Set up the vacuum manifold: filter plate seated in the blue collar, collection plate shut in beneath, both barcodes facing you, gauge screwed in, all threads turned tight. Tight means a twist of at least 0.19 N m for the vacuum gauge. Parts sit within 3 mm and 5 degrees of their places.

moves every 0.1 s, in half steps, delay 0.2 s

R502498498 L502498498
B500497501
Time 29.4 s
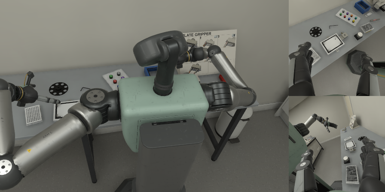C547 R527698498405507470474534590126t500425645i523574647m500574647r477574647e640717461 L393708439529573562590500457126t500576645i523426647m500426647r477426647e408668329

B499489505
B498479511
B498468517
B498458521
B497448525
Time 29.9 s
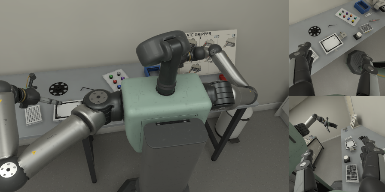C547 R531698499406507467471534589126t500425645i523574647m500574647r477574647e646717464 L399708436527573563592500460126t500576645i523426647m500426647r477426647e418668326

B496442529
B497439531
B497434534
B497432534
B496433534
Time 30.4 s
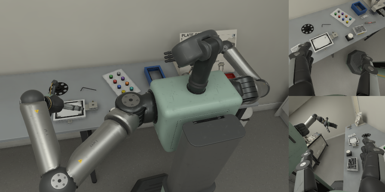C547 R550698503410507457461534586126t500425645i523574647m500574647r477574647e668717482 L426708426520573565596500470126t500576645i523426647m500426647r477426647e457668320

B496434533
B497439531
B497444528
R496500497 B497451525
B497460520
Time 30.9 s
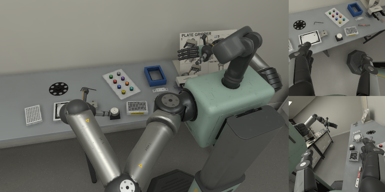C547 R571698511416507446451534580126t500425645i523574647m500574647r477574647e689717503 L457707419512573567598500482126t500576645i523426647m500426647r477426647e499668317

B498470515
L495502495 B499480510
B499490505
hold
hold
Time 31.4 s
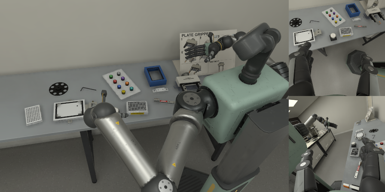C547 R580698514419506442447534578126t500425645i523574647m500574647r477574647e698717513 L470707418508573568599500487126t500576645i523426647m500426647r477426647e518668317

hold
hold
hold
hold
hold
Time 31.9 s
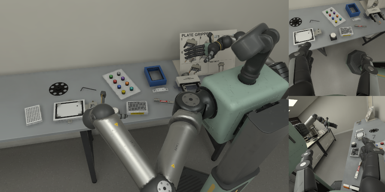C547 R579698514419507442447534578126t500425645i523574647m500574647r477574647e698717513 L469708417509573568599500487126t500576645i523426647m500426647r477426647e517668317

hold
hold
hold
L503500505500504502500
L506504511501510504500
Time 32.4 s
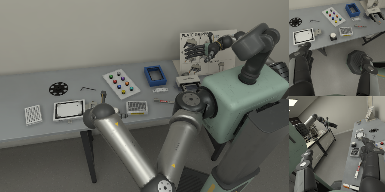C547 R579698514419507442447534578126t500425645i523574647m500574647r477574647e698717513 L469708417509573568599500487126t500576645i523426647m500426647r477426647e518668317

L506506520503514507500e480508506
L507508526502520509500e469512512
L510512533504524511500e466514518
L513514539503530515500e457512520
L515514546505534517500e452512525
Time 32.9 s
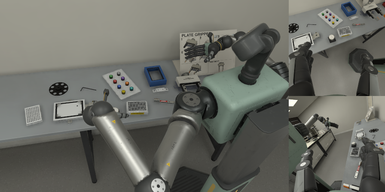C547 R579698514419507442447534578126t500425645i523574647m500574647r477574647e698717513 L471710424515572567595508470126t500576645i523426647m500426647r477426647e511670320

L519518551506540520500e447514530
L522518555508544522500e444514536
L527518560508548524500e437512543
L532518563509554526500e433510550
L536518566511556527500e434508556
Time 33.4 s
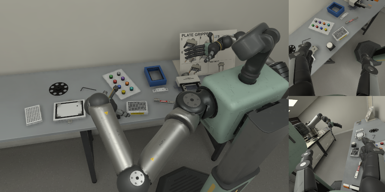C547 R579698514419507442447534578126t500425645i523574647m500574647r477574647e698717512 L476715438526573564575526439126t500576645i523426647m500426647r477426647e497673329

L540518569513560529500e430504564
L544518568512564531500e432498574
L548520566514568533500e435496581
L551518563515570536500e441490584
L556518560517572536500e446490589
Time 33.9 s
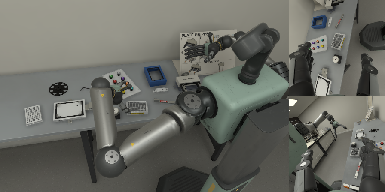C547 R579698514419507442447534578126t500425645i523574647m500574647r477574647e698717512 L487721457540576552520548415126t500576645i523426647m500426647r477426647e479674347

L556518556517574536500
L555520552517578538500
L554520547515580538500
L551520541515580538500e471462604
L548520536515580536500e480452600
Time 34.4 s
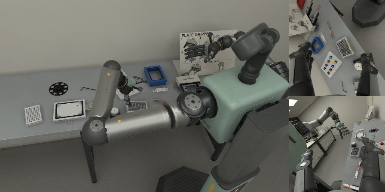C547 R579698514419507442447534578126t500425645i523574647m500574647r477574647e698717512 L503728473543585531438552442126t500576645i523426647m500426647r477426647e466669373

L541516530513580535500e488452602
L538520524511582537500e496454605
L531520520510580534500e505450599
L525516517508578534500e514446596
L517514516506576534500e521446592
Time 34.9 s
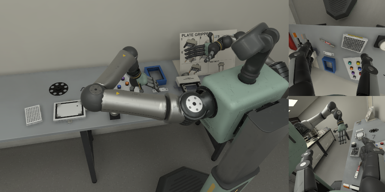C547 R579698514419507442447534578126t500425645i523574647m500574647r477574647e698717512 L512733480531594514405531503126t500576645i523426647m500426647r477426647e464656400

L512514513502574533500e526444587
L506512509500572531500e533450582
L500508508498570530500e536450574
L495506505497564528500e540452567
L491504506495558526500e541454559
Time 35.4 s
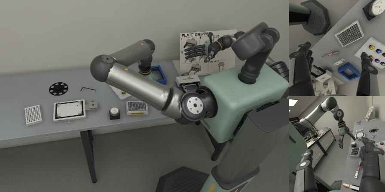C547 R579698514419507442447534578126t500425645i523574647m500574647r477574647e698717512 L514737483507600502425504566126t500576645i523426647m500426647r477426647e471642422

L489502506493554525500e542460555
L487500504493550523500e542464547
L487496504492544521500e539468540
L487494504492538519500e537472538
L487496504493532517500e533478531
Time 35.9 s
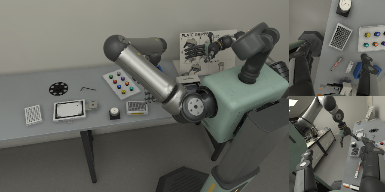C547 R579698514419507442447534578126t500425645i523574647m500574647r477574647e698717512 L510737485483598498469497595126t500576645i523426647m500426647r477426647e482631435

L487496504493528515500e530482526
L489496502494522511500e524486521
L494494501496516509500e517488516
L496496499497512506500
hold
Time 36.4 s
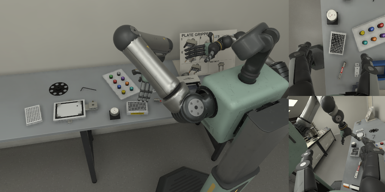C547 R579698514419507442447534578126t500425645i523574647m500574647r477574647e698717512 L507737487472596497489499599126t500576645i523426647m500426647r477426647e489626441

hold
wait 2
L499498496
hold
L499498496
hold
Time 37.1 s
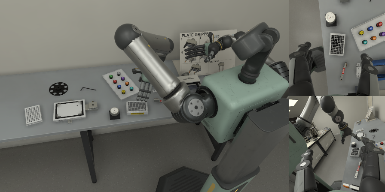C547 R579698514419507442447534578126t500425645i523574647m500574647r477574647e698717512 L507736487471596497492500600126t500576645i523426647m500426647r477426647e490626441

hold
L500504498502500502500t500499500i500501500m500501500r500501500
L501510496t500495500i500505500m500505500r500505500
L501520496502502500500t500492500i500508500m500508500r500508500
L501528496502502500500t500490500i500510500m500510500r500510500
L501538496502500500500t500490500i500510500m500510500r500510500
L500544498502500500500t500491500i500504500m500504500r500504500
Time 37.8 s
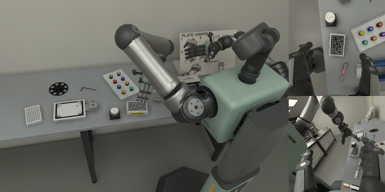C547 R579698514419507442447534578126t500425645i523574647m500574647r477574647e698717512 L507740486470595499493499600119t500569645i523433647m500433647r477433647e489628443

L500542498i500504500m500504500r500504500e502522523
L500534498498500500500t500501500i500501500m500501500r500501500
L500522498t500495502i500507501m500507501r500507501
L501514496t500502500i500502500m500502500r500502500
Lt500498499m500502500r500502500
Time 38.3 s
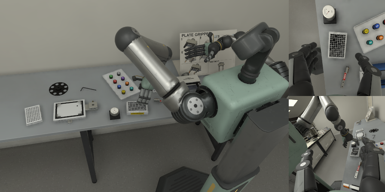C547 R579698514419507442447534578126t500425645i523574647m500574647r477574647e698717512 L507751487470595498492500600102t500561646i523441647m500441647r477441647e489634449

Lt500494500i500502500m500502500r500502500
L498498498t500483500i500508500m500507500r500507500
Lt500500499i500500499m500499499r500499499
L498500498
L498508498
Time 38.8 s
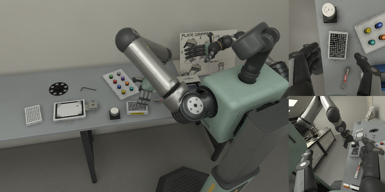C547 R579698514419507442447534578126t500425645i523574647m500574647r477574647e698717512 L507751486470595498493499600087t500552646i523447647m500447647r477447647e489634449

L494518499m500498500r500498500
L490534500i500499500e482542507
L485548501e476558508
L485560501e478564510
L487562502e482566511
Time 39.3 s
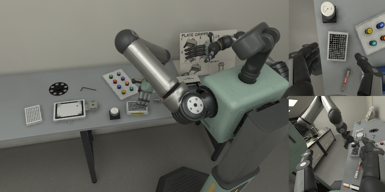C547 R579698514419507442447534578126t500425645i523574647m500574647r477574647e698717512 L505757487470595498492500600098t500559645i523444646m500443646r477443646e486642450

L494558499e486560509
L498548498
L500538498
L500528498e497532506
L500518498500500498500e492530498
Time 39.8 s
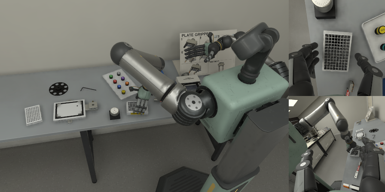C547 R579698514419507442447534578126t500425645i523574647m500574647r477574647e698717512 L503772487469595498492500600098t500559645i523443646m500443647r477443647e484655453

L500510498e493524497
Le494514497
hold
hold
hold
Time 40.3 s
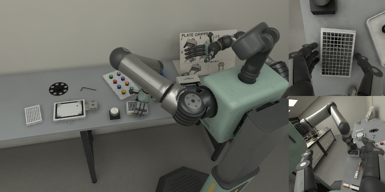C547 R579698514419507442447534578126t500425645i523574647m500574647r477574647e698717512 L503776487470595498492500600098t500559645i523443646m500443647r477443647e482660452

Lt500496500i500505500m500504500r500504500
Lt500494500i500506500m500507500r500507500
Lt500493500i500506500m500510500r500510500
Lt500492500i500506500m500505500r500505500
Lt500499500i500506500m500505500r500505500
Lt500504500i500501500m500501500r500501500
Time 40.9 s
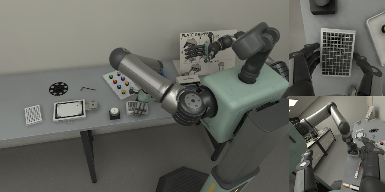C547 R579698514419507442447534578126t500425645i523574647m500574647r477574647e698717512 L503776487470595498492500600084t500552645i523450646m500451646r477451646e482660452

Lt500493501i500505501m500506500r500506500
Lt500480500i500510500m500511500r500511500
L498496498t500475499i500513500m500513500r500513500
L498490498t500480499i500510500m500511500r500510500
L500476498t500480498i500512499m500513499r500513499
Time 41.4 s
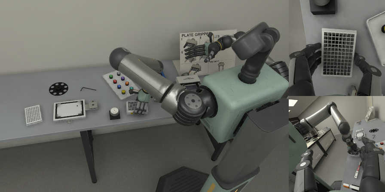C547 R579698514419507442447534578126t500425645i523574647m500574647r477574647e698717512 L503776487470595498492500600080t500552645i523453647m500454647r477454647e482660452

L501456496t500483499i500511499m500511499r500511499
L497436495t500486500i500509500m500510500r500510500
L490422498t500488500i500507500m500507500r500507500
L476426495500498500500t500491500i500505500m500506500r500506500
L456440494t500492500m500505500r500505500
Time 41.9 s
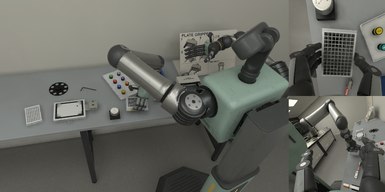C547 R579698514419507442447534578126t500425645i523574647m500574647r477574647e698717512 L502763487470595498492500600080t500552645i523454646m500454647r477454647e480652447

L432460493500496502500t500493500i500504500e477476451
L412478493500496500500m500504500r500504500e477486449
L402490491500496500500t500493500
L398492490500494500500i500503500
L398492490500494502500
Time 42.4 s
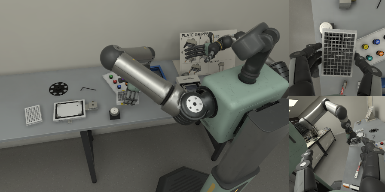C547 R579698514419507442447534578126t500425645i523574647m500574647r477574647e698717512 L483753486471596497489500599082t500553645i523454647m500454647r477454647e474647433

L398492490500496502500
L400494491500496500500t500493501
L400492491502494500500
L398492490502494502500
L398492490500496502500
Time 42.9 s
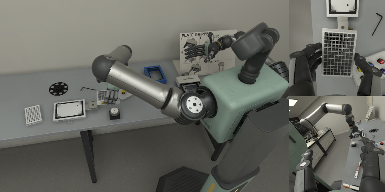C547 R579698514419507442447534578126t500425645i523574647m500574647r477574647e698717512 L455752484471596496484500599082t500554645i523454647m500454647r477454647e469649422

L400492491500496502500e493520495
L400492493502494500500e495520503
L406494492
L418492494500496502500
L438494494
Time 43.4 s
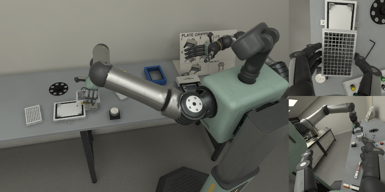C547 R579698514419507442447534578126t500425645i523574647m500574647r477574647e698717512 L427751481471596494480500598082t500554645i523454647m500454647r477454647e467653420

L460494496e500518510
L478496496
hold
hold
hold
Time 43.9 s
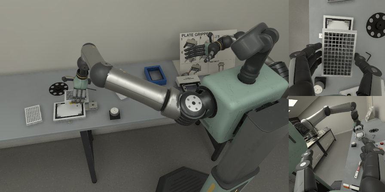C547 R579698514419507442447534578126t500425645i523574647m500574647r477574647e698717512 L417750480471595494479500598082t500554645i523454647m500454647r477454647e467656422

hold
hold
hold
L504496499
hold
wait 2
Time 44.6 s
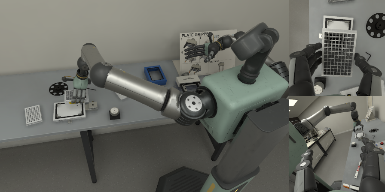C547 R579698514419507442447534578126t500425645i523574647m500574647r477574647e698717512 L417750481471595494479500598082t500554645i523454647m500454647r477454647e467656422

L496504497
L489512496
L475522491
L465532489502500500500e497534514
L460542488e498544512
L458546486e500548518
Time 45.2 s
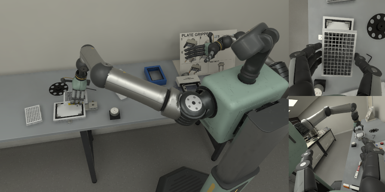C547 R579698514419507442447534578126t500425645i523574647m500574647r477574647e698717512 L413754480471595493479500598082t500553645i523454647m500454647r477454647e467660424

L467544490e502546519
L481540492
L493536497
L498530498
L502522498
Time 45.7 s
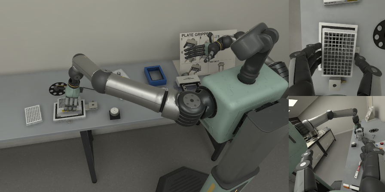C547 R579698514419507442447534578126t500425645i523574647m500574647r477574647e698717512 L404766477471595494479500598082t500554645i523454647m500454647r477454647e467670427

L503516496
L502508498
L502504498
L504502499
hold
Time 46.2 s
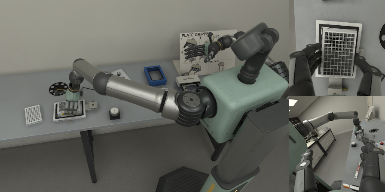C547 R579698514419507442447534578126t500425645i523574647m500574647r477574647e698717512 L404771477470595494479500598082t500553645i523454647m500454647r477454647e468673428

hold
R506498499504502499500 L502500498t500494500m500503500r500503500
R510496502508502500500 Lt500498500i500501500m500501500r500501500
R515494507515504499500 Lt500501500i500499500m500499500r500499500
R520494510521508496500 L502498498
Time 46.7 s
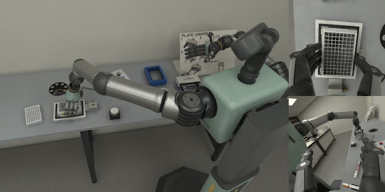C547 R580698514418509443448532579126t500425645i523574647m500574647r477574647e699716512 L404772477470595494479500598082t500554645i523454646m500454647r477454647e468673428

R526492511528510493500 L502492498t500501500i500499500m500499500r500499500
R528492512530510494500 L502484498t500501500i500499500m500499500r500499500
R530490514532510492500 L502466498t500503500i500497500m500497500r500497500
R531492516532510492500 L504448499t500506500i500492500m500493500r500492500
R532492514532508492500 L508434502500502502500t500507500i500490500m500490500r500489500
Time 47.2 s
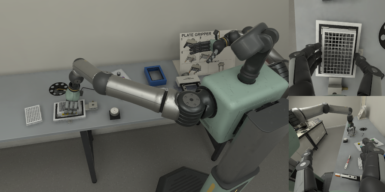C547 R586697519415526455457514589126t500425645i523574647m500574647r477574647e707707512 L404769477470595494479500598086t500556645i523452646m500452647r477452647e467671427

R532492514534508490500 L517430507500504502500t500509500i500488500m500488500r500488500
R531490516535506488500 L533440517502510502500t500509500i500488500m500488500r500488500
R531490516533506486500 L550456526502518502500t500510500i500489500m500489500r500489500
R531492516531506486500 L569476534502524502500t500511500i500490500m500491500r500491500
R532492514531506486500 L581490542502526502500t500508500i500493500m500493500r500493500
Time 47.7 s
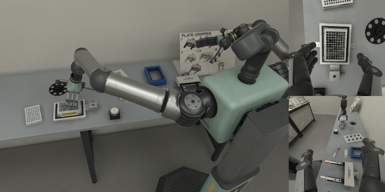C547 R595695524416548474463487592126t500425645i523574647m500574647r477574647e715694511 L412753482468595498489498599118t500569645i523433647m500433647r477433647e466662421

R532492514530504483500 L587498546502528502500t500503500
R529492516530504481500 L588498550503530505500r500499500
R529492516530502481500e498464510 L588498550503530505500
R530492514528502481500e498460510 L586498547504530503500
R530492514528502481500e493464513 L585498545502530502500
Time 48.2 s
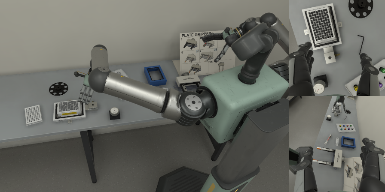C547 R603694530425566493462467587126t500425645i523574647m500574647r477574647e717684511 L435752496465593509516496599126t500574645i523428647m500428647r477428647e466660420

R529492516529502479500e486470518 L585498545502528502500
R528492516525500478500e482470521 L581498544502526502500
R526492513522500480500e489460514 L577500542502526502500e510496522
R522494510520500481500e497450504 L566498537502524500500e513492529
R521494508516500483500e503448496 L557498530502520500500
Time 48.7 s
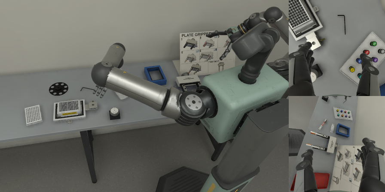C547 R610692534437577508456456579126t500425645i523574647m500574647r477574647e716674514 L455752507466592519539496592126t500574645i523428647m500428647r477428647e468658427

R517492507513500484500e499446496 L553496529502518502500
R517494507513500484500e494450497 L552500526500518502500
R517494509513498484500e497452495 L548498526500516500500
R517494509514498482500e495448495 L550498526500516500500
R517494507514500482500e493446493 L550498526502516500500
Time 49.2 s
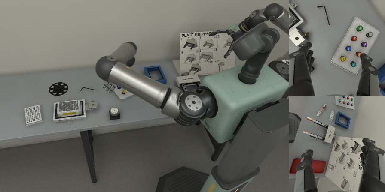C547 R615691538451585520448453571126t500425645i523574647m500574647r477574647e717660512 L471752517469592525555496583126t500574645i523428647m500428647r477428647e472656434

R519494508514498480500e492442490 L555498531502520500500
R520494510514498478500e488436489 L561498534502522502500
R524492515515498474500e482428488 L570498538500524502500
R528492516516498471500e474420485 L579498544500526502500
R528494516514498468500e473420482 L583498547500528502500
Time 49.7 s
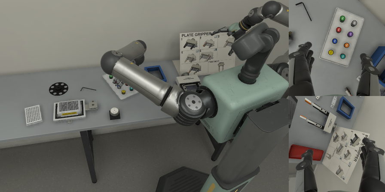C547 R621690541467589530438455565126t500425645i523574647m500574647r477574647e714644508 L486752526472591531569497572126t500574645i523428647m500428647r477428647e477655443

R526494515512498472500e469430484 L585496547500528500500
R522494512509498475500e472444488 L585496547500530500500
R515494505507498483500e477462493 L583498547500530502500
R508496502504498491500e484476497 L585498547500528502500
L586498547500528500500
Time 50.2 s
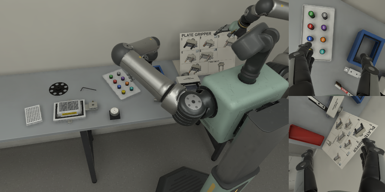C547 R627689546488591539428465559126t500425645i523574647m500574647r477574647e708628504 L509751539480591536586498551126t500574645i523428647m500428647r477428647e487655456

R500498498500500498500 L583496547500528500500
L572498540500526502500
R499498496 L557498532500520502500
L539498520500514500500
L522498510500508500500
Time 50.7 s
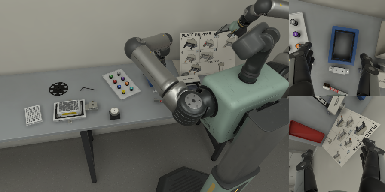C547 R628689546489591539427466559126t500425645i523574647m500574647r477574647e707626504 L531751552488591539596500528126t500574645i523428647m500428647r477428647e499656467

hold
hold
hold
hold
hold
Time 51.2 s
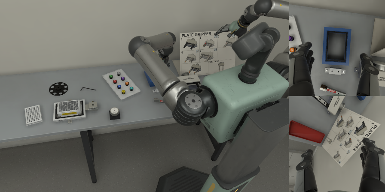C547 R628689546489591539427466559126t500425645i523574647m500574647r477574647e707626504 L532751553489591539597500526126t500574645i523428647m500428647r477428647e501656469

hold
R499498494 L496496497
R497496493
hold
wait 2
L498506500
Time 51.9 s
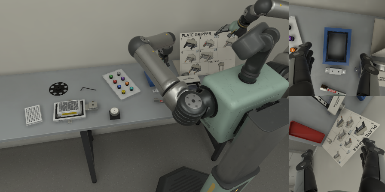C547 R628689546489591539427466559126t500425645i523574647m500574647r477574647e707626504 L532751553489591539597500526126t500574645i523428647m500428647r477428647e501656469

L497516506
L495528513
L495538517
L495550515
L497552514
L497552507
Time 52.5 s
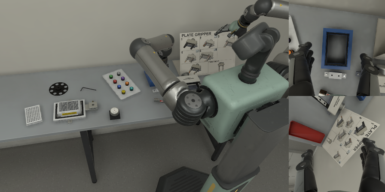C547 R628689546489591539427466559126t500425645i523574647m500574647r477574647e707626504 L531758557489591539597500526126t500574645i523428647m500428647r477428647e503662471

L500544502502500498500
L500536498
L499526496
L499516496
L499508496
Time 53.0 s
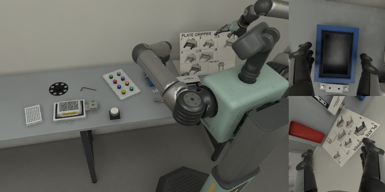C547 R628689546489591539427466559126t500425645i523574647m500574647r477574647e707626504 L531771559490591540597500526126t500574645i523428647m500428647r477428647e505670473

L498502498
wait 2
Lt500499500i500502500m500501500r500501500
Lt500495500i500505500m500505500r500505500
Lt500492500i500508500m500508500r500508500
Lt500490500i500510500m500510500r500510500
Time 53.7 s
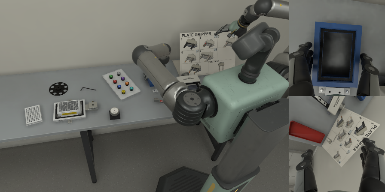C547 R628689546489591539427466559126t500425645i523574647m500574647r477574647e707626504 L531773559490591540597499526125t500572645i523430647m500430647r477430647e505670473

Lt500495501i500501500m500499500r500501500
Lt500492502i500503501m500503501r500503501
Lt500480503i500509502m500509502r500509502
Lt500472503i500514503m500515503r500514503
Lm500513502
L498492498t500472501i500516502m500516502r500517502
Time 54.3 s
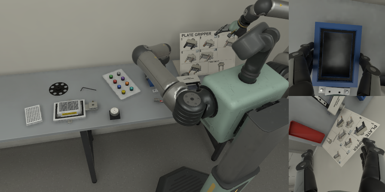C547 R628689546489591539427466559126t500425645i523574647m500574647r477574647e707626504 L531773559490591540597499526109t500564646i523437647m500437648r477437647e505670473

L498484498
L500460498
L499440496
L495422493500498500500
L486418487500496500500
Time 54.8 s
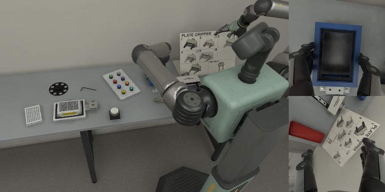C547 R628689546489591539427466559126t500425645i523574647m500574647r477574647e707626504 L530766559490591540597499526108t500563646i523437647m500437648r477437647e504666472

L470430478500490500500
L452452466500484500500
L434472454500476500500
L423486448500472500500
L421492446500472500500
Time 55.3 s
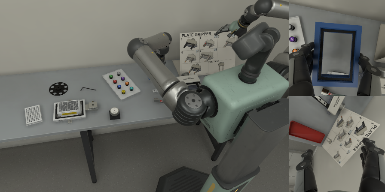C547 R628689546489591539427466559126t500425645i523574647m500574647r477574647e707626504 L523751553486591539594499535108t500563646i523437647m500437648r477438647e496657465

L419494445500470500500e463492462
L417494443500470500500
R501498496 L419494443500472502500
L421494446500472500500
L417494445500470500500
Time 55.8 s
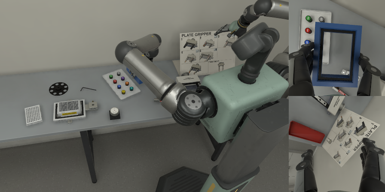C547 R628689546489591539427466559126t500425645i523574647m500574647r477574647e707626504 L500750539476591534581499559108t500563646i523437647m500437648r477437647e485655454

L417494445500470500500
L419494445498470500500
L419494445498470502500
L419492445500470502500e479498463
L419494445500472500500e479498461
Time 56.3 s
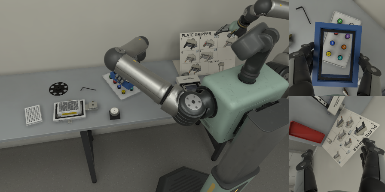C547 R628689546489591539427466559126t500425645i523574647m500574647r477574647e707626504 L476749523467591524559500581108t500563646i523437647m500437648r477438647e476655442

L419494445500472500500e481502464
L419494445500470502500e483504464
L419492445500470502500e486504469
L419492445500470500500e486506469
L421494446500470500500e489504473
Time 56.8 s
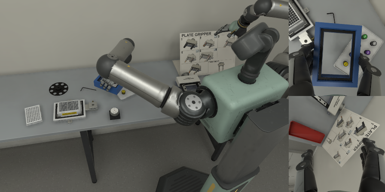C547 R628689545489591539427466559126t500425645i523574647m500574647r477574647e707626504 L453748509461591514535500594108t500563646i523437647m500437648r477437647e470656431

L419494445500470502500e490504476
L419494447500472502500e492508480
L421492448500472500500e493506482
L421494448500470500500e496506489
L419492447500470502500e497508493
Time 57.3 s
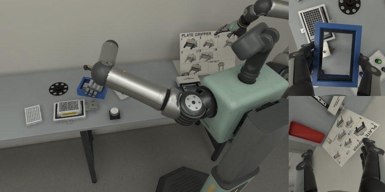C547 R627689545489591539427466559126t500425645i523574647m500574647r477574647e707626504 L431748494459591503508500600108t500563646i523437647m500437648r477438647e467657423

L421494446500470502500e498508498
L430492454500474500500e502504502
L439492459500478500500
L459494472500484502500
L477494481500490502500
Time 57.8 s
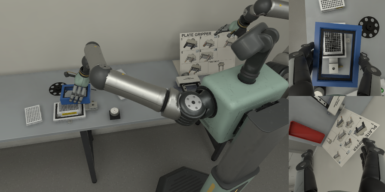C547 R627689545489591539427466559126t500425645i523574647m500574647r477574647e707626504 L412747482460591494484500599108t500563646i523437647m500437648r477438647e467659422

L492494490
hold
L502496498
hold
L502498498
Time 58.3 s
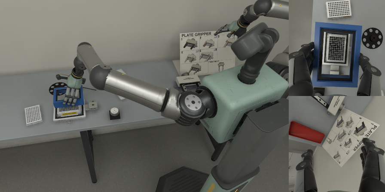C547 R627689545489591539427466559126t500425645i523574647m500574647r477574647e707626504 L407747479460591491478500598108t500563646i523437647m500437648r477438647e467659422

L500504498
L496512497
L493526497502500500500
L491536494
L491544492
L493546495
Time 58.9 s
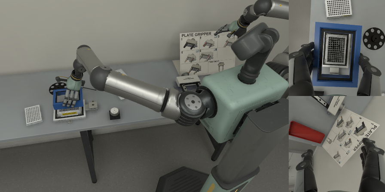C547 R627689545489591539427466559126t500425645i523574647m500574647r477574647e707626504 L405753478460591491478500598108t500563646i523437647m500437648r477438647e467663423

L496544497e500538508
L500536498e500536508
L501532496e502524509
L502526498e504516513
L504520499
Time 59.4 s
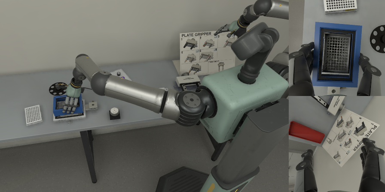C547 R627689545489591539427466559126t500425645i523574647m500574647r477574647e707626504 L403765477460591491478500598108t500563646i523437647m500437648r477438647e467670425

L504512499
L502506498
L502502498
hold
hold
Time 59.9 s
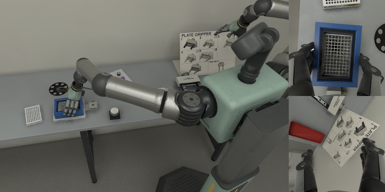C547 R627689545489591539427466559126t500425645i523574647m500574647r477574647e707626504 L403769477460591491478500598108t500563646i523437647m500437648r477437647e467672426

L502502498t500478502i500511501m500511501r500511501
Lt500493502i500504501m500504501r500504501
Lt500501500i500500501m500500501r500500501
L502498498i500500501m500500501r500500501
L502492498i500500501m500500501r500500501
L502484498t500500501i500499500m500499500r500499500
L502466498t500502500i500497500m500497500r500498500
L504448499t500506501i500493500m500494500r500493500
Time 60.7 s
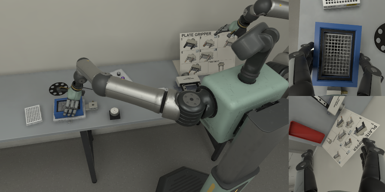C547 R627689546489591539427466559126t500425645i523574647m500574647r477574647e707626504 L403768477460591491478500598113t500566646i523435648m500435648r477435648e467672426

L515438497t500508499i500493499m500493499r500493499
L529440496500502500500i500497499m500496499r500496499
L549452497502506500500t500503499m500499499
L570468497502506500500
L586484496500508500500
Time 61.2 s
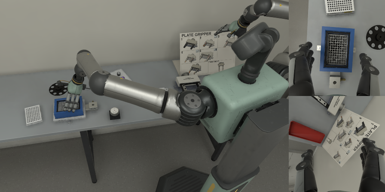C547 R628689545489591539427466559126t500425645i523574647m500574647r477574647e707626504 L409754477459591493480498598126t500573645i523429647m500428647r477428647e465664419

L595492496500508500500
L598496497500508500500e499490485
L598498499500508500500e502480498
L600498497500508498500e504478503
L600496497500508498500e504480509
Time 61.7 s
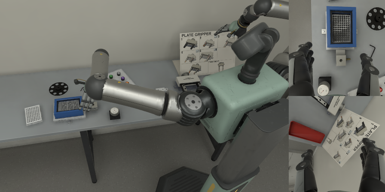C547 R627689545489591539427466559126t500425645i523574647m500574647r477574647e707626504 L434752477458591497488497599126t500574645i523428647m500428647r477428647e464661412

L598498497500508498500e508472520
L598498497500508498500e511472529
L598498497498508498500e513466535
L598498497498508498500e517470546
L598496497500508498500e525460552
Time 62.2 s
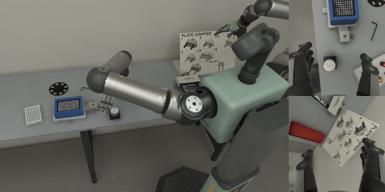C547 R628689545489591539427466559126t500425645i523574647m500574647r477574647e707626504 L460752477459591501496497600126t500574645i523428647m500428647r477428647e466654417

L598496497498508498500e526468556
L598496497498508498500e534468566
L596498496498508498500e540466569
L598498497498508498500e543472572
L596498496498508498500e553472574
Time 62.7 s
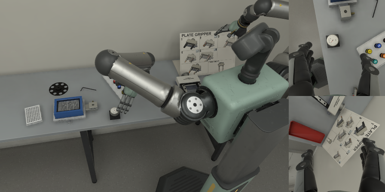C547 R628689546489591539427466559126t500425645i523574647m500574647r477574647e707626504 L487751477460592504503497600126t500574645i523428647m500428647r477428647e475644432

L598498497498508500500e564468580
L596496496498508500500e567476576
L588498497498508498500e563482565
L576498499498506498500e567474556
L551498498498504498500e552480537
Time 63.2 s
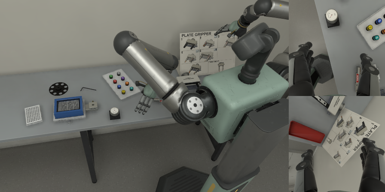C547 R628689546489591539427466559126t500425645i523574647m500574647r477574647e707626504 L513751477461592505511499599126t500574645i523428647m500428647r477428647e491637452

L533498496
L515500497
hold
hold
L498498498
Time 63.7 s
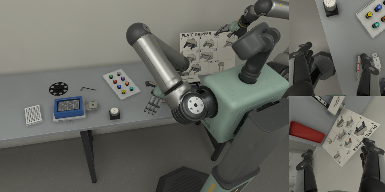C547 R628689546489591539427466559126t500425645i523574647m500574647r477574647e707626504 L522751477462592505513500599126t500574645i523428647m500428647r477428647e499634458

hold
B499502499
B498506497
B498510495
B497514493
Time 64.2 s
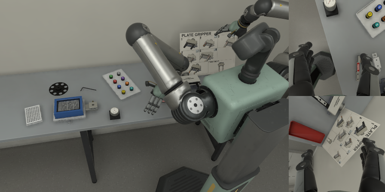C547 R628689545489592539427466559126t500425645i523574647m500574647r477574647e707626503 L521751477462592505513500599126t500574645i523428647m500428647r477428647e498634458

B495518490
B494523488
B493527486
B492530484
B491533482
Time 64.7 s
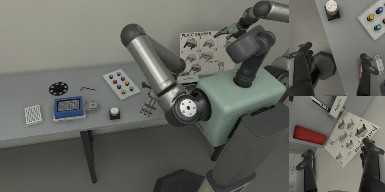C547 R625689537491591539429466562126t500425645i523574647m500574647r477574647e702626492 L515751473462592507517500599126t500574645i523428647m500428647r477428647e492634455

B491537480
B490541479
B489545477
B488548475
B488552473
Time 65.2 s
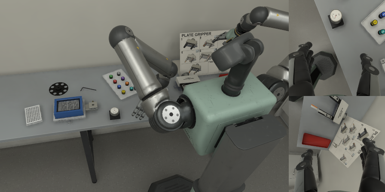C547 R618689522494591540434466567126t500425645i523574647m500574647r477574647e691626471 L504751466463592510524500597126t500574645i523428647m500428647r477428647e479634450

B487554472
B486556470
B486559469
B485563467
B485564466
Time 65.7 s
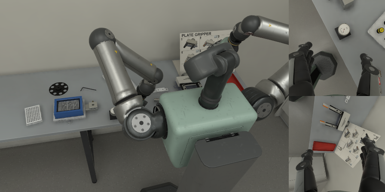C547 R607689501498591540442466574126t500425645i523574647m500574647r477574647e674626442 L487751458464592514535500594126t500574645i523428647m500428647r477428647e461634445

B484565466
B484568465
B483570463
B483572462
B483573462
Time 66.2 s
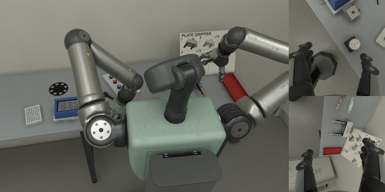C547 R590689477504591540452466581126t500425645i523574647m500574647r477574647e649626411 L466751451466592518547500588126t500574645i523428647m500428647r477428647e438634441

B483573462
B483573462
B483574461
B483575460
B483574461
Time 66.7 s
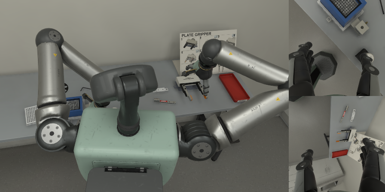C547 R565689452510591539466466588126t500425645i523574647m500574647r477574647e617626380 L439751446470592524560500580126t500574645i523428647m500428647r477428647e412634440

B483573462
B483574462
B483573462
B483571463
B483570463
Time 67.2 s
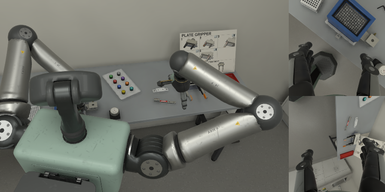C547 R542689435515591538477466591126t500425645i523574647m500574647r477574647e580626354 L416751445473592527570499571126t500574645i523428647m500428647r477428647e386634444

B484569463
B484567464
B484566465
B485564467
B486561469
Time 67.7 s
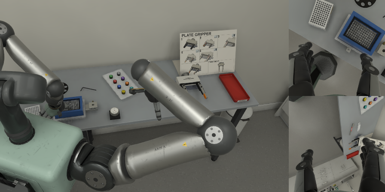C547 R517689420520591535490466594126t500425645i523574647m500574647r477574647e543626335 L393751447477592531579500561126t500574645i523428647m500428647r477428647e363634450

B486559469
B486556470
B487553472
B488551473
B489546476
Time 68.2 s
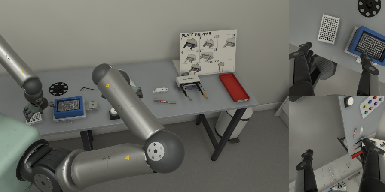C547 R493689411524591533501466594126t500425645i523574647m500574647r477574647e510626323 L373751452481592533586500552126t500574645i523428647m500428647r477428647e344634458

B489543477
B489540479
B491537481
B492532483
B493528485
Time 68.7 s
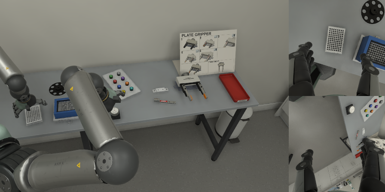C547 R474689405527591530509466594126t500425645i523574647m500574647r477574647e485626317 L358751457484592535590499544126t500574645i523428647m500428647r477428647e331634465

B493525487
B495521489
B496516491
B497512493
B497508496
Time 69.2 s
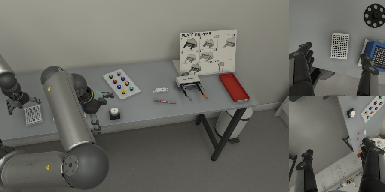C547 R465689403528591529513466593126t500425645i523574647m500574647r477574647e471626314 L352751460485592535592499540126t500574645i523428647m500428647r477428647e324634469

B499505498
hold
hold
hold
Li500497499r500498499
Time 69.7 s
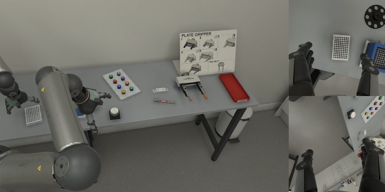C547 R464689403528591529514466593126t500425645i523574647m500574647r477574647e468626314 L351751460485592535592500539126t500574645i523428647m500428647r477428647e323634470

Li500489496m500499500r500490496
Lt500501500i500479490m500498500r500479490
Li500478488r500477488
Lt500501500i500484490r500484490
Li500488491r500488491
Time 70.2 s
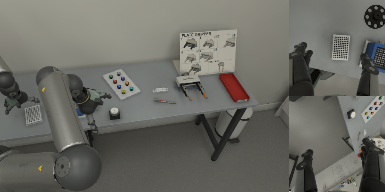C547 R464689403528591529514466593126t500425645i523574647m500574647r477574647e468626314 L351751460485592536592499539126t500575645i523410639m500426646r477409638e323634470

Li500492494
hold
hold
L498504502t500496500m500504500
L499514504t500493500m500507500
L504530509t500490500m500510500
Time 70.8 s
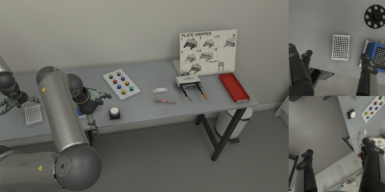C547 R464689403528591529514466593126t500425645i523574647m500574647r477574647e468626314 L351751460485592536592499539126t500575645i523398630m500426647r477397629e323634470

L508546514t500490500m500510500
L511558518t500491500m500510500
L509566518t500493500m500504500
L507566516500502500500t500496500m500500499
L504560509t500498501i500501500m500512501r500501501
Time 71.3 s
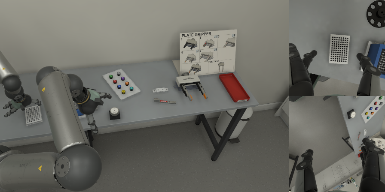C547 R464689403528591529514466593126t500425645i523574647m500574647r477574647e468626314 L354764464485592535592500539102t500561646i523398630m500442647r477397629e328645473

L502548502t500504499i500499499m500501500r500500499e518536503
L498536500t500501499m500501500e514526501
L498524500t500498500m500501500r500499499
L498514500t500488501i500500499m500517500r500501500
L498506500t500498500i500498498m500498500r500497497
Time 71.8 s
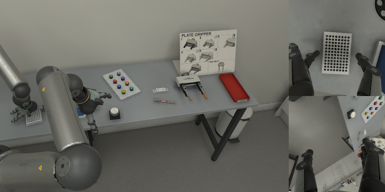C547 R464689403528591529514466593126t500425645i523574647m500574647r477574647e468626314 L354776466485592535592500539099t500561645i523400631m500445647r477400632e332655474

Lt500500499i500496497r500496496
Li500497498m500490499r500496496
Li500497497
Lt500498500r500496496
Lt500494500m500503500
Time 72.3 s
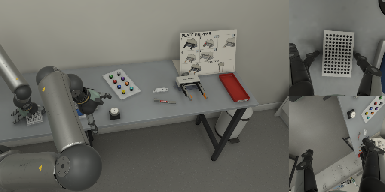C547 R464689403528591529514466593126t500425645i523574647m500574647r477574647e468626314 L354778466485592536592500539096t500558645i523399631m500444647r477402633e332655474

Lt500493500m500507500
Lt500496500m500505500
Lm500505500
Lm500505500
Lt500498500
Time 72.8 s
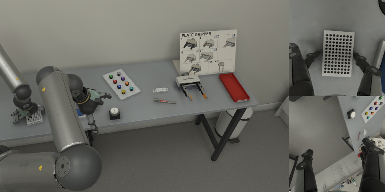C547 R464689403528591529514466593126t500425645i523574647m500574647r477574647e468626314 L354777466485592536592500539086t500552645i523401632m500449647r477402633e332655474

Lt500497500m500503500
Lt500496500
Lt500499500m500502500
Lt500494500i500498498m500511500r500497497
Lt500488500i500501501m500520498r500500499
Lt500486500i500505504m500522498r500503503
L496494499t500487500i500506505m500518498r500504503
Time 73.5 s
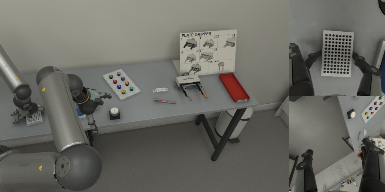C547 R464689403528591529514466593126t500425645i523574647m500574647r477574647e468626314 L354777466485592536592500539077t500550645i523401633m500455647r477403634e332655474

L496486499t500491500i500506505m500513499r500504503
L498468500t500493500i500505504m500509500r500504503
L498446500t500495500i500502502m500507500
L500428500500502500500t500496500i500499499m500505500r500499499
L500420500500506500500t500497500i500497497m500504500r500496497
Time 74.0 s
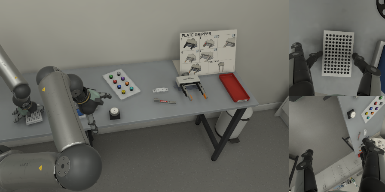C547 R464689403528591529514466593126t500425645i523574647m500574647r477574647e468626314 L354773466485592536592500539077t500550645i523409638m500456647r477409639e330650474

L506430501500512500500i500496497m500503500r500495496
L514450503500520500500t500498500i500498499r500493495
L519470506500530502500i500499499r500493495e489472492
L523486507500536502500t500497500i500499499m500506500e493484495
L525494507500538500500t500496500i500498498r500498498e492492498
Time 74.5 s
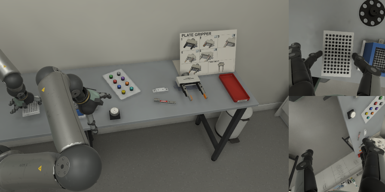C547 R464689403528591529514466593126t500425645i523574647m500574647r477574647e468626314 L357756467490592537596500527078t500550645i523405636m500455647r477406637e323638472

L526496505500538498500i500496497m500507499
L526494505500538498500r500502502
L523494507500538500500i500497497r500505503e470518517
L525494507500538500500m500505500r500504503e463526521
L525496507498538500500t500497500i500497498m500504500r500502501e466516516
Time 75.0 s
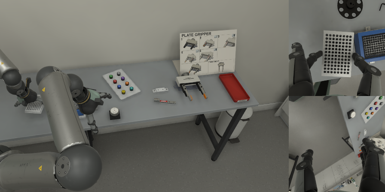C547 R464689403528591529514466593126t500425645i523574647m500574647r477574647e468626314 L365754469503592539600500492077t500550645i523406636m500455646r477404635e319638473

L525496507498538498500t500498500i500495496m500503500
L523494507500538498500i500494495r500498498
L525494507500540500500i500495496r500497498e465516512
L527494507500540500500e460528517
L525496507500538500500t500497500m500504500e462526515
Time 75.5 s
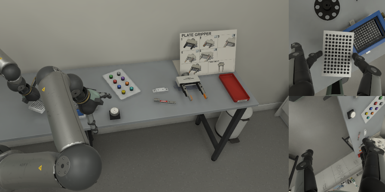C547 R464689403528591529514466593126t500425645i523574647m500574647r477574647e468626314 L372753471516592535590500457078t500550645i523406636m500455647r477406636e311641476

L525494507500538498500e470514508
L525494507500540498500
L525494507500540500500
L525494507498538500500
L527494507498538500500i500499499r500501501
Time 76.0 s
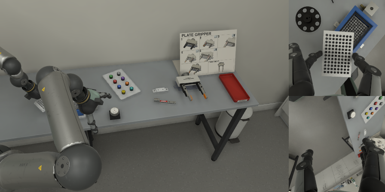C547 R464689403528591529514466593126t500425645i523574647m500574647r477574647e468626314 L380752473528592527569501427078t500550645i523403634m500455647r477404635e303645479

L527494507500540498500
L527494507500540498500
L523494507500536500500
L521494506500532500500
L518496503500526498500e504498499
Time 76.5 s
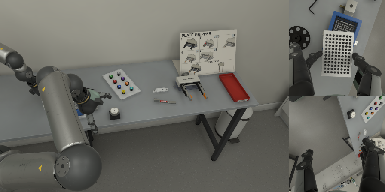C547 R464689403528591529514466593126t500425645i523574647m500574647r477574647e468626314 L388751475535592515538500408078t500550645i523404635m500455647r477405636e300646479

L510496502500518498500
L504496501500508500500
hold
hold
hold
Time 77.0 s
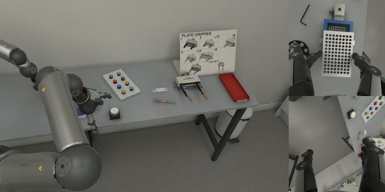C547 R464689403528591529514466593126t500425645i523574647m500574647r477574647e468626314 L392750476537592509522500402078t500550645i523404635m500455647r477405636e301646479

hold
L504502501
L512508502
L523514507500502498500
L531520508
L535526509500500498500
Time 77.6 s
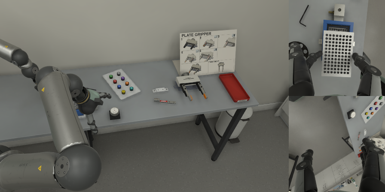C547 R464689403528591529514466593126t500425645i523574647m500574647r477574647e468626314 L395752477538592509521500402078t500550645i523404635m500455647r477405636e303647479

L531530506500500498500
L522530504
L510526502
L502518500500500498500
L500512500
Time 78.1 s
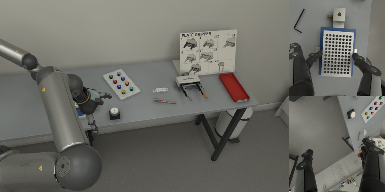C547 R464689403528591529514466593126t500425645i523574647m500574647r477574647e468626314 L402760479538592508521500402078t500550645i523404635m500455647r477405636e311653480

L498508500
L496506499
hold
hold
Lt500498500i500498499m500503500
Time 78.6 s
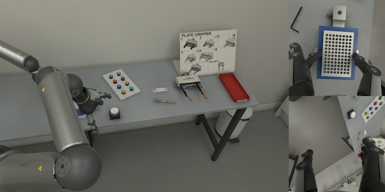C547 R464689403528591529514466593126t500425645i523574647m500574647r477574647e468626314 L402763479539592509521500402078t500550645i523404635m500455647r477405636e311655480

Lt500499500i500499499m500501500
L498498498t500501500i500501500m500499500
Li500501500
Lt500501500m500499500
Lt500502500i500499500m500499500
Lt500504500i500498499m500497500
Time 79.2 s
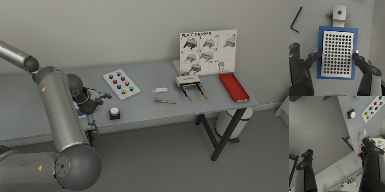C547 R464689403528591529514466593126t500425645i523574647m500574647r477574647e468626314 L402763479539592509521500402080t500551645i523405635m500454646r477405636e312655480

Lt500505500i500498499m500493500r500498498
Lt500503500i500497497r500495496
Li500495496r500494495
Li500496497r500495496
Li500496497r500497497
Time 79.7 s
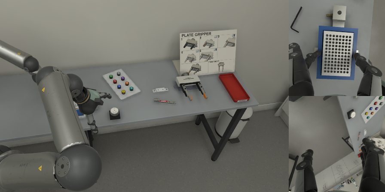C547 R464689403528591529514466593126t500425645i523574647m500574647r477574647e468626314 L402763479539592508521500402090t500555645i523403634m500447647r477401632e312655480

Li500496497r500498498
hold
hold
R497502504500496498500t500503500i500497500m500497500r500497500 L498492500
R498510512498492498500t500507500i500493500m500493500r500493500 L498484500
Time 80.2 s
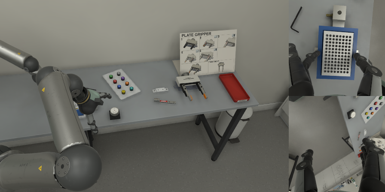C547 R464689403528591529514466593126t500425645i523574647m500574647r477574647e468626314 L402763479539592508521500402091t500555645i523398630m500447647r477398629e312655480

R498520522497486495500t500509500i500491500m500491500r500491500 L496472501
R500528533495480493500t500510500i500490500m500490500r500490500 L489460502500498500500
R500534541496474491500t500509500i500490500m500490500r500490500 L478454508502494500500
R499540547496468491500t500508500i500489500m500489500r500489500 L464452515504490501500
R499542549494468491500t500506499i500489499m500489499r500489499 L446460524506486501500
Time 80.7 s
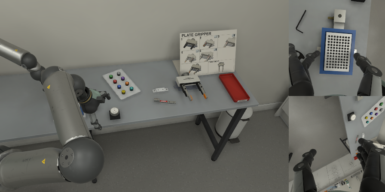C547 R465695410528591530498469595106t500437646i523560647m500560647r477560647e469626320 L400755480539592510523501403091t500555645i523398629m500447647r477398629e308650480

R501542549494468489500t500506499i500489499m500489499r500489499e505496550 L431470531506482503500e448474496
R501542549494468491500t500507499i500489500m500489500r500489500e503498549 L422476534506478503500e442482497
R501542549493468493500t500508499i500489500m500489500r500489500 L420478535506478503500e433504499
R501542549493468493500t500509500i500494500m500494500r500494500 L420480535506478503500e431512499
R503540549491468492500t500510500i500495500m500495500r500495500 L417480537507476505500
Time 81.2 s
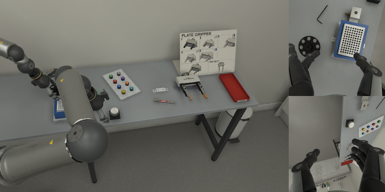C547 R465709426526591532464478591077t500447645i523542646m500542646r477542646e471626333 L380746489534592522541506409091t500555645i523398629m500447647r477398629e292645479

R503542549491468494500t500510500e509522559 L420478535507476505500e442506493
R503542547491468494500t500501500e511532559 L422478536505478505500e440516492
R503542547489468496500t500509500i500493500m500493500r500493500e503524560 L422480536505478505500
R503542549489468496500t500502500i500499500m500499500r500499500e494514564 L422480536505478505500
R503542549488468498500 L429482531503480507500
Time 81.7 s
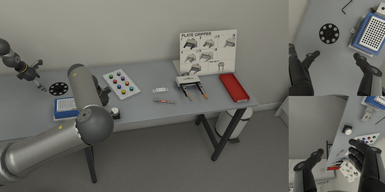C547 R466719438522593530440489579065t500455645i523538647m500538647r477538647e472631348 L361741499525591532558512419091t500555645i523398629m500447647r477398629e274648477

R503540547486468499500t500501500i500503500m500503500r500503500 L440484527503482507500
R505540548486468499500e491532568 L458488518503486505500
R505540548485468501500e491538568 L475490511
R503540545485470503500 L489494504
R503536545485470503500 L496498499500498500500
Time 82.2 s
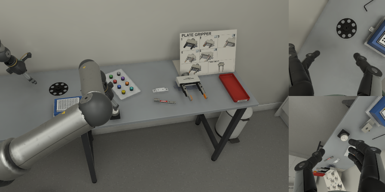C547 R467732453513597521417499556063t500458645i523539647m500539647r477539647e469637366 L346738506517591537568516428091t500555645i523398629m500447647r477398629e265648473

R504538544485470503500e474538572
R504538544485470503500e469544573
R506540544485468505500e458546581
R505538546485468505500e449552584
R503534539487472506500
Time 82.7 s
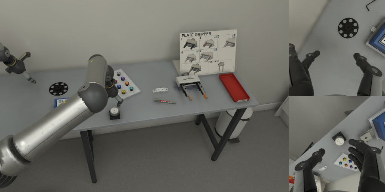C547 R468742464505599510405502533063t500459645i523539647m500539647r477539647e461646385 L346738506517591537568516429091t500555645i523398629m500447647r477398629e265648473

R502528533489478504500
R502520523491484502500
R500512512496490501500 L501496496
R502504502498494502500 L501496496
R503500496500498500500
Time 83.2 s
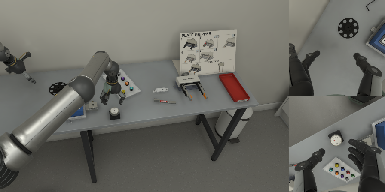C547 R468749473500600500401500514063t500459645i523539647m500539647r477539647e448656401 L346738506517591537568516429091t500555645i523398629m500447647r477398629e265648473

R501498496
hold
hold
hold
R501498494 L501498496
R502498492 L503498496
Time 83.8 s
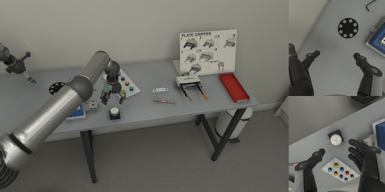C547 R469749473500600500401500513063t500459645i523539647m500539647r477539647e447656402 L346738506517591537568516429091t500555645i523398629m500447647r477398629e265648473

hold
hold
hold
R501506496
R501516494
R503530494e494538511 L501498496
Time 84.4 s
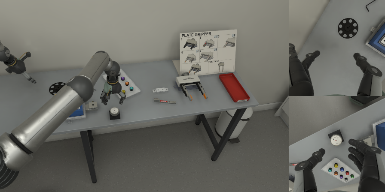C547 R469750473500600500401500513063t500459645i523539647m500539647r477539647e448657401 L346738506517591537568516429091t500555645i523398629m500447647r477398629e265648473

R503544494
R503554496
R503556496
R501552496
R501544496e485546513
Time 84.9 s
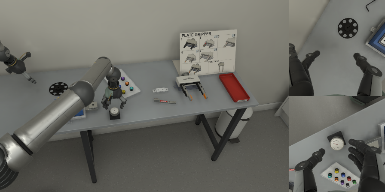C547 R470762473500600500401500513063t500459645i523539647m500539647r477539647e447666403 L346738506517591537568516429091t500555645i523398629m500447647r477398629e265648473

R499532496e486542509
R499526494e488530508
R499516494
R499508496
hold
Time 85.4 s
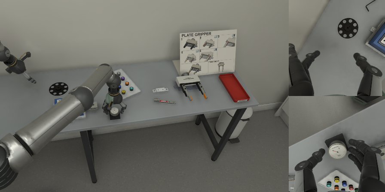C547 R470771473500600500401500513063t500459645i523539647m500539647r477539647e446673405 L346738506517591537568516429091t500555645i523398629m500447647r477398629e265648473

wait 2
Rt500504500i500497500m500497500r500497500
Rt500507500i500493500m500493500r500493500
Rt500510500i500490500m500490500r500490500
Rt500511500i500490500m500490500r500490500
Rt500507499i500497500m500497500r500497500
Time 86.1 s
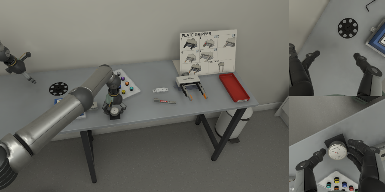C547 R470771473500600500401500513049t500465645i523532647m500532647r477532647e446674405 L346738506517591537568516429091t500555645i523398629m500447647r477398629e265648473

Rt500514496i500495498m500494498r500495498
Rt500522493i500492498m500488497r500492498
R499498494t500520494i500492498r500492498
R499494494t500519494i500490498m500478495r500490498
R499488494t500517495i500492498r500492498
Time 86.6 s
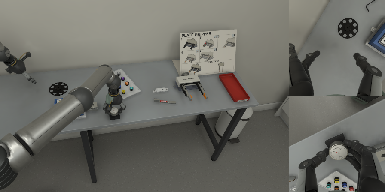C547 R470771473500600500401500513044t500473644i523525645m500534647r477525645e446674405 L346738506517591537568516429091t500555645i523398629m500447647r477398629e265648473

R499474494t500515496i500493499m500479496r500493499
R499454494t500514496i500495499m500483497r500495499
R496436497t500513497i500497500m500486498r500496500
R489424502t500512497i500498500r500497500
R476430508t500511498m500485497
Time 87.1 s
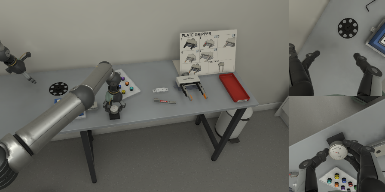C547 R470762473500600500401500513044t500472644i523523645m500533647r477524646e447668403 L346738506517591537568516429091t500555645i523398629m500447647r477398629e265648473

R462442517t500510497r500498499
R446462528t500509497i500499499m500487497
R434476536t500508498i500499500m500489498r500499500
R425486540500498500500m500487497r500499500
R423488540t500509498m500486497
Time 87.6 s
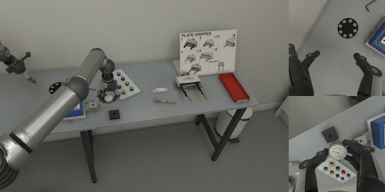C547 R456749481500600500401500513044t500471644i523524646m500533647r477524646e439662408 L346738506517591537568516429091t500555645i523398629m500447647r477398629e265648473

R428488537e418512533
R437490530e431512527
R453490521e445514520
R469494512e461512511
R483496503e479506504
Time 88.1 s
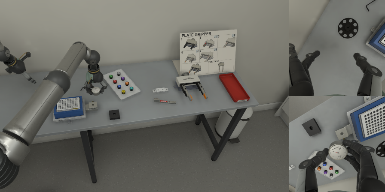C547 R440747492500600500401500512044t500471645i523524646m500533647r477524646e420664416 L346738506517591537568516429091t500555645i523398629m500447647r477398629e265648473

Re491506502
hold
hold
hold
Rt500508498m500487497
hold
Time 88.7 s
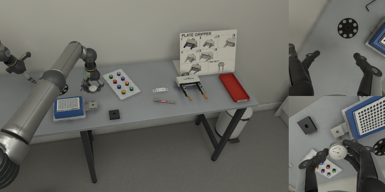C547 R438747492500600500401500512044t500471645i523524646m500533647r477524646e418665417 L346738506517591537568516429091t500555645i523398629m500447647r477398629e265648474

R500498490
hold
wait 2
R498506489
R497514483500500502500
R497528475499500504500
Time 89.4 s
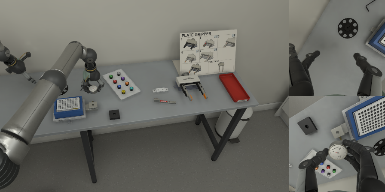C547 R438747492500600500401500512044t500471645i523524646m500533647r477524646e419664416 L346738506517591537568516429091t500555645i523398629m500447647r477398629e265648473

R496540471499500504500
R496548469499500504500
R496548471499500504500
R496544477
R497534485
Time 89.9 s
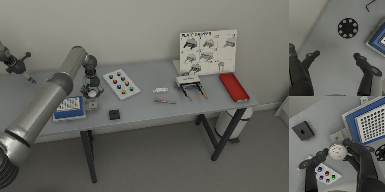C547 R438757487497600499401497512044t500471645i523524646m500533647r477524646e429667413 L346738506517591537568516429091t500555645i523398629m500447647r477398629e265648474

R498524491
R497516495
R499510496
R501506494
hold
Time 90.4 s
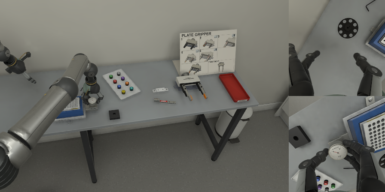C547 R437766485496600499401497512044t500470645i523524646m500532647r477524646e430671413 L346738506517591537568516429091t500555645i523398629m500447647r477398629e265648473

hold
R500500492500540500500
R500500490500580502500
R500500490500596502500
R500500490500598500500
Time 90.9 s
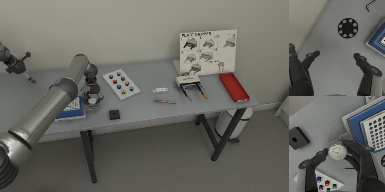C547 R437766485496600500405497532044t500470645i523523646m500532647r477524646e431672413 L346738506517591537568516429091t500555645i523398629m500447647r477398629e265648473

R500498492500600500500e516506493
R500498492500600500500e512504492
R498498491500598500500r500498499e507502495
R500498492500598500500e504506499
R500500492500598500500e498504500
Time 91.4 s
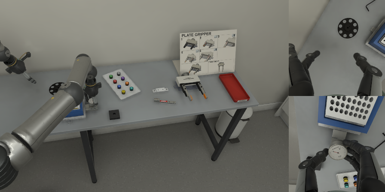C547 R436766485498600503467496594044t500471644i523523646m500533647r477524646e437674410 L346738506517591537568516429091t500555645i523398629m500447647r477398629e265647474

R499498494500596500500e495502507
R499498494500598500500
R499498494500598500500
R499498494500598502500e480516510
R499498494500592502500
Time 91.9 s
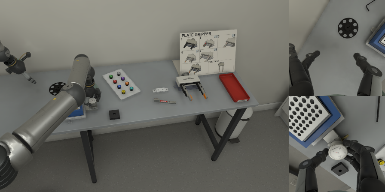C547 R436766484501600504555496584044t500471644i523524646m500533647r477524645e437676410 L346738506517591537568516429091t500555645i523398629m500447647r477398629e265648473

R501500494498558500500
R502498492498522500500
hold
Rt500509498i500498499m500486497r500498499
Rt500507499m500489498
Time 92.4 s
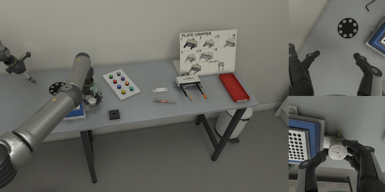C547 R436766485503600503590496544044t500471644i523524646m500533647r477524645e434677411 L346738506517591537568516429091t500555645i523398629m500447647r477398629e265647474

Rt500502500i500499500m500496500r500499500
Rt500499500i500501500m500501500r500501500
R502498492500496500500
R502498492500494500500i500502500m500501500r500502500
R502498492500488500500t500499500m500501500r500502500
R501498494500474498500t500497500i500504500m500503500r500504500
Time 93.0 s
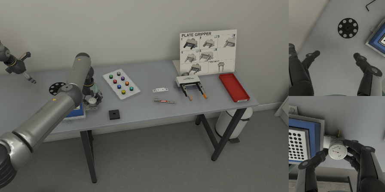C547 R436766484502600503589497545048t500469645i523525646m500534647r477524645e434677411 L346738506517591537568516429091t500555645i523398629m500447647r477398629e265647474

R501498494502440498500t500494500i500509501m500505500r500508501
R499496494502408500500t500495500i500511501m500504500r500508501e511478498
R502496492500392500500i500507500m500501500
R503496496500388500500i500502500m500499500r500503501
R503500496500388500500m500498500e491482506
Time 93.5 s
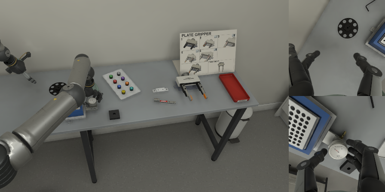C547 R436766484501600504546496589057t500464645i523535647m500538647r477533646e437673410 L346738506517591537568516429091t500555645i523398629m500447647r477398629e266646474

R501498496500390500500m500497500r500501500
R501498496500388500500
R503496496502388502500
R503498496502388502500
R503498496500388500500e471500515
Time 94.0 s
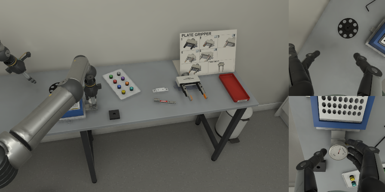C547 R437766484497600502446496584055t500464645i523535647m500536647r477534646e435668411 L346738506517591537568516429091t500555645i523398629m500447647r477398629e265647474

R500498498500388498500e466510516
R500500498502390500500e471516513
R500500498502390500500
R500498498500390500500e467508514
R498498498500388500500e467512514
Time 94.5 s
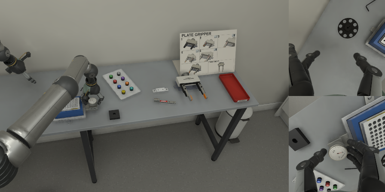C547 R437766485496600499400496497054t500464645i523535647m500535647r477534646e430667413 L346738506517591537568516429091t500555645i523398629m500447647r477398629e266646474

R496498497502388500500e476514510
R499496496502390500500e480506506
R497500493500390500500e480508508
R497500495502390500500e487506504
R497498495502388500500e491506502
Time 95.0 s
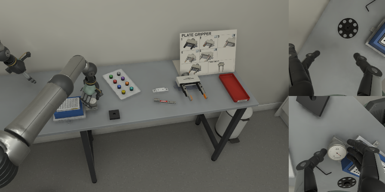C547 R436766485499600496452496412054t500464645i523535647m500535647r477534646e425668415 L346738506517591537568516429091t500555645i523398629m500447647r477398629e266647474

R499498494502388500500e496508501
R498500491500388500500e496510501
R498498491500388500500e500510500
R497496493502388500500e511504496
R499498494502388500500e515504497
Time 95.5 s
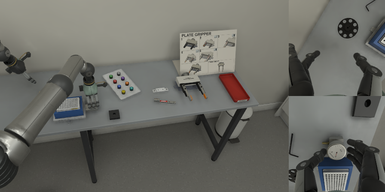C547 R436766485503600497552496415054t500464645i523535647m500535647r477534646e426668415 L346738506517591537568516429091t500555645i523398629m500447647r477398629e265647474

R500498492502388500500
R500498492500390500500
R502496492500396500500e509478496
R499498494502434500500
R501498496
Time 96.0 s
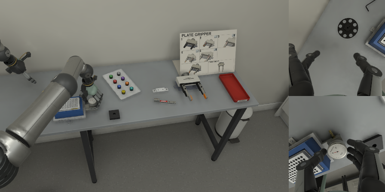C547 R436766484504600501600496500054t500464645i523535647m500535647r477534646e431663413 L346738506517591537568516429091t500555645i523398629m500447647r477398629e265647474

R501498496500498500500
hold
Rt500502500i500498500m500498500r500499500
R502498498t500505500i500495500m500495500r500495500
R506498501i500495500m500495500
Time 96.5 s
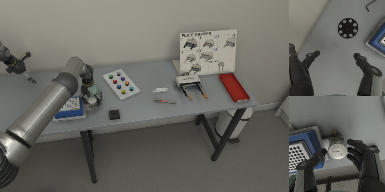C547 R436766484504600501599496510054t500464645i523535647m500535647r477534646e431663412 L346738506517591537568516429091t500555645i523398629m500447647r477398629e265647474

Rt500505500i500495500m500495500r500495500
Rt500501500i500495500m500494500r500495500
Rt500505499i500498500m500497499r500498500
R501498496500508500500t500515496i500494498m500492498r500495499
R501498496500546500500t500524492i500490497m500488496r500491497
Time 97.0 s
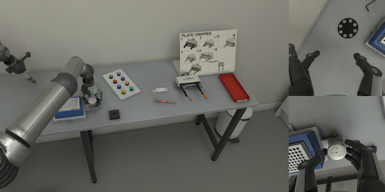C547 R436766485504600501599496510046t500467645i523528647m500531647r477528646e431663412 L346738506517591537568516429091t500555645i523398629m500447647r477398629e265647474

R501498496500586500500m500487497r500491498
R505498497500606500500t500522494i500493499m500484497r500493499
R505496497500612500500t500519495r500497500
R505498495500612498500t500517495i500495499m500484497r500498500
R505498493500614500500t500516496i500496499m500486497r500499500
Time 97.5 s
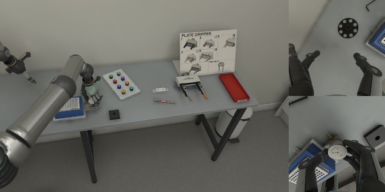C547 R436766485503600499581496441043t500471644i523523646m500531647r477521645e427670414 L346738506517591537568516429091t500555645i523398629m500447647r477398629e265647474

R505498493500612500500t500514497i500497499m500488498r500501500e470520508
R503498493498614500500t500513497e469510510
R504498491498612500500t500512497i500498500r500501500e478510508
R504498491500612500500t500511497m500489498e493510503
R502498490500612500500i500499500e500506500
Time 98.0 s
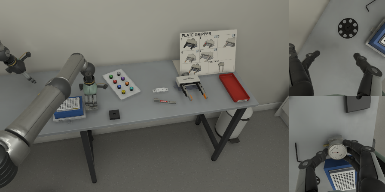C547 R436766486501600496491496401044t500470645i523524646m500531647r477522645e421674416 L346738506517591537568516429091t500555645i523398629m500447647r477398629e266647474

R502498488498612500500t500510498e500504500
R500498490498612500500e502502498
R500498490498612500500e507502497
R500498490500612500500e513506496
R498498489500612500500e515508495
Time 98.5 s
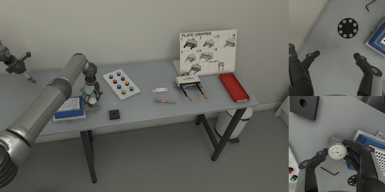C547 R436766486497600497406496466044t500470645i523524646m500531647r477522645e424674415 L346738506517591537568516429091t500555645i523398629m500447647r477398629e266647474

R498498489500612500500e520506494
R498498491500612502500e520504494
R497498493500612502500e516502493
R497498493500610500500e515502497
R497498495500610500500
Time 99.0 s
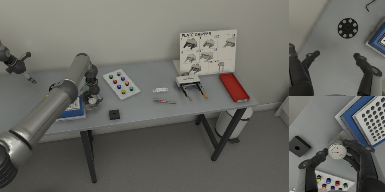C547 R437766485497600501424497565044t500470645i523524646m500531647r477522645e431674413 L346738506517591537568516429091t500555645i523398629m500447647r477398629e265647474

R497498495500608502500e507506497
R497498495500610502500
R496498497500612500500m500490498r500501501e500504500
R498498498502612500500
R498498498502610500500r500501500e495508503
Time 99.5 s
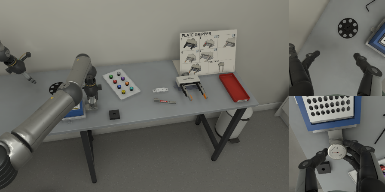C547 R437766485499600503505497600044t500470645i523524646m500531647r477522645e434674411 L346738506517591537568516429091t500555645i523398629m500447647r477398629e265647474

R498498498500610500500t500510498e480504506
R500498500500604500500
R500498500500566500500
hold
hold
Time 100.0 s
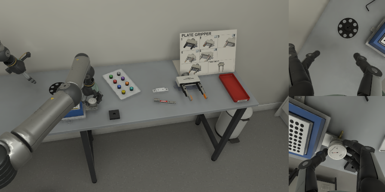C547 R436766485502600502581497559044t500469645i523524646m500531647r477523645e433676412 L346738506517591537568516429091t500555645i523398629m500447647r477398629e265647474

hold
Rt500505499m500495499
R502496498t500501500i500500501m500500501
R502496498502498498500t500499500i500501500m500501500r500501500
R500496498502494500500
R503496496502486500500t500499500i500502500m500501500r500502500
R501498496500474500500i500502500m500502500r500502500
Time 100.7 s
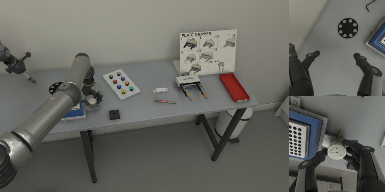C547 R436766485503600503581496558047t500467645i523524646m500532647r477524645e433676412 L346738506517591537568516429091t500555645i523398629m500447647r477398629e265647474

R501498496500442500500t500496500i500506500m500505500r500506500e495486503
R501498496502410500500t500495499i500509500r500509500
R503498493502394500500t500495499m500502499r500508501
R499498494500392500500t500498500
R499498494500392500500t500501500m500499500
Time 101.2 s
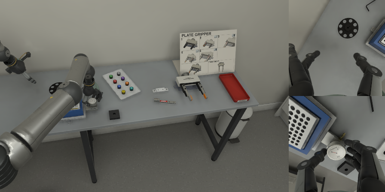C547 R436766486500600504542496591055t500463645i523531646m500536647r477531646e435672411 L346738506517591537568516429091t500555645i523398629m500447647r477398629e265647474

R499498496502392500500m500499500
R499498496502392500500r500501500
R499498494500394500500i500501501
R501498496500390500500e471500513
R501498496500390500500e471510515
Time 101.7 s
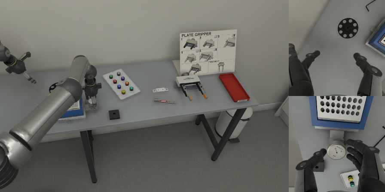C547 R436766485497600502445496584055t500463645i523534646m500535647r477534646e433668412 L346738506517591537568516429091t500555645i523398629m500447647r477398629e265647474

R499500496502392500500e476510510
R499498494502394500500e480508510
R499498494502392500500e476510510
R501500494500392500500
R499498496500392500500e473506511
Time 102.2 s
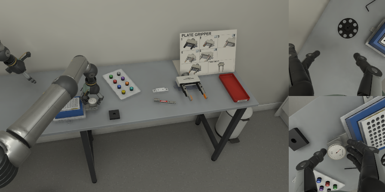C547 R436766485496600499400496498055t500463645i523535647m500535647r477535646e429668414 L346738506517591537568516429091t500555645i523398629m500447647r477398629e266647474

R499496496502392500500e481508504
R501498494502390500500e485510505
R501498494502392498500e487510506
R500500492500392500500e484512507
R501498494500394500500e489506504
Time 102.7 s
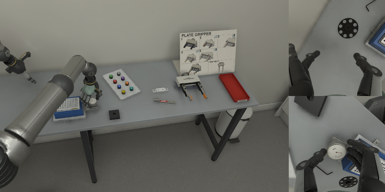C547 R436766485499600496450496414055t500463645i523535647m500535647r477535646e425668415 L346738506517591537568516429091t500555645i523398629m500447647r477398629e266647474

R501498496502392500500e498504502
R499498494502390500500e502508498
R501498494500392500500e500510502
R501498494500392500500e502506500
R499498494502392500500e511504494
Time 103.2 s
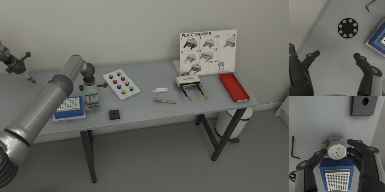C547 R436766485503600497555496416055t500463645i523535647m500535647r477535646e426668415 L346738506517591537568516429091t500555645i523398629m500447647r477398629e265647474

R501498494502392500500
R501500494500392500500e507488497
R499498496500400500500
R499496496502436500500
hold
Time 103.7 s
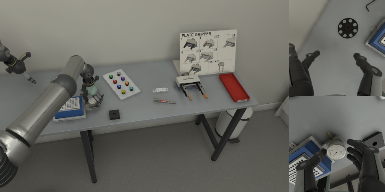C547 R436766485504600500600496492055t500463645i523535647m500535647r477535646e430665413 L346738506517591537568516429091t500555645i523398629m500447647r477398629e265647474

R501498496500498500500
hold
hold
hold
R501498494
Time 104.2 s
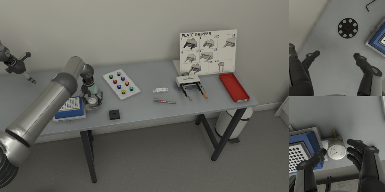C547 R436766485504600501599496510055t500463645i523535647m500535647r477535646e430663413 L346738506517591537568516429091t500555645i523398629m500447647r477398629e265647474

Rt500503500i500496500m500496500r500497500
Rt500505500i500495500m500495500r500495500
Rt500505500i500494500m500495500
Rt500505500i500494500m500495500r500495500
Rt500500499m500495500r500495500
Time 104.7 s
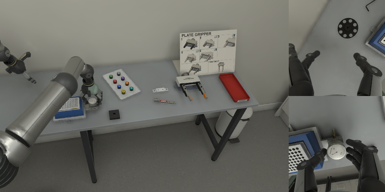C547 R436766485504600501599496510047t500466645i523530647m500531647r477531647e431663413 L346738506517591537568516429091t500555645i523398629m500447647r477398629e265647474

Rt500505499i500497499m500497499r500498500
Rt500515496i500494498m500492498r500495499
Rt500525493i500490497m500488497r500491498
R501498496500524500500t500523493m500487497r500491497
R503498496500568500500i500492498m500484496r500493498
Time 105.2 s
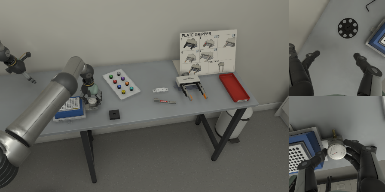C547 R436766485504600501600496508044t500470644i523523645m500531647r477522645e431663413 L346738506517591537568516429091t500555645i523398629m500447647r477398629e265647474

R502498498500600500500t500518495i500493499m500484497r500497500
R502498498500612500500t500516496i500494499m500485497r500499500
R503498496500612500500t500514496i500495499m500486497
R503498496500614500500t500513497i500496499m500488498r500501500
R503498494500614498500t500512497i500497499e463530511
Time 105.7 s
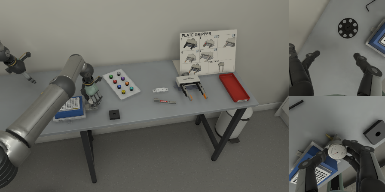C547 R436766485503600498574496433044t500470644i523523646m500531647r477521645e426671415 L346738506517591537568516429091t500555645i523398629m500447647r477398629e266647474

R501498494500614498500t500511498e474514507
R501498494500612500500e482508507
R501498494500612500500t500510498e487506504
R502498492500610500500e496506501
R501498494500612500500e498504500
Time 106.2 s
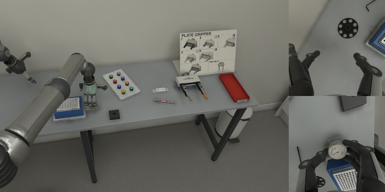C547 R436766486500600496469496405044t500470645i523523646m500532647r477522645e421674416 L346738506517591537568516429091t500555645i523398629m500447647r477398629e266647474

R501500494500612500500i500497499e500506500
R499498494500612500500e502506498
R499498494500610500500t500509498m500488498r500501500e506506499
R499500494500612502500e513504494
R499498494500610502500e516502493
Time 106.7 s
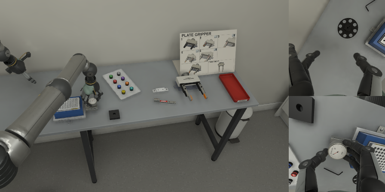C547 R437766486497600498402497478044t500470645i523524646m500532647r477522645e423674416 L346738506517591537568516429091t500555645i523398629m500447647r477398629e266647474

R499498494500610500500m500489498e518502493
R497498495500612500500
R499498496500612500500e514506492
R499498496500612502500e517498495
R499498496500610500500t500512497r500499500
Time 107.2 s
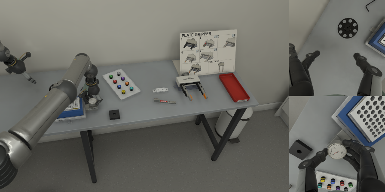C547 R437766486497600501424497565044t500469645i523523646m500531647r477523645e430674413 L346738505517591537568516429091t500555645i523398629m500447647r477398629e265647474

R498498498502610500500e513508494
R498498498502612500500i500498500e511504498
R498498498502612500500
R498498498500610500500e491504502
R498498498500610500500
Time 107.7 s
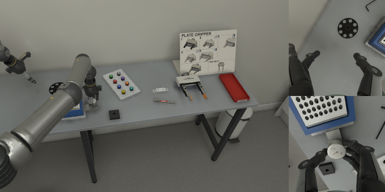C547 R437766485500600504528496596044t500469645i523523646m500530647r477522645e434675411 L346738505517591537568516429091t500555645i523398629m500447647r477398629e265647474

R498498498500610500500
R500498498502586500500
R500498498502542500500
hold
hold
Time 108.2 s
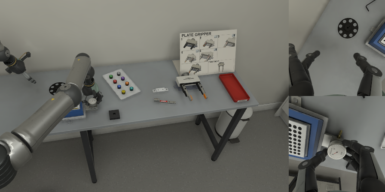C547 R436766485502600503583497556044t500469645i523523646m500530647r477522645e433677411 L346738506517591537568516429091t500555645i523398629m500447647r477398629e265647474

R502498498500500500500t500509498i500499499m500493498
R502496498t500503500i500499500m500498500
R500496498500498498500t500499500i500501500m500501500
R500496498502494498500r500501500
R500496498502486500500i500502500m500501500r500502500
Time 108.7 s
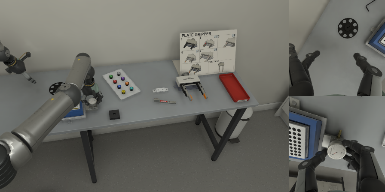C547 R436766485503600503583496556047t500467645i523523646m500531647r477522645e432677412 L346738506517591537568516429091t500555645i523398629m500447647r477398629e265647474

R503498496500474500500t500500499m500501500
R501498496500442500500t500498500i500504500m500503500r500504500e493490503
R501498494500410500500t500495500i500508501m500505500r500509501
R503498494502394500500t500495500i500509501m500503500r500510501
R501498496502390500500t500497500i500507501
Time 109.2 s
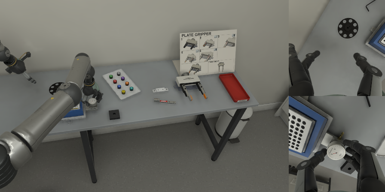C547 R437766486501600503553496585052t500464645i523527646m500534647r477527645e434675411 L346738506517591537568516429091t500555645i523398629m500447647r477398629e265647474

R499498496500390500500t500500499i500504500
R497498495500392500500t500502500e484482511
R497498495502394500500
R501496496502392500500i500501500
R501498496500390500500r500501500
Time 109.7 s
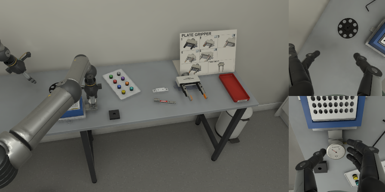C547 R436766486497600503456496590055t500463645i523534647m500535647r477534646e434669412 L346738506517591537568516429091t500555645i523398629m500447647r477398629e265647474

R499498496500392500500e469506512
R499498496500394500500
R499500496502392500500e476508510
R499498496502390500500
R497500493500392500500e473510511
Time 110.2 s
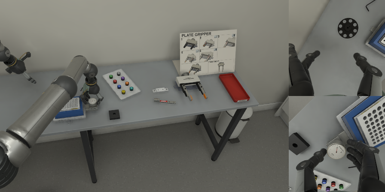C547 R436766486496600499400496500054t500463645i523535647m500535647r477535646e429668414 L346738506517591537568516429091t500555645i523398629m500447647r477398629e265647474

R499498494500390500500e473512511
R499498494502390500500e484512507
R499498494502390500500e487506506
R500500492500392500500e484508507
R499498494500392500500e484508507
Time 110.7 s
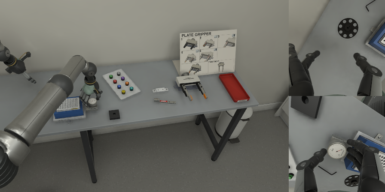C547 R436766486498600496439496421054t500463645i523535647m500535647r477535646e425668415 L346738506517591537568516429091t500555645i523398629m500447647r477398629e265647474

R499498494502392500500e495506503
R500498492502390500500e500504498
R502498492502390500500e502508498
R502500492500390500500e500512502
R501498494500392500500e502512500
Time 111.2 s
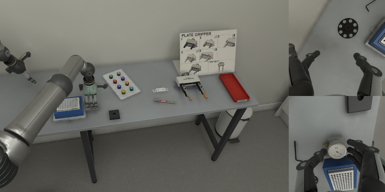C547 R436766485502600497535496406054t500463645i523535647m500535647r477535646e425668415 L346738506517591537568516429091t500555645i523398629m500447647r477398629e266647474

R501498494502392500500e513506494
R501496494502392500500
R501496494502392500500
R501498494500400500500e506482499
R503498496500438500500
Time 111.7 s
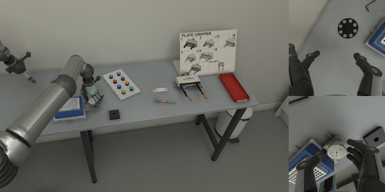C547 R436766485504600501598496481054t500463645i523535647m500535647r477535646e430665413 L346738506517591537568516429091t500555645i523398629m500447647r477398629e265647474

R501498496500478500500
R501498496
hold
Rt500502500i500498500m500498500r500499501
Rt500505500i500495500m500495500r500495501
Rm500495500r500495500
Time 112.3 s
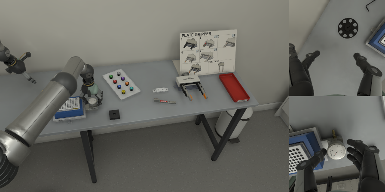C547 R436766485504600501600496508053t500464645i523534647m500534647r477534647e430663413 L346738506517591537568516429091t500555645i523398629m500447647r477398629e266647474

Rt500505500i500495500m500494500r500495500
Rt500501500i500495500m500494500r500495500
Rt500510498i500496499m500495499r500495499
Rt500520495i500492498m500490498r500492498
Rt500525492i500490497m500487496r500490497
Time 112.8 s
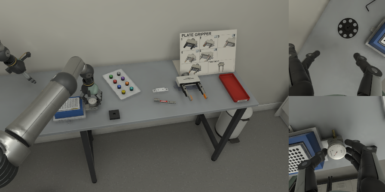C547 R436766485504600501600496508045t500467645i523527647m500530647r477527647e430663413 L346738506517591537568516429091t500555645i523398629m500447647r477398629e266647474

R501498496502508500500t500520493i500493498m500487496r500494498
R503498496502546500500t500519494i500494499m500483496r500495499
R505496497500586500500t500515496i500495499m500486497r500497500
R503496496500608500500t500514496i500496499r500499500
R503498496500614500500t500513497i500497500
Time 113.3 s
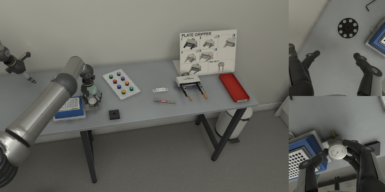C547 R436766485504600500597496477043t500471644i523523645m500531647r477521645e429666413 L346738506517591537568516429091t500555645i523398629m500447647r477398629e266647474

R503498496500614500500t500512497i500498500m500487498
R501498494498612500500t500511498r500500501e455536514
R501498494498612500500e461520511
R501498494500612500500t500510498m500488498e476516508
R499498494500608500500i500499500m500490498e485510501
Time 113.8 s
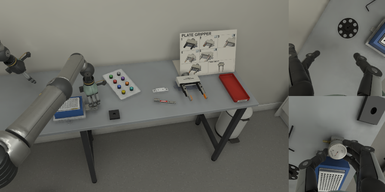C547 R436766486502600496519496402044t500470645i523523646m500531647r477522646e422673416 L346738506517591537568516429091t500555645i523398629m500447647r477398629e266647474

R499498494500610500500t500509498m500491498r500501500e487510504
R499498494500612500500t500508498e493510503
R499498494500610500500t500507499i500499500e500506498
R499498494500610500500m500490498e504504499
R499498494500612500500e506506499
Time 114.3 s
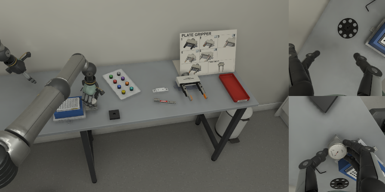C547 R436766486498600496433496426044t500470645i523524646m500532647r477523646e422675416 L346738506517591537568516429091t500555645i523398629m500447647r477398629e266647474

R499498496500612500500i500499500e509502498
R497498495500610500500e511502496
R499498496500610500500e513502496
R499500496500610502500t500507498e515502495
R499498496500610502500m500492499r500501500
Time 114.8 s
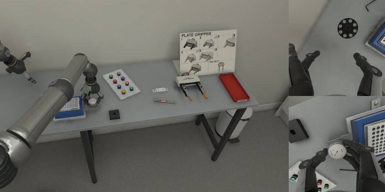C547 R437766486497600499402497520044t500469645i523524646m500531647r477523646e426674415 L346738505517591537568516429091t500555645i523398629m500447647r477398629e266647474

R499498496502612500500i500500499e520508492
R499498496502610500500t500509498m500492499e524504492
R501498496500612500500t500511498i500499500r500499500e513502494
R499498496500610500500t500512497m500492498r500498499
R498498498500612500500t500513497i500498500m500491498e502506498
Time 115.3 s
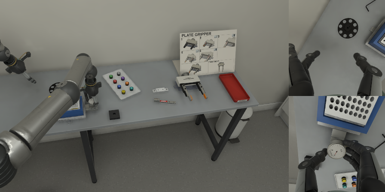C547 R437766485497600503466497594044t500468645i523524646m500530647r477524646e432674412 L346738505517591537568516429091t500555645i523398629m500447647r477398629e266647474

R498498498502612500500
R498498498500608500500t500512497m500492498e493500503
R500498498500610500500 Le507494503
R500498498500604498500
R500498498502566500500
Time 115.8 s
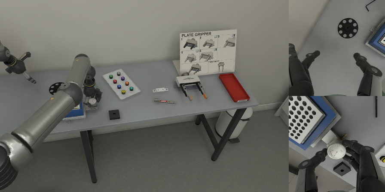C547 R437766485502600503570497571044t500468645i523523646m500530647r477522645e433675412 L346737506517591537568516429091t500555645i523398629m500447647r477398629e265647474

R500498498502524500500
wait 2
Rt500509498m500493499
R502496498t500503500i500499500m500498500
Rt500499500i500501500m500501500
R502496498500494500500r500501500
R500496498500486500500i500502500m500501500r500502500
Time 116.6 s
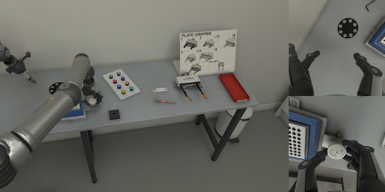C547 R436766485502600503583496556045t500468645i523523646m500531647r477522645e433676412 L346738506517591537568516429091t500555645i523398629m500447647r477398629e266647474

R501496496502474498500t500500499i500502500m500502500
R501498496502442500500t500498500i500504500m500504500r500504500
R503498494500410500500t500495500i500508501m500505500r500509501
R501498496500394500500t500495500i500509501m500503500r500510501
R501498496502390500500r500508501
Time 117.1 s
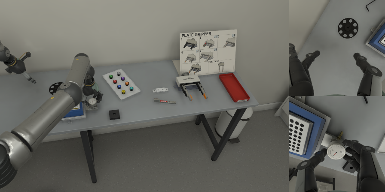C547 R437766486501600504561496579051t500464645i523526646m500533647r477525645e434674411 L346738506517591537568516429091t500555645i523398629m500447647r477398629e265647474

R499498496502392500500t500499500i500504500
R499498496500392500500t500502500
R498496498500392500500e475482511
R498498498500394500500r500501500
R499498496502392500500e482496509
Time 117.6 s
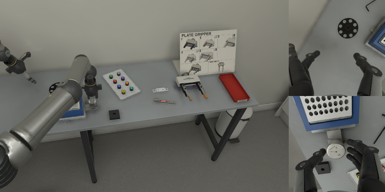C547 R436766486497600503465496594056t500462645i523534647m500535647r477534647e433669412 L346738506517591537568516429091t500555645i523398629m500447647r477398629e265647474

R499498494502394500500e482508507
R501498494500394500500
R499500496500392500500e467510512
R497498495502390500500e476508508
R497500493502392500500e480508506
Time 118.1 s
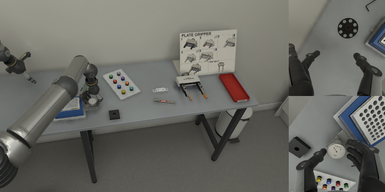C547 R436766486496600499402496520055t500463645i523535647m500535647r477535646e428668414 L346738506517591537568516429091t500555645i523398629m500447647r477398629e266647474

R501498494500392500500e476508510
R499498494500392500500e476510510
R497498493502392500500e487506506
R499496494502394500500e489506506
R500500492500394500500e487508506
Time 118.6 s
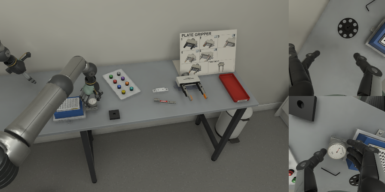C547 R436766486498600496431496428055t500463645i523535647m500535647r477535646e425668415 L346738506517591537568516429091t500555645i523398629m500447647r477398629e266646474

R500498492500392500500e489506502
R500498492502392500500e500510500
R501498494502392500500e500512500
R502500492502394500500e504512499
R502498492500394500500e504506499
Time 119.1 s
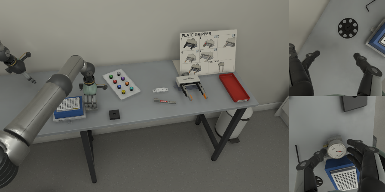C547 R436766485502600497534496406055t500463645i523535647m500535647r477535646e425668415 L346738506517591537568516429091t500555645i523398629m500447647r477398629e266647474

R502498492500392500500e509502498
R501498494502390500500e513502494
R503496496502394500500
R501500494500400500500
R501498494500436500500
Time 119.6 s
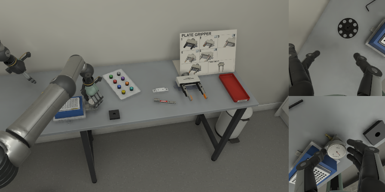C547 R436766485504600500595496468055t500463645i523535647m500535647r477535646e430666413 L346738506517591537568516429091t500555645i523398629m500447647r477398629e266646474

hold
hold
hold
hold
hold
R500498498
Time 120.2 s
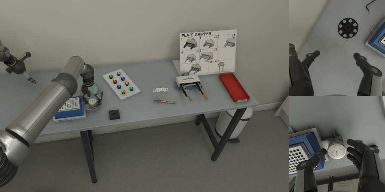C547 R436766485504600501600496506055t500463645i523535647m500535647r477535646e430664413 L346738506517591537568516429091t500555645i523398629m500447647r477398629e266646474

hold
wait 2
Rt500504500i500496500m500496500r500497500
Rt500507500i500493500m500492500r500493500
R501498496t500510500i500490500m500489500r500490500
Rt500511500i500493500m500493500r500489500
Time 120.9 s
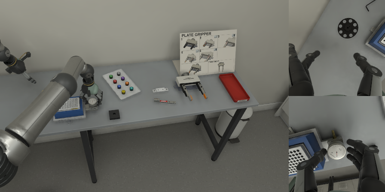C547 R436766485504600501600496506047t500466645i523530647m500531647r477531647e430664413 L346738506517591537568516429091t500555645i523398629m500447647r477398629e266646474

Rt500509498i500497499m500496498r500498499
Rt500518494i500495498m500490497r500496498
Rt500526490i500491497m500484495r500493497
Rt500524491
R505498497500522498500t500526491i500491498m500478495r500490498
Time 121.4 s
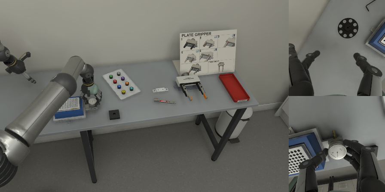C547 R436766485503600501600496506043t500471645i523522645m500532647r477523645e430664413 L346738506517591537568516429091t500555645i523398629m500447647r477398629e266646474

R505498497500564498500
R505498497500594500500
R503498496500604500500
R503498494500604500500
R503498494500606500500
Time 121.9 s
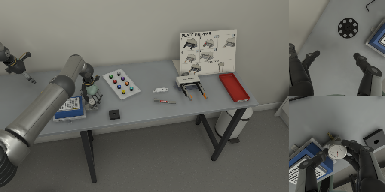C547 R436766486504600498581496441043t500471645i523521645m500531647r477522645e426670415 L346738506517591537568516429091t500555645i523398629m500447647r477398629e266646474

R501498494500606498500e468520508
R499498494500604498500e481508504
R499498494500606500500e485504501
R499498494500604500500e485508503
R499498494500602500500e489510502
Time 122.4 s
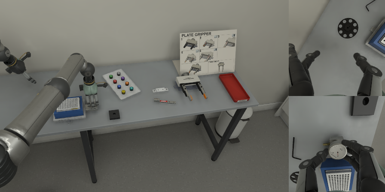C547 R436766486501600496496496400043t500471645i523521645m500531647r477522646e420674416 L346738506517591537568516429091t500555645i523398629m500447647r477398629e266646474

R497498495500604500500e495506503
R497498495500604500500e503500496
R497498495500602500500e500506500
R496498497500604500500e498508500
R496498497500604500500e504506499
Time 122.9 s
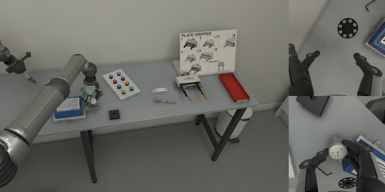C547 R437766486498600496422496438043t500472645i523521646m500532647r477522646e421674416 L347738505517591537568516429091t500555645i523398629m500447647r477398629e266646474

R496498499502604500500e513504496
R496498499502604500500e517502495
R496498501500604500500e509502496
R498498502500602500500
R498498502502604500500e520504494
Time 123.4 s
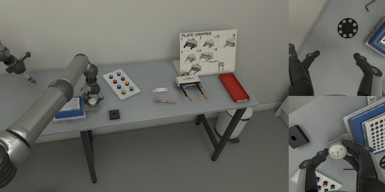C547 R437766485496600499408497539043t500471645i523521646m500531647r477521645e425674415 L346738505517591537568516429091t500555645i523398629m500447647r477398629e266646474

R499498504502604500500e520498492
R499498504502604500500
R501498504502604498500e511508496
R502498502500602498500e505500497
R502498502502604500500
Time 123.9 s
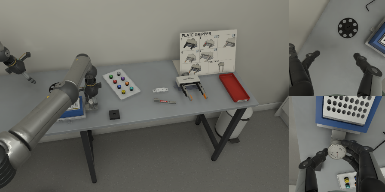C547 R436767485498600503470497595043t500470645i523520645m500530647r477520645e431675412 L346738505517591537568516429091t500555645i523398629m500447647r477398629e266646474

R504498503502590500500e498504502
R504498503502566500500
R504498503502548498500
R504498501502542500500e496502501
R504498501502542500500
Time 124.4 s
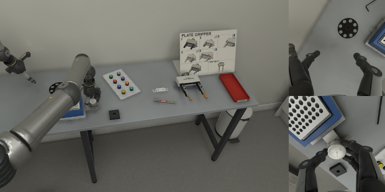C547 R436767485500600503541497591042t500470645i523519645m500530647r477520645e433675412 L346738505517591537568516429091t500555645i523398629m500447647r477398629e266646474

R504498501500540498500
R504498501500532498500t500528490i500496498r500494498
R506498501502518500500
hold
Ri500499500m500480494r500491497
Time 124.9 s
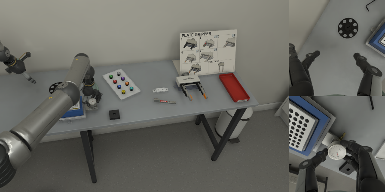C547 R436767485501600503564497577043t500470645i523517644m500530647r477522645e432676412 L346738506517591537568516429091t500555645i523398629m500447647r477398629e266646474

hold
R506496499t500515496m500490498r500496499
Rt500501500i500500499m500500501r500500501
R508494500t500499500i500501500m500501500r500501500
R507494497
R505492497t500501500i500501500m500501500r500502500
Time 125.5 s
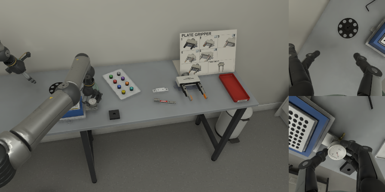C547 R436767486501600503565497576046t500467645i523517644m500531648r477522646e432675412 L346738506517591537568516429091t500555645i523398629m500447647r477398629e266646474

R503486496i500502500m500502500r500502500
R503474494t500498499i500506500m500505500r500506500
R503460493502500498500t500495499i500514501m500507499r500512501
R509452485505498497500t500490499i500518502m500509499r500514501e538464485
R515450474509494498500t500489500i500519502m500510500r500515501e564452466
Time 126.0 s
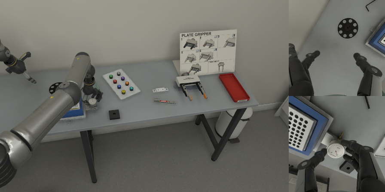C547 R437763486501600504566496575052t500464645i523522645m500534647r477526646e435672411 L346738506517591537568516429091t500555645i523398629m500447647r477398629e266646474

R528452459513490494500t500488500i500516501m500511500r500513500e584454443
R539458445518486491500t500489500i500514500m500511500r500513500
R545464435520484490500t500490500i500512500m500510500r500511500
R548462434521484488500
R548468430517484485500t500497500m500503500
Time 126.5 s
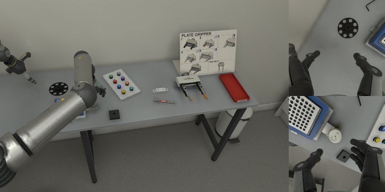C547 R445750475508598518557481580084t500448645i523549647m500550647r477549647e459662393 L346738506517591537568516429091t500555645i523398629m500447647r477398629e266646474

R548468432515484485500
R550466432511484486500e549482416
R552466433507484485500r500501500e537478424
R552468433503484484500e531480427
R550470432499484485500e523484433
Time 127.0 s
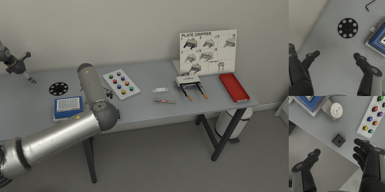C547 R459741458517593533541463583090t500446645i523553647m500553647r477552647e475657368 L346738506517591537568516429091t500555645i523398629m500447647r477398629e266646474

R549468438496486487500
R543472445496488491500
R533478457497490493500
R520484469497494495500
R511492484
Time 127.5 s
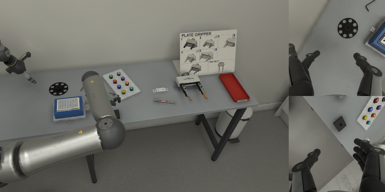C547 R471734444522591534527461588090t500446645i523553647m500553647r477553647e480654351 L346738505517591537568516429091t500555645i523398629m500447647r477398629e266646474

R503496493498498498500
hold
hold
hold
hold
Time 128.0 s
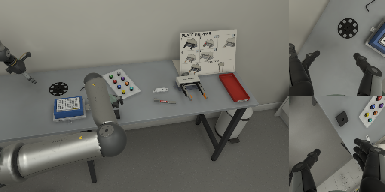C547 R473733441524591533524462589090t500446645i523553647m500553647r477553647e481653349 L346738506517591537568516429091t500555645i523398629m500447647r477398629e266646474

hold
R498498502
hold
hold
hold
hold
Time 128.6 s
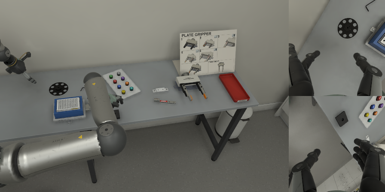C547 R473733441524591533524462589090t500446645i523553647m500553647r477553647e481653349 L346738506517591537568516429091t500555645i523398629m500447647r477398629e266646474

hold
hold
hold
hold
hold
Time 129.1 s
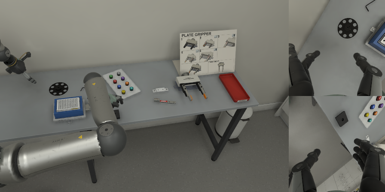C547 R473733441524591533524462589090t500446645i523553647m500553647r477553647e481653349 L346738505517591537568516429091t500555645i523398629m500447647r477398629e266646474

hold
hold
hold
hold
hold
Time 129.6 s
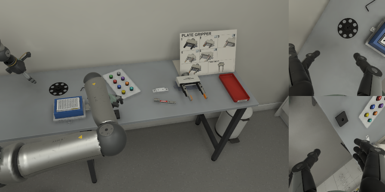C547 R473733441524591533524462589090t500446645i523553647m500553647r477553647e481653349 L346738506517591537568516429091t500555645i523398629m500447647r477398629e266646474

done
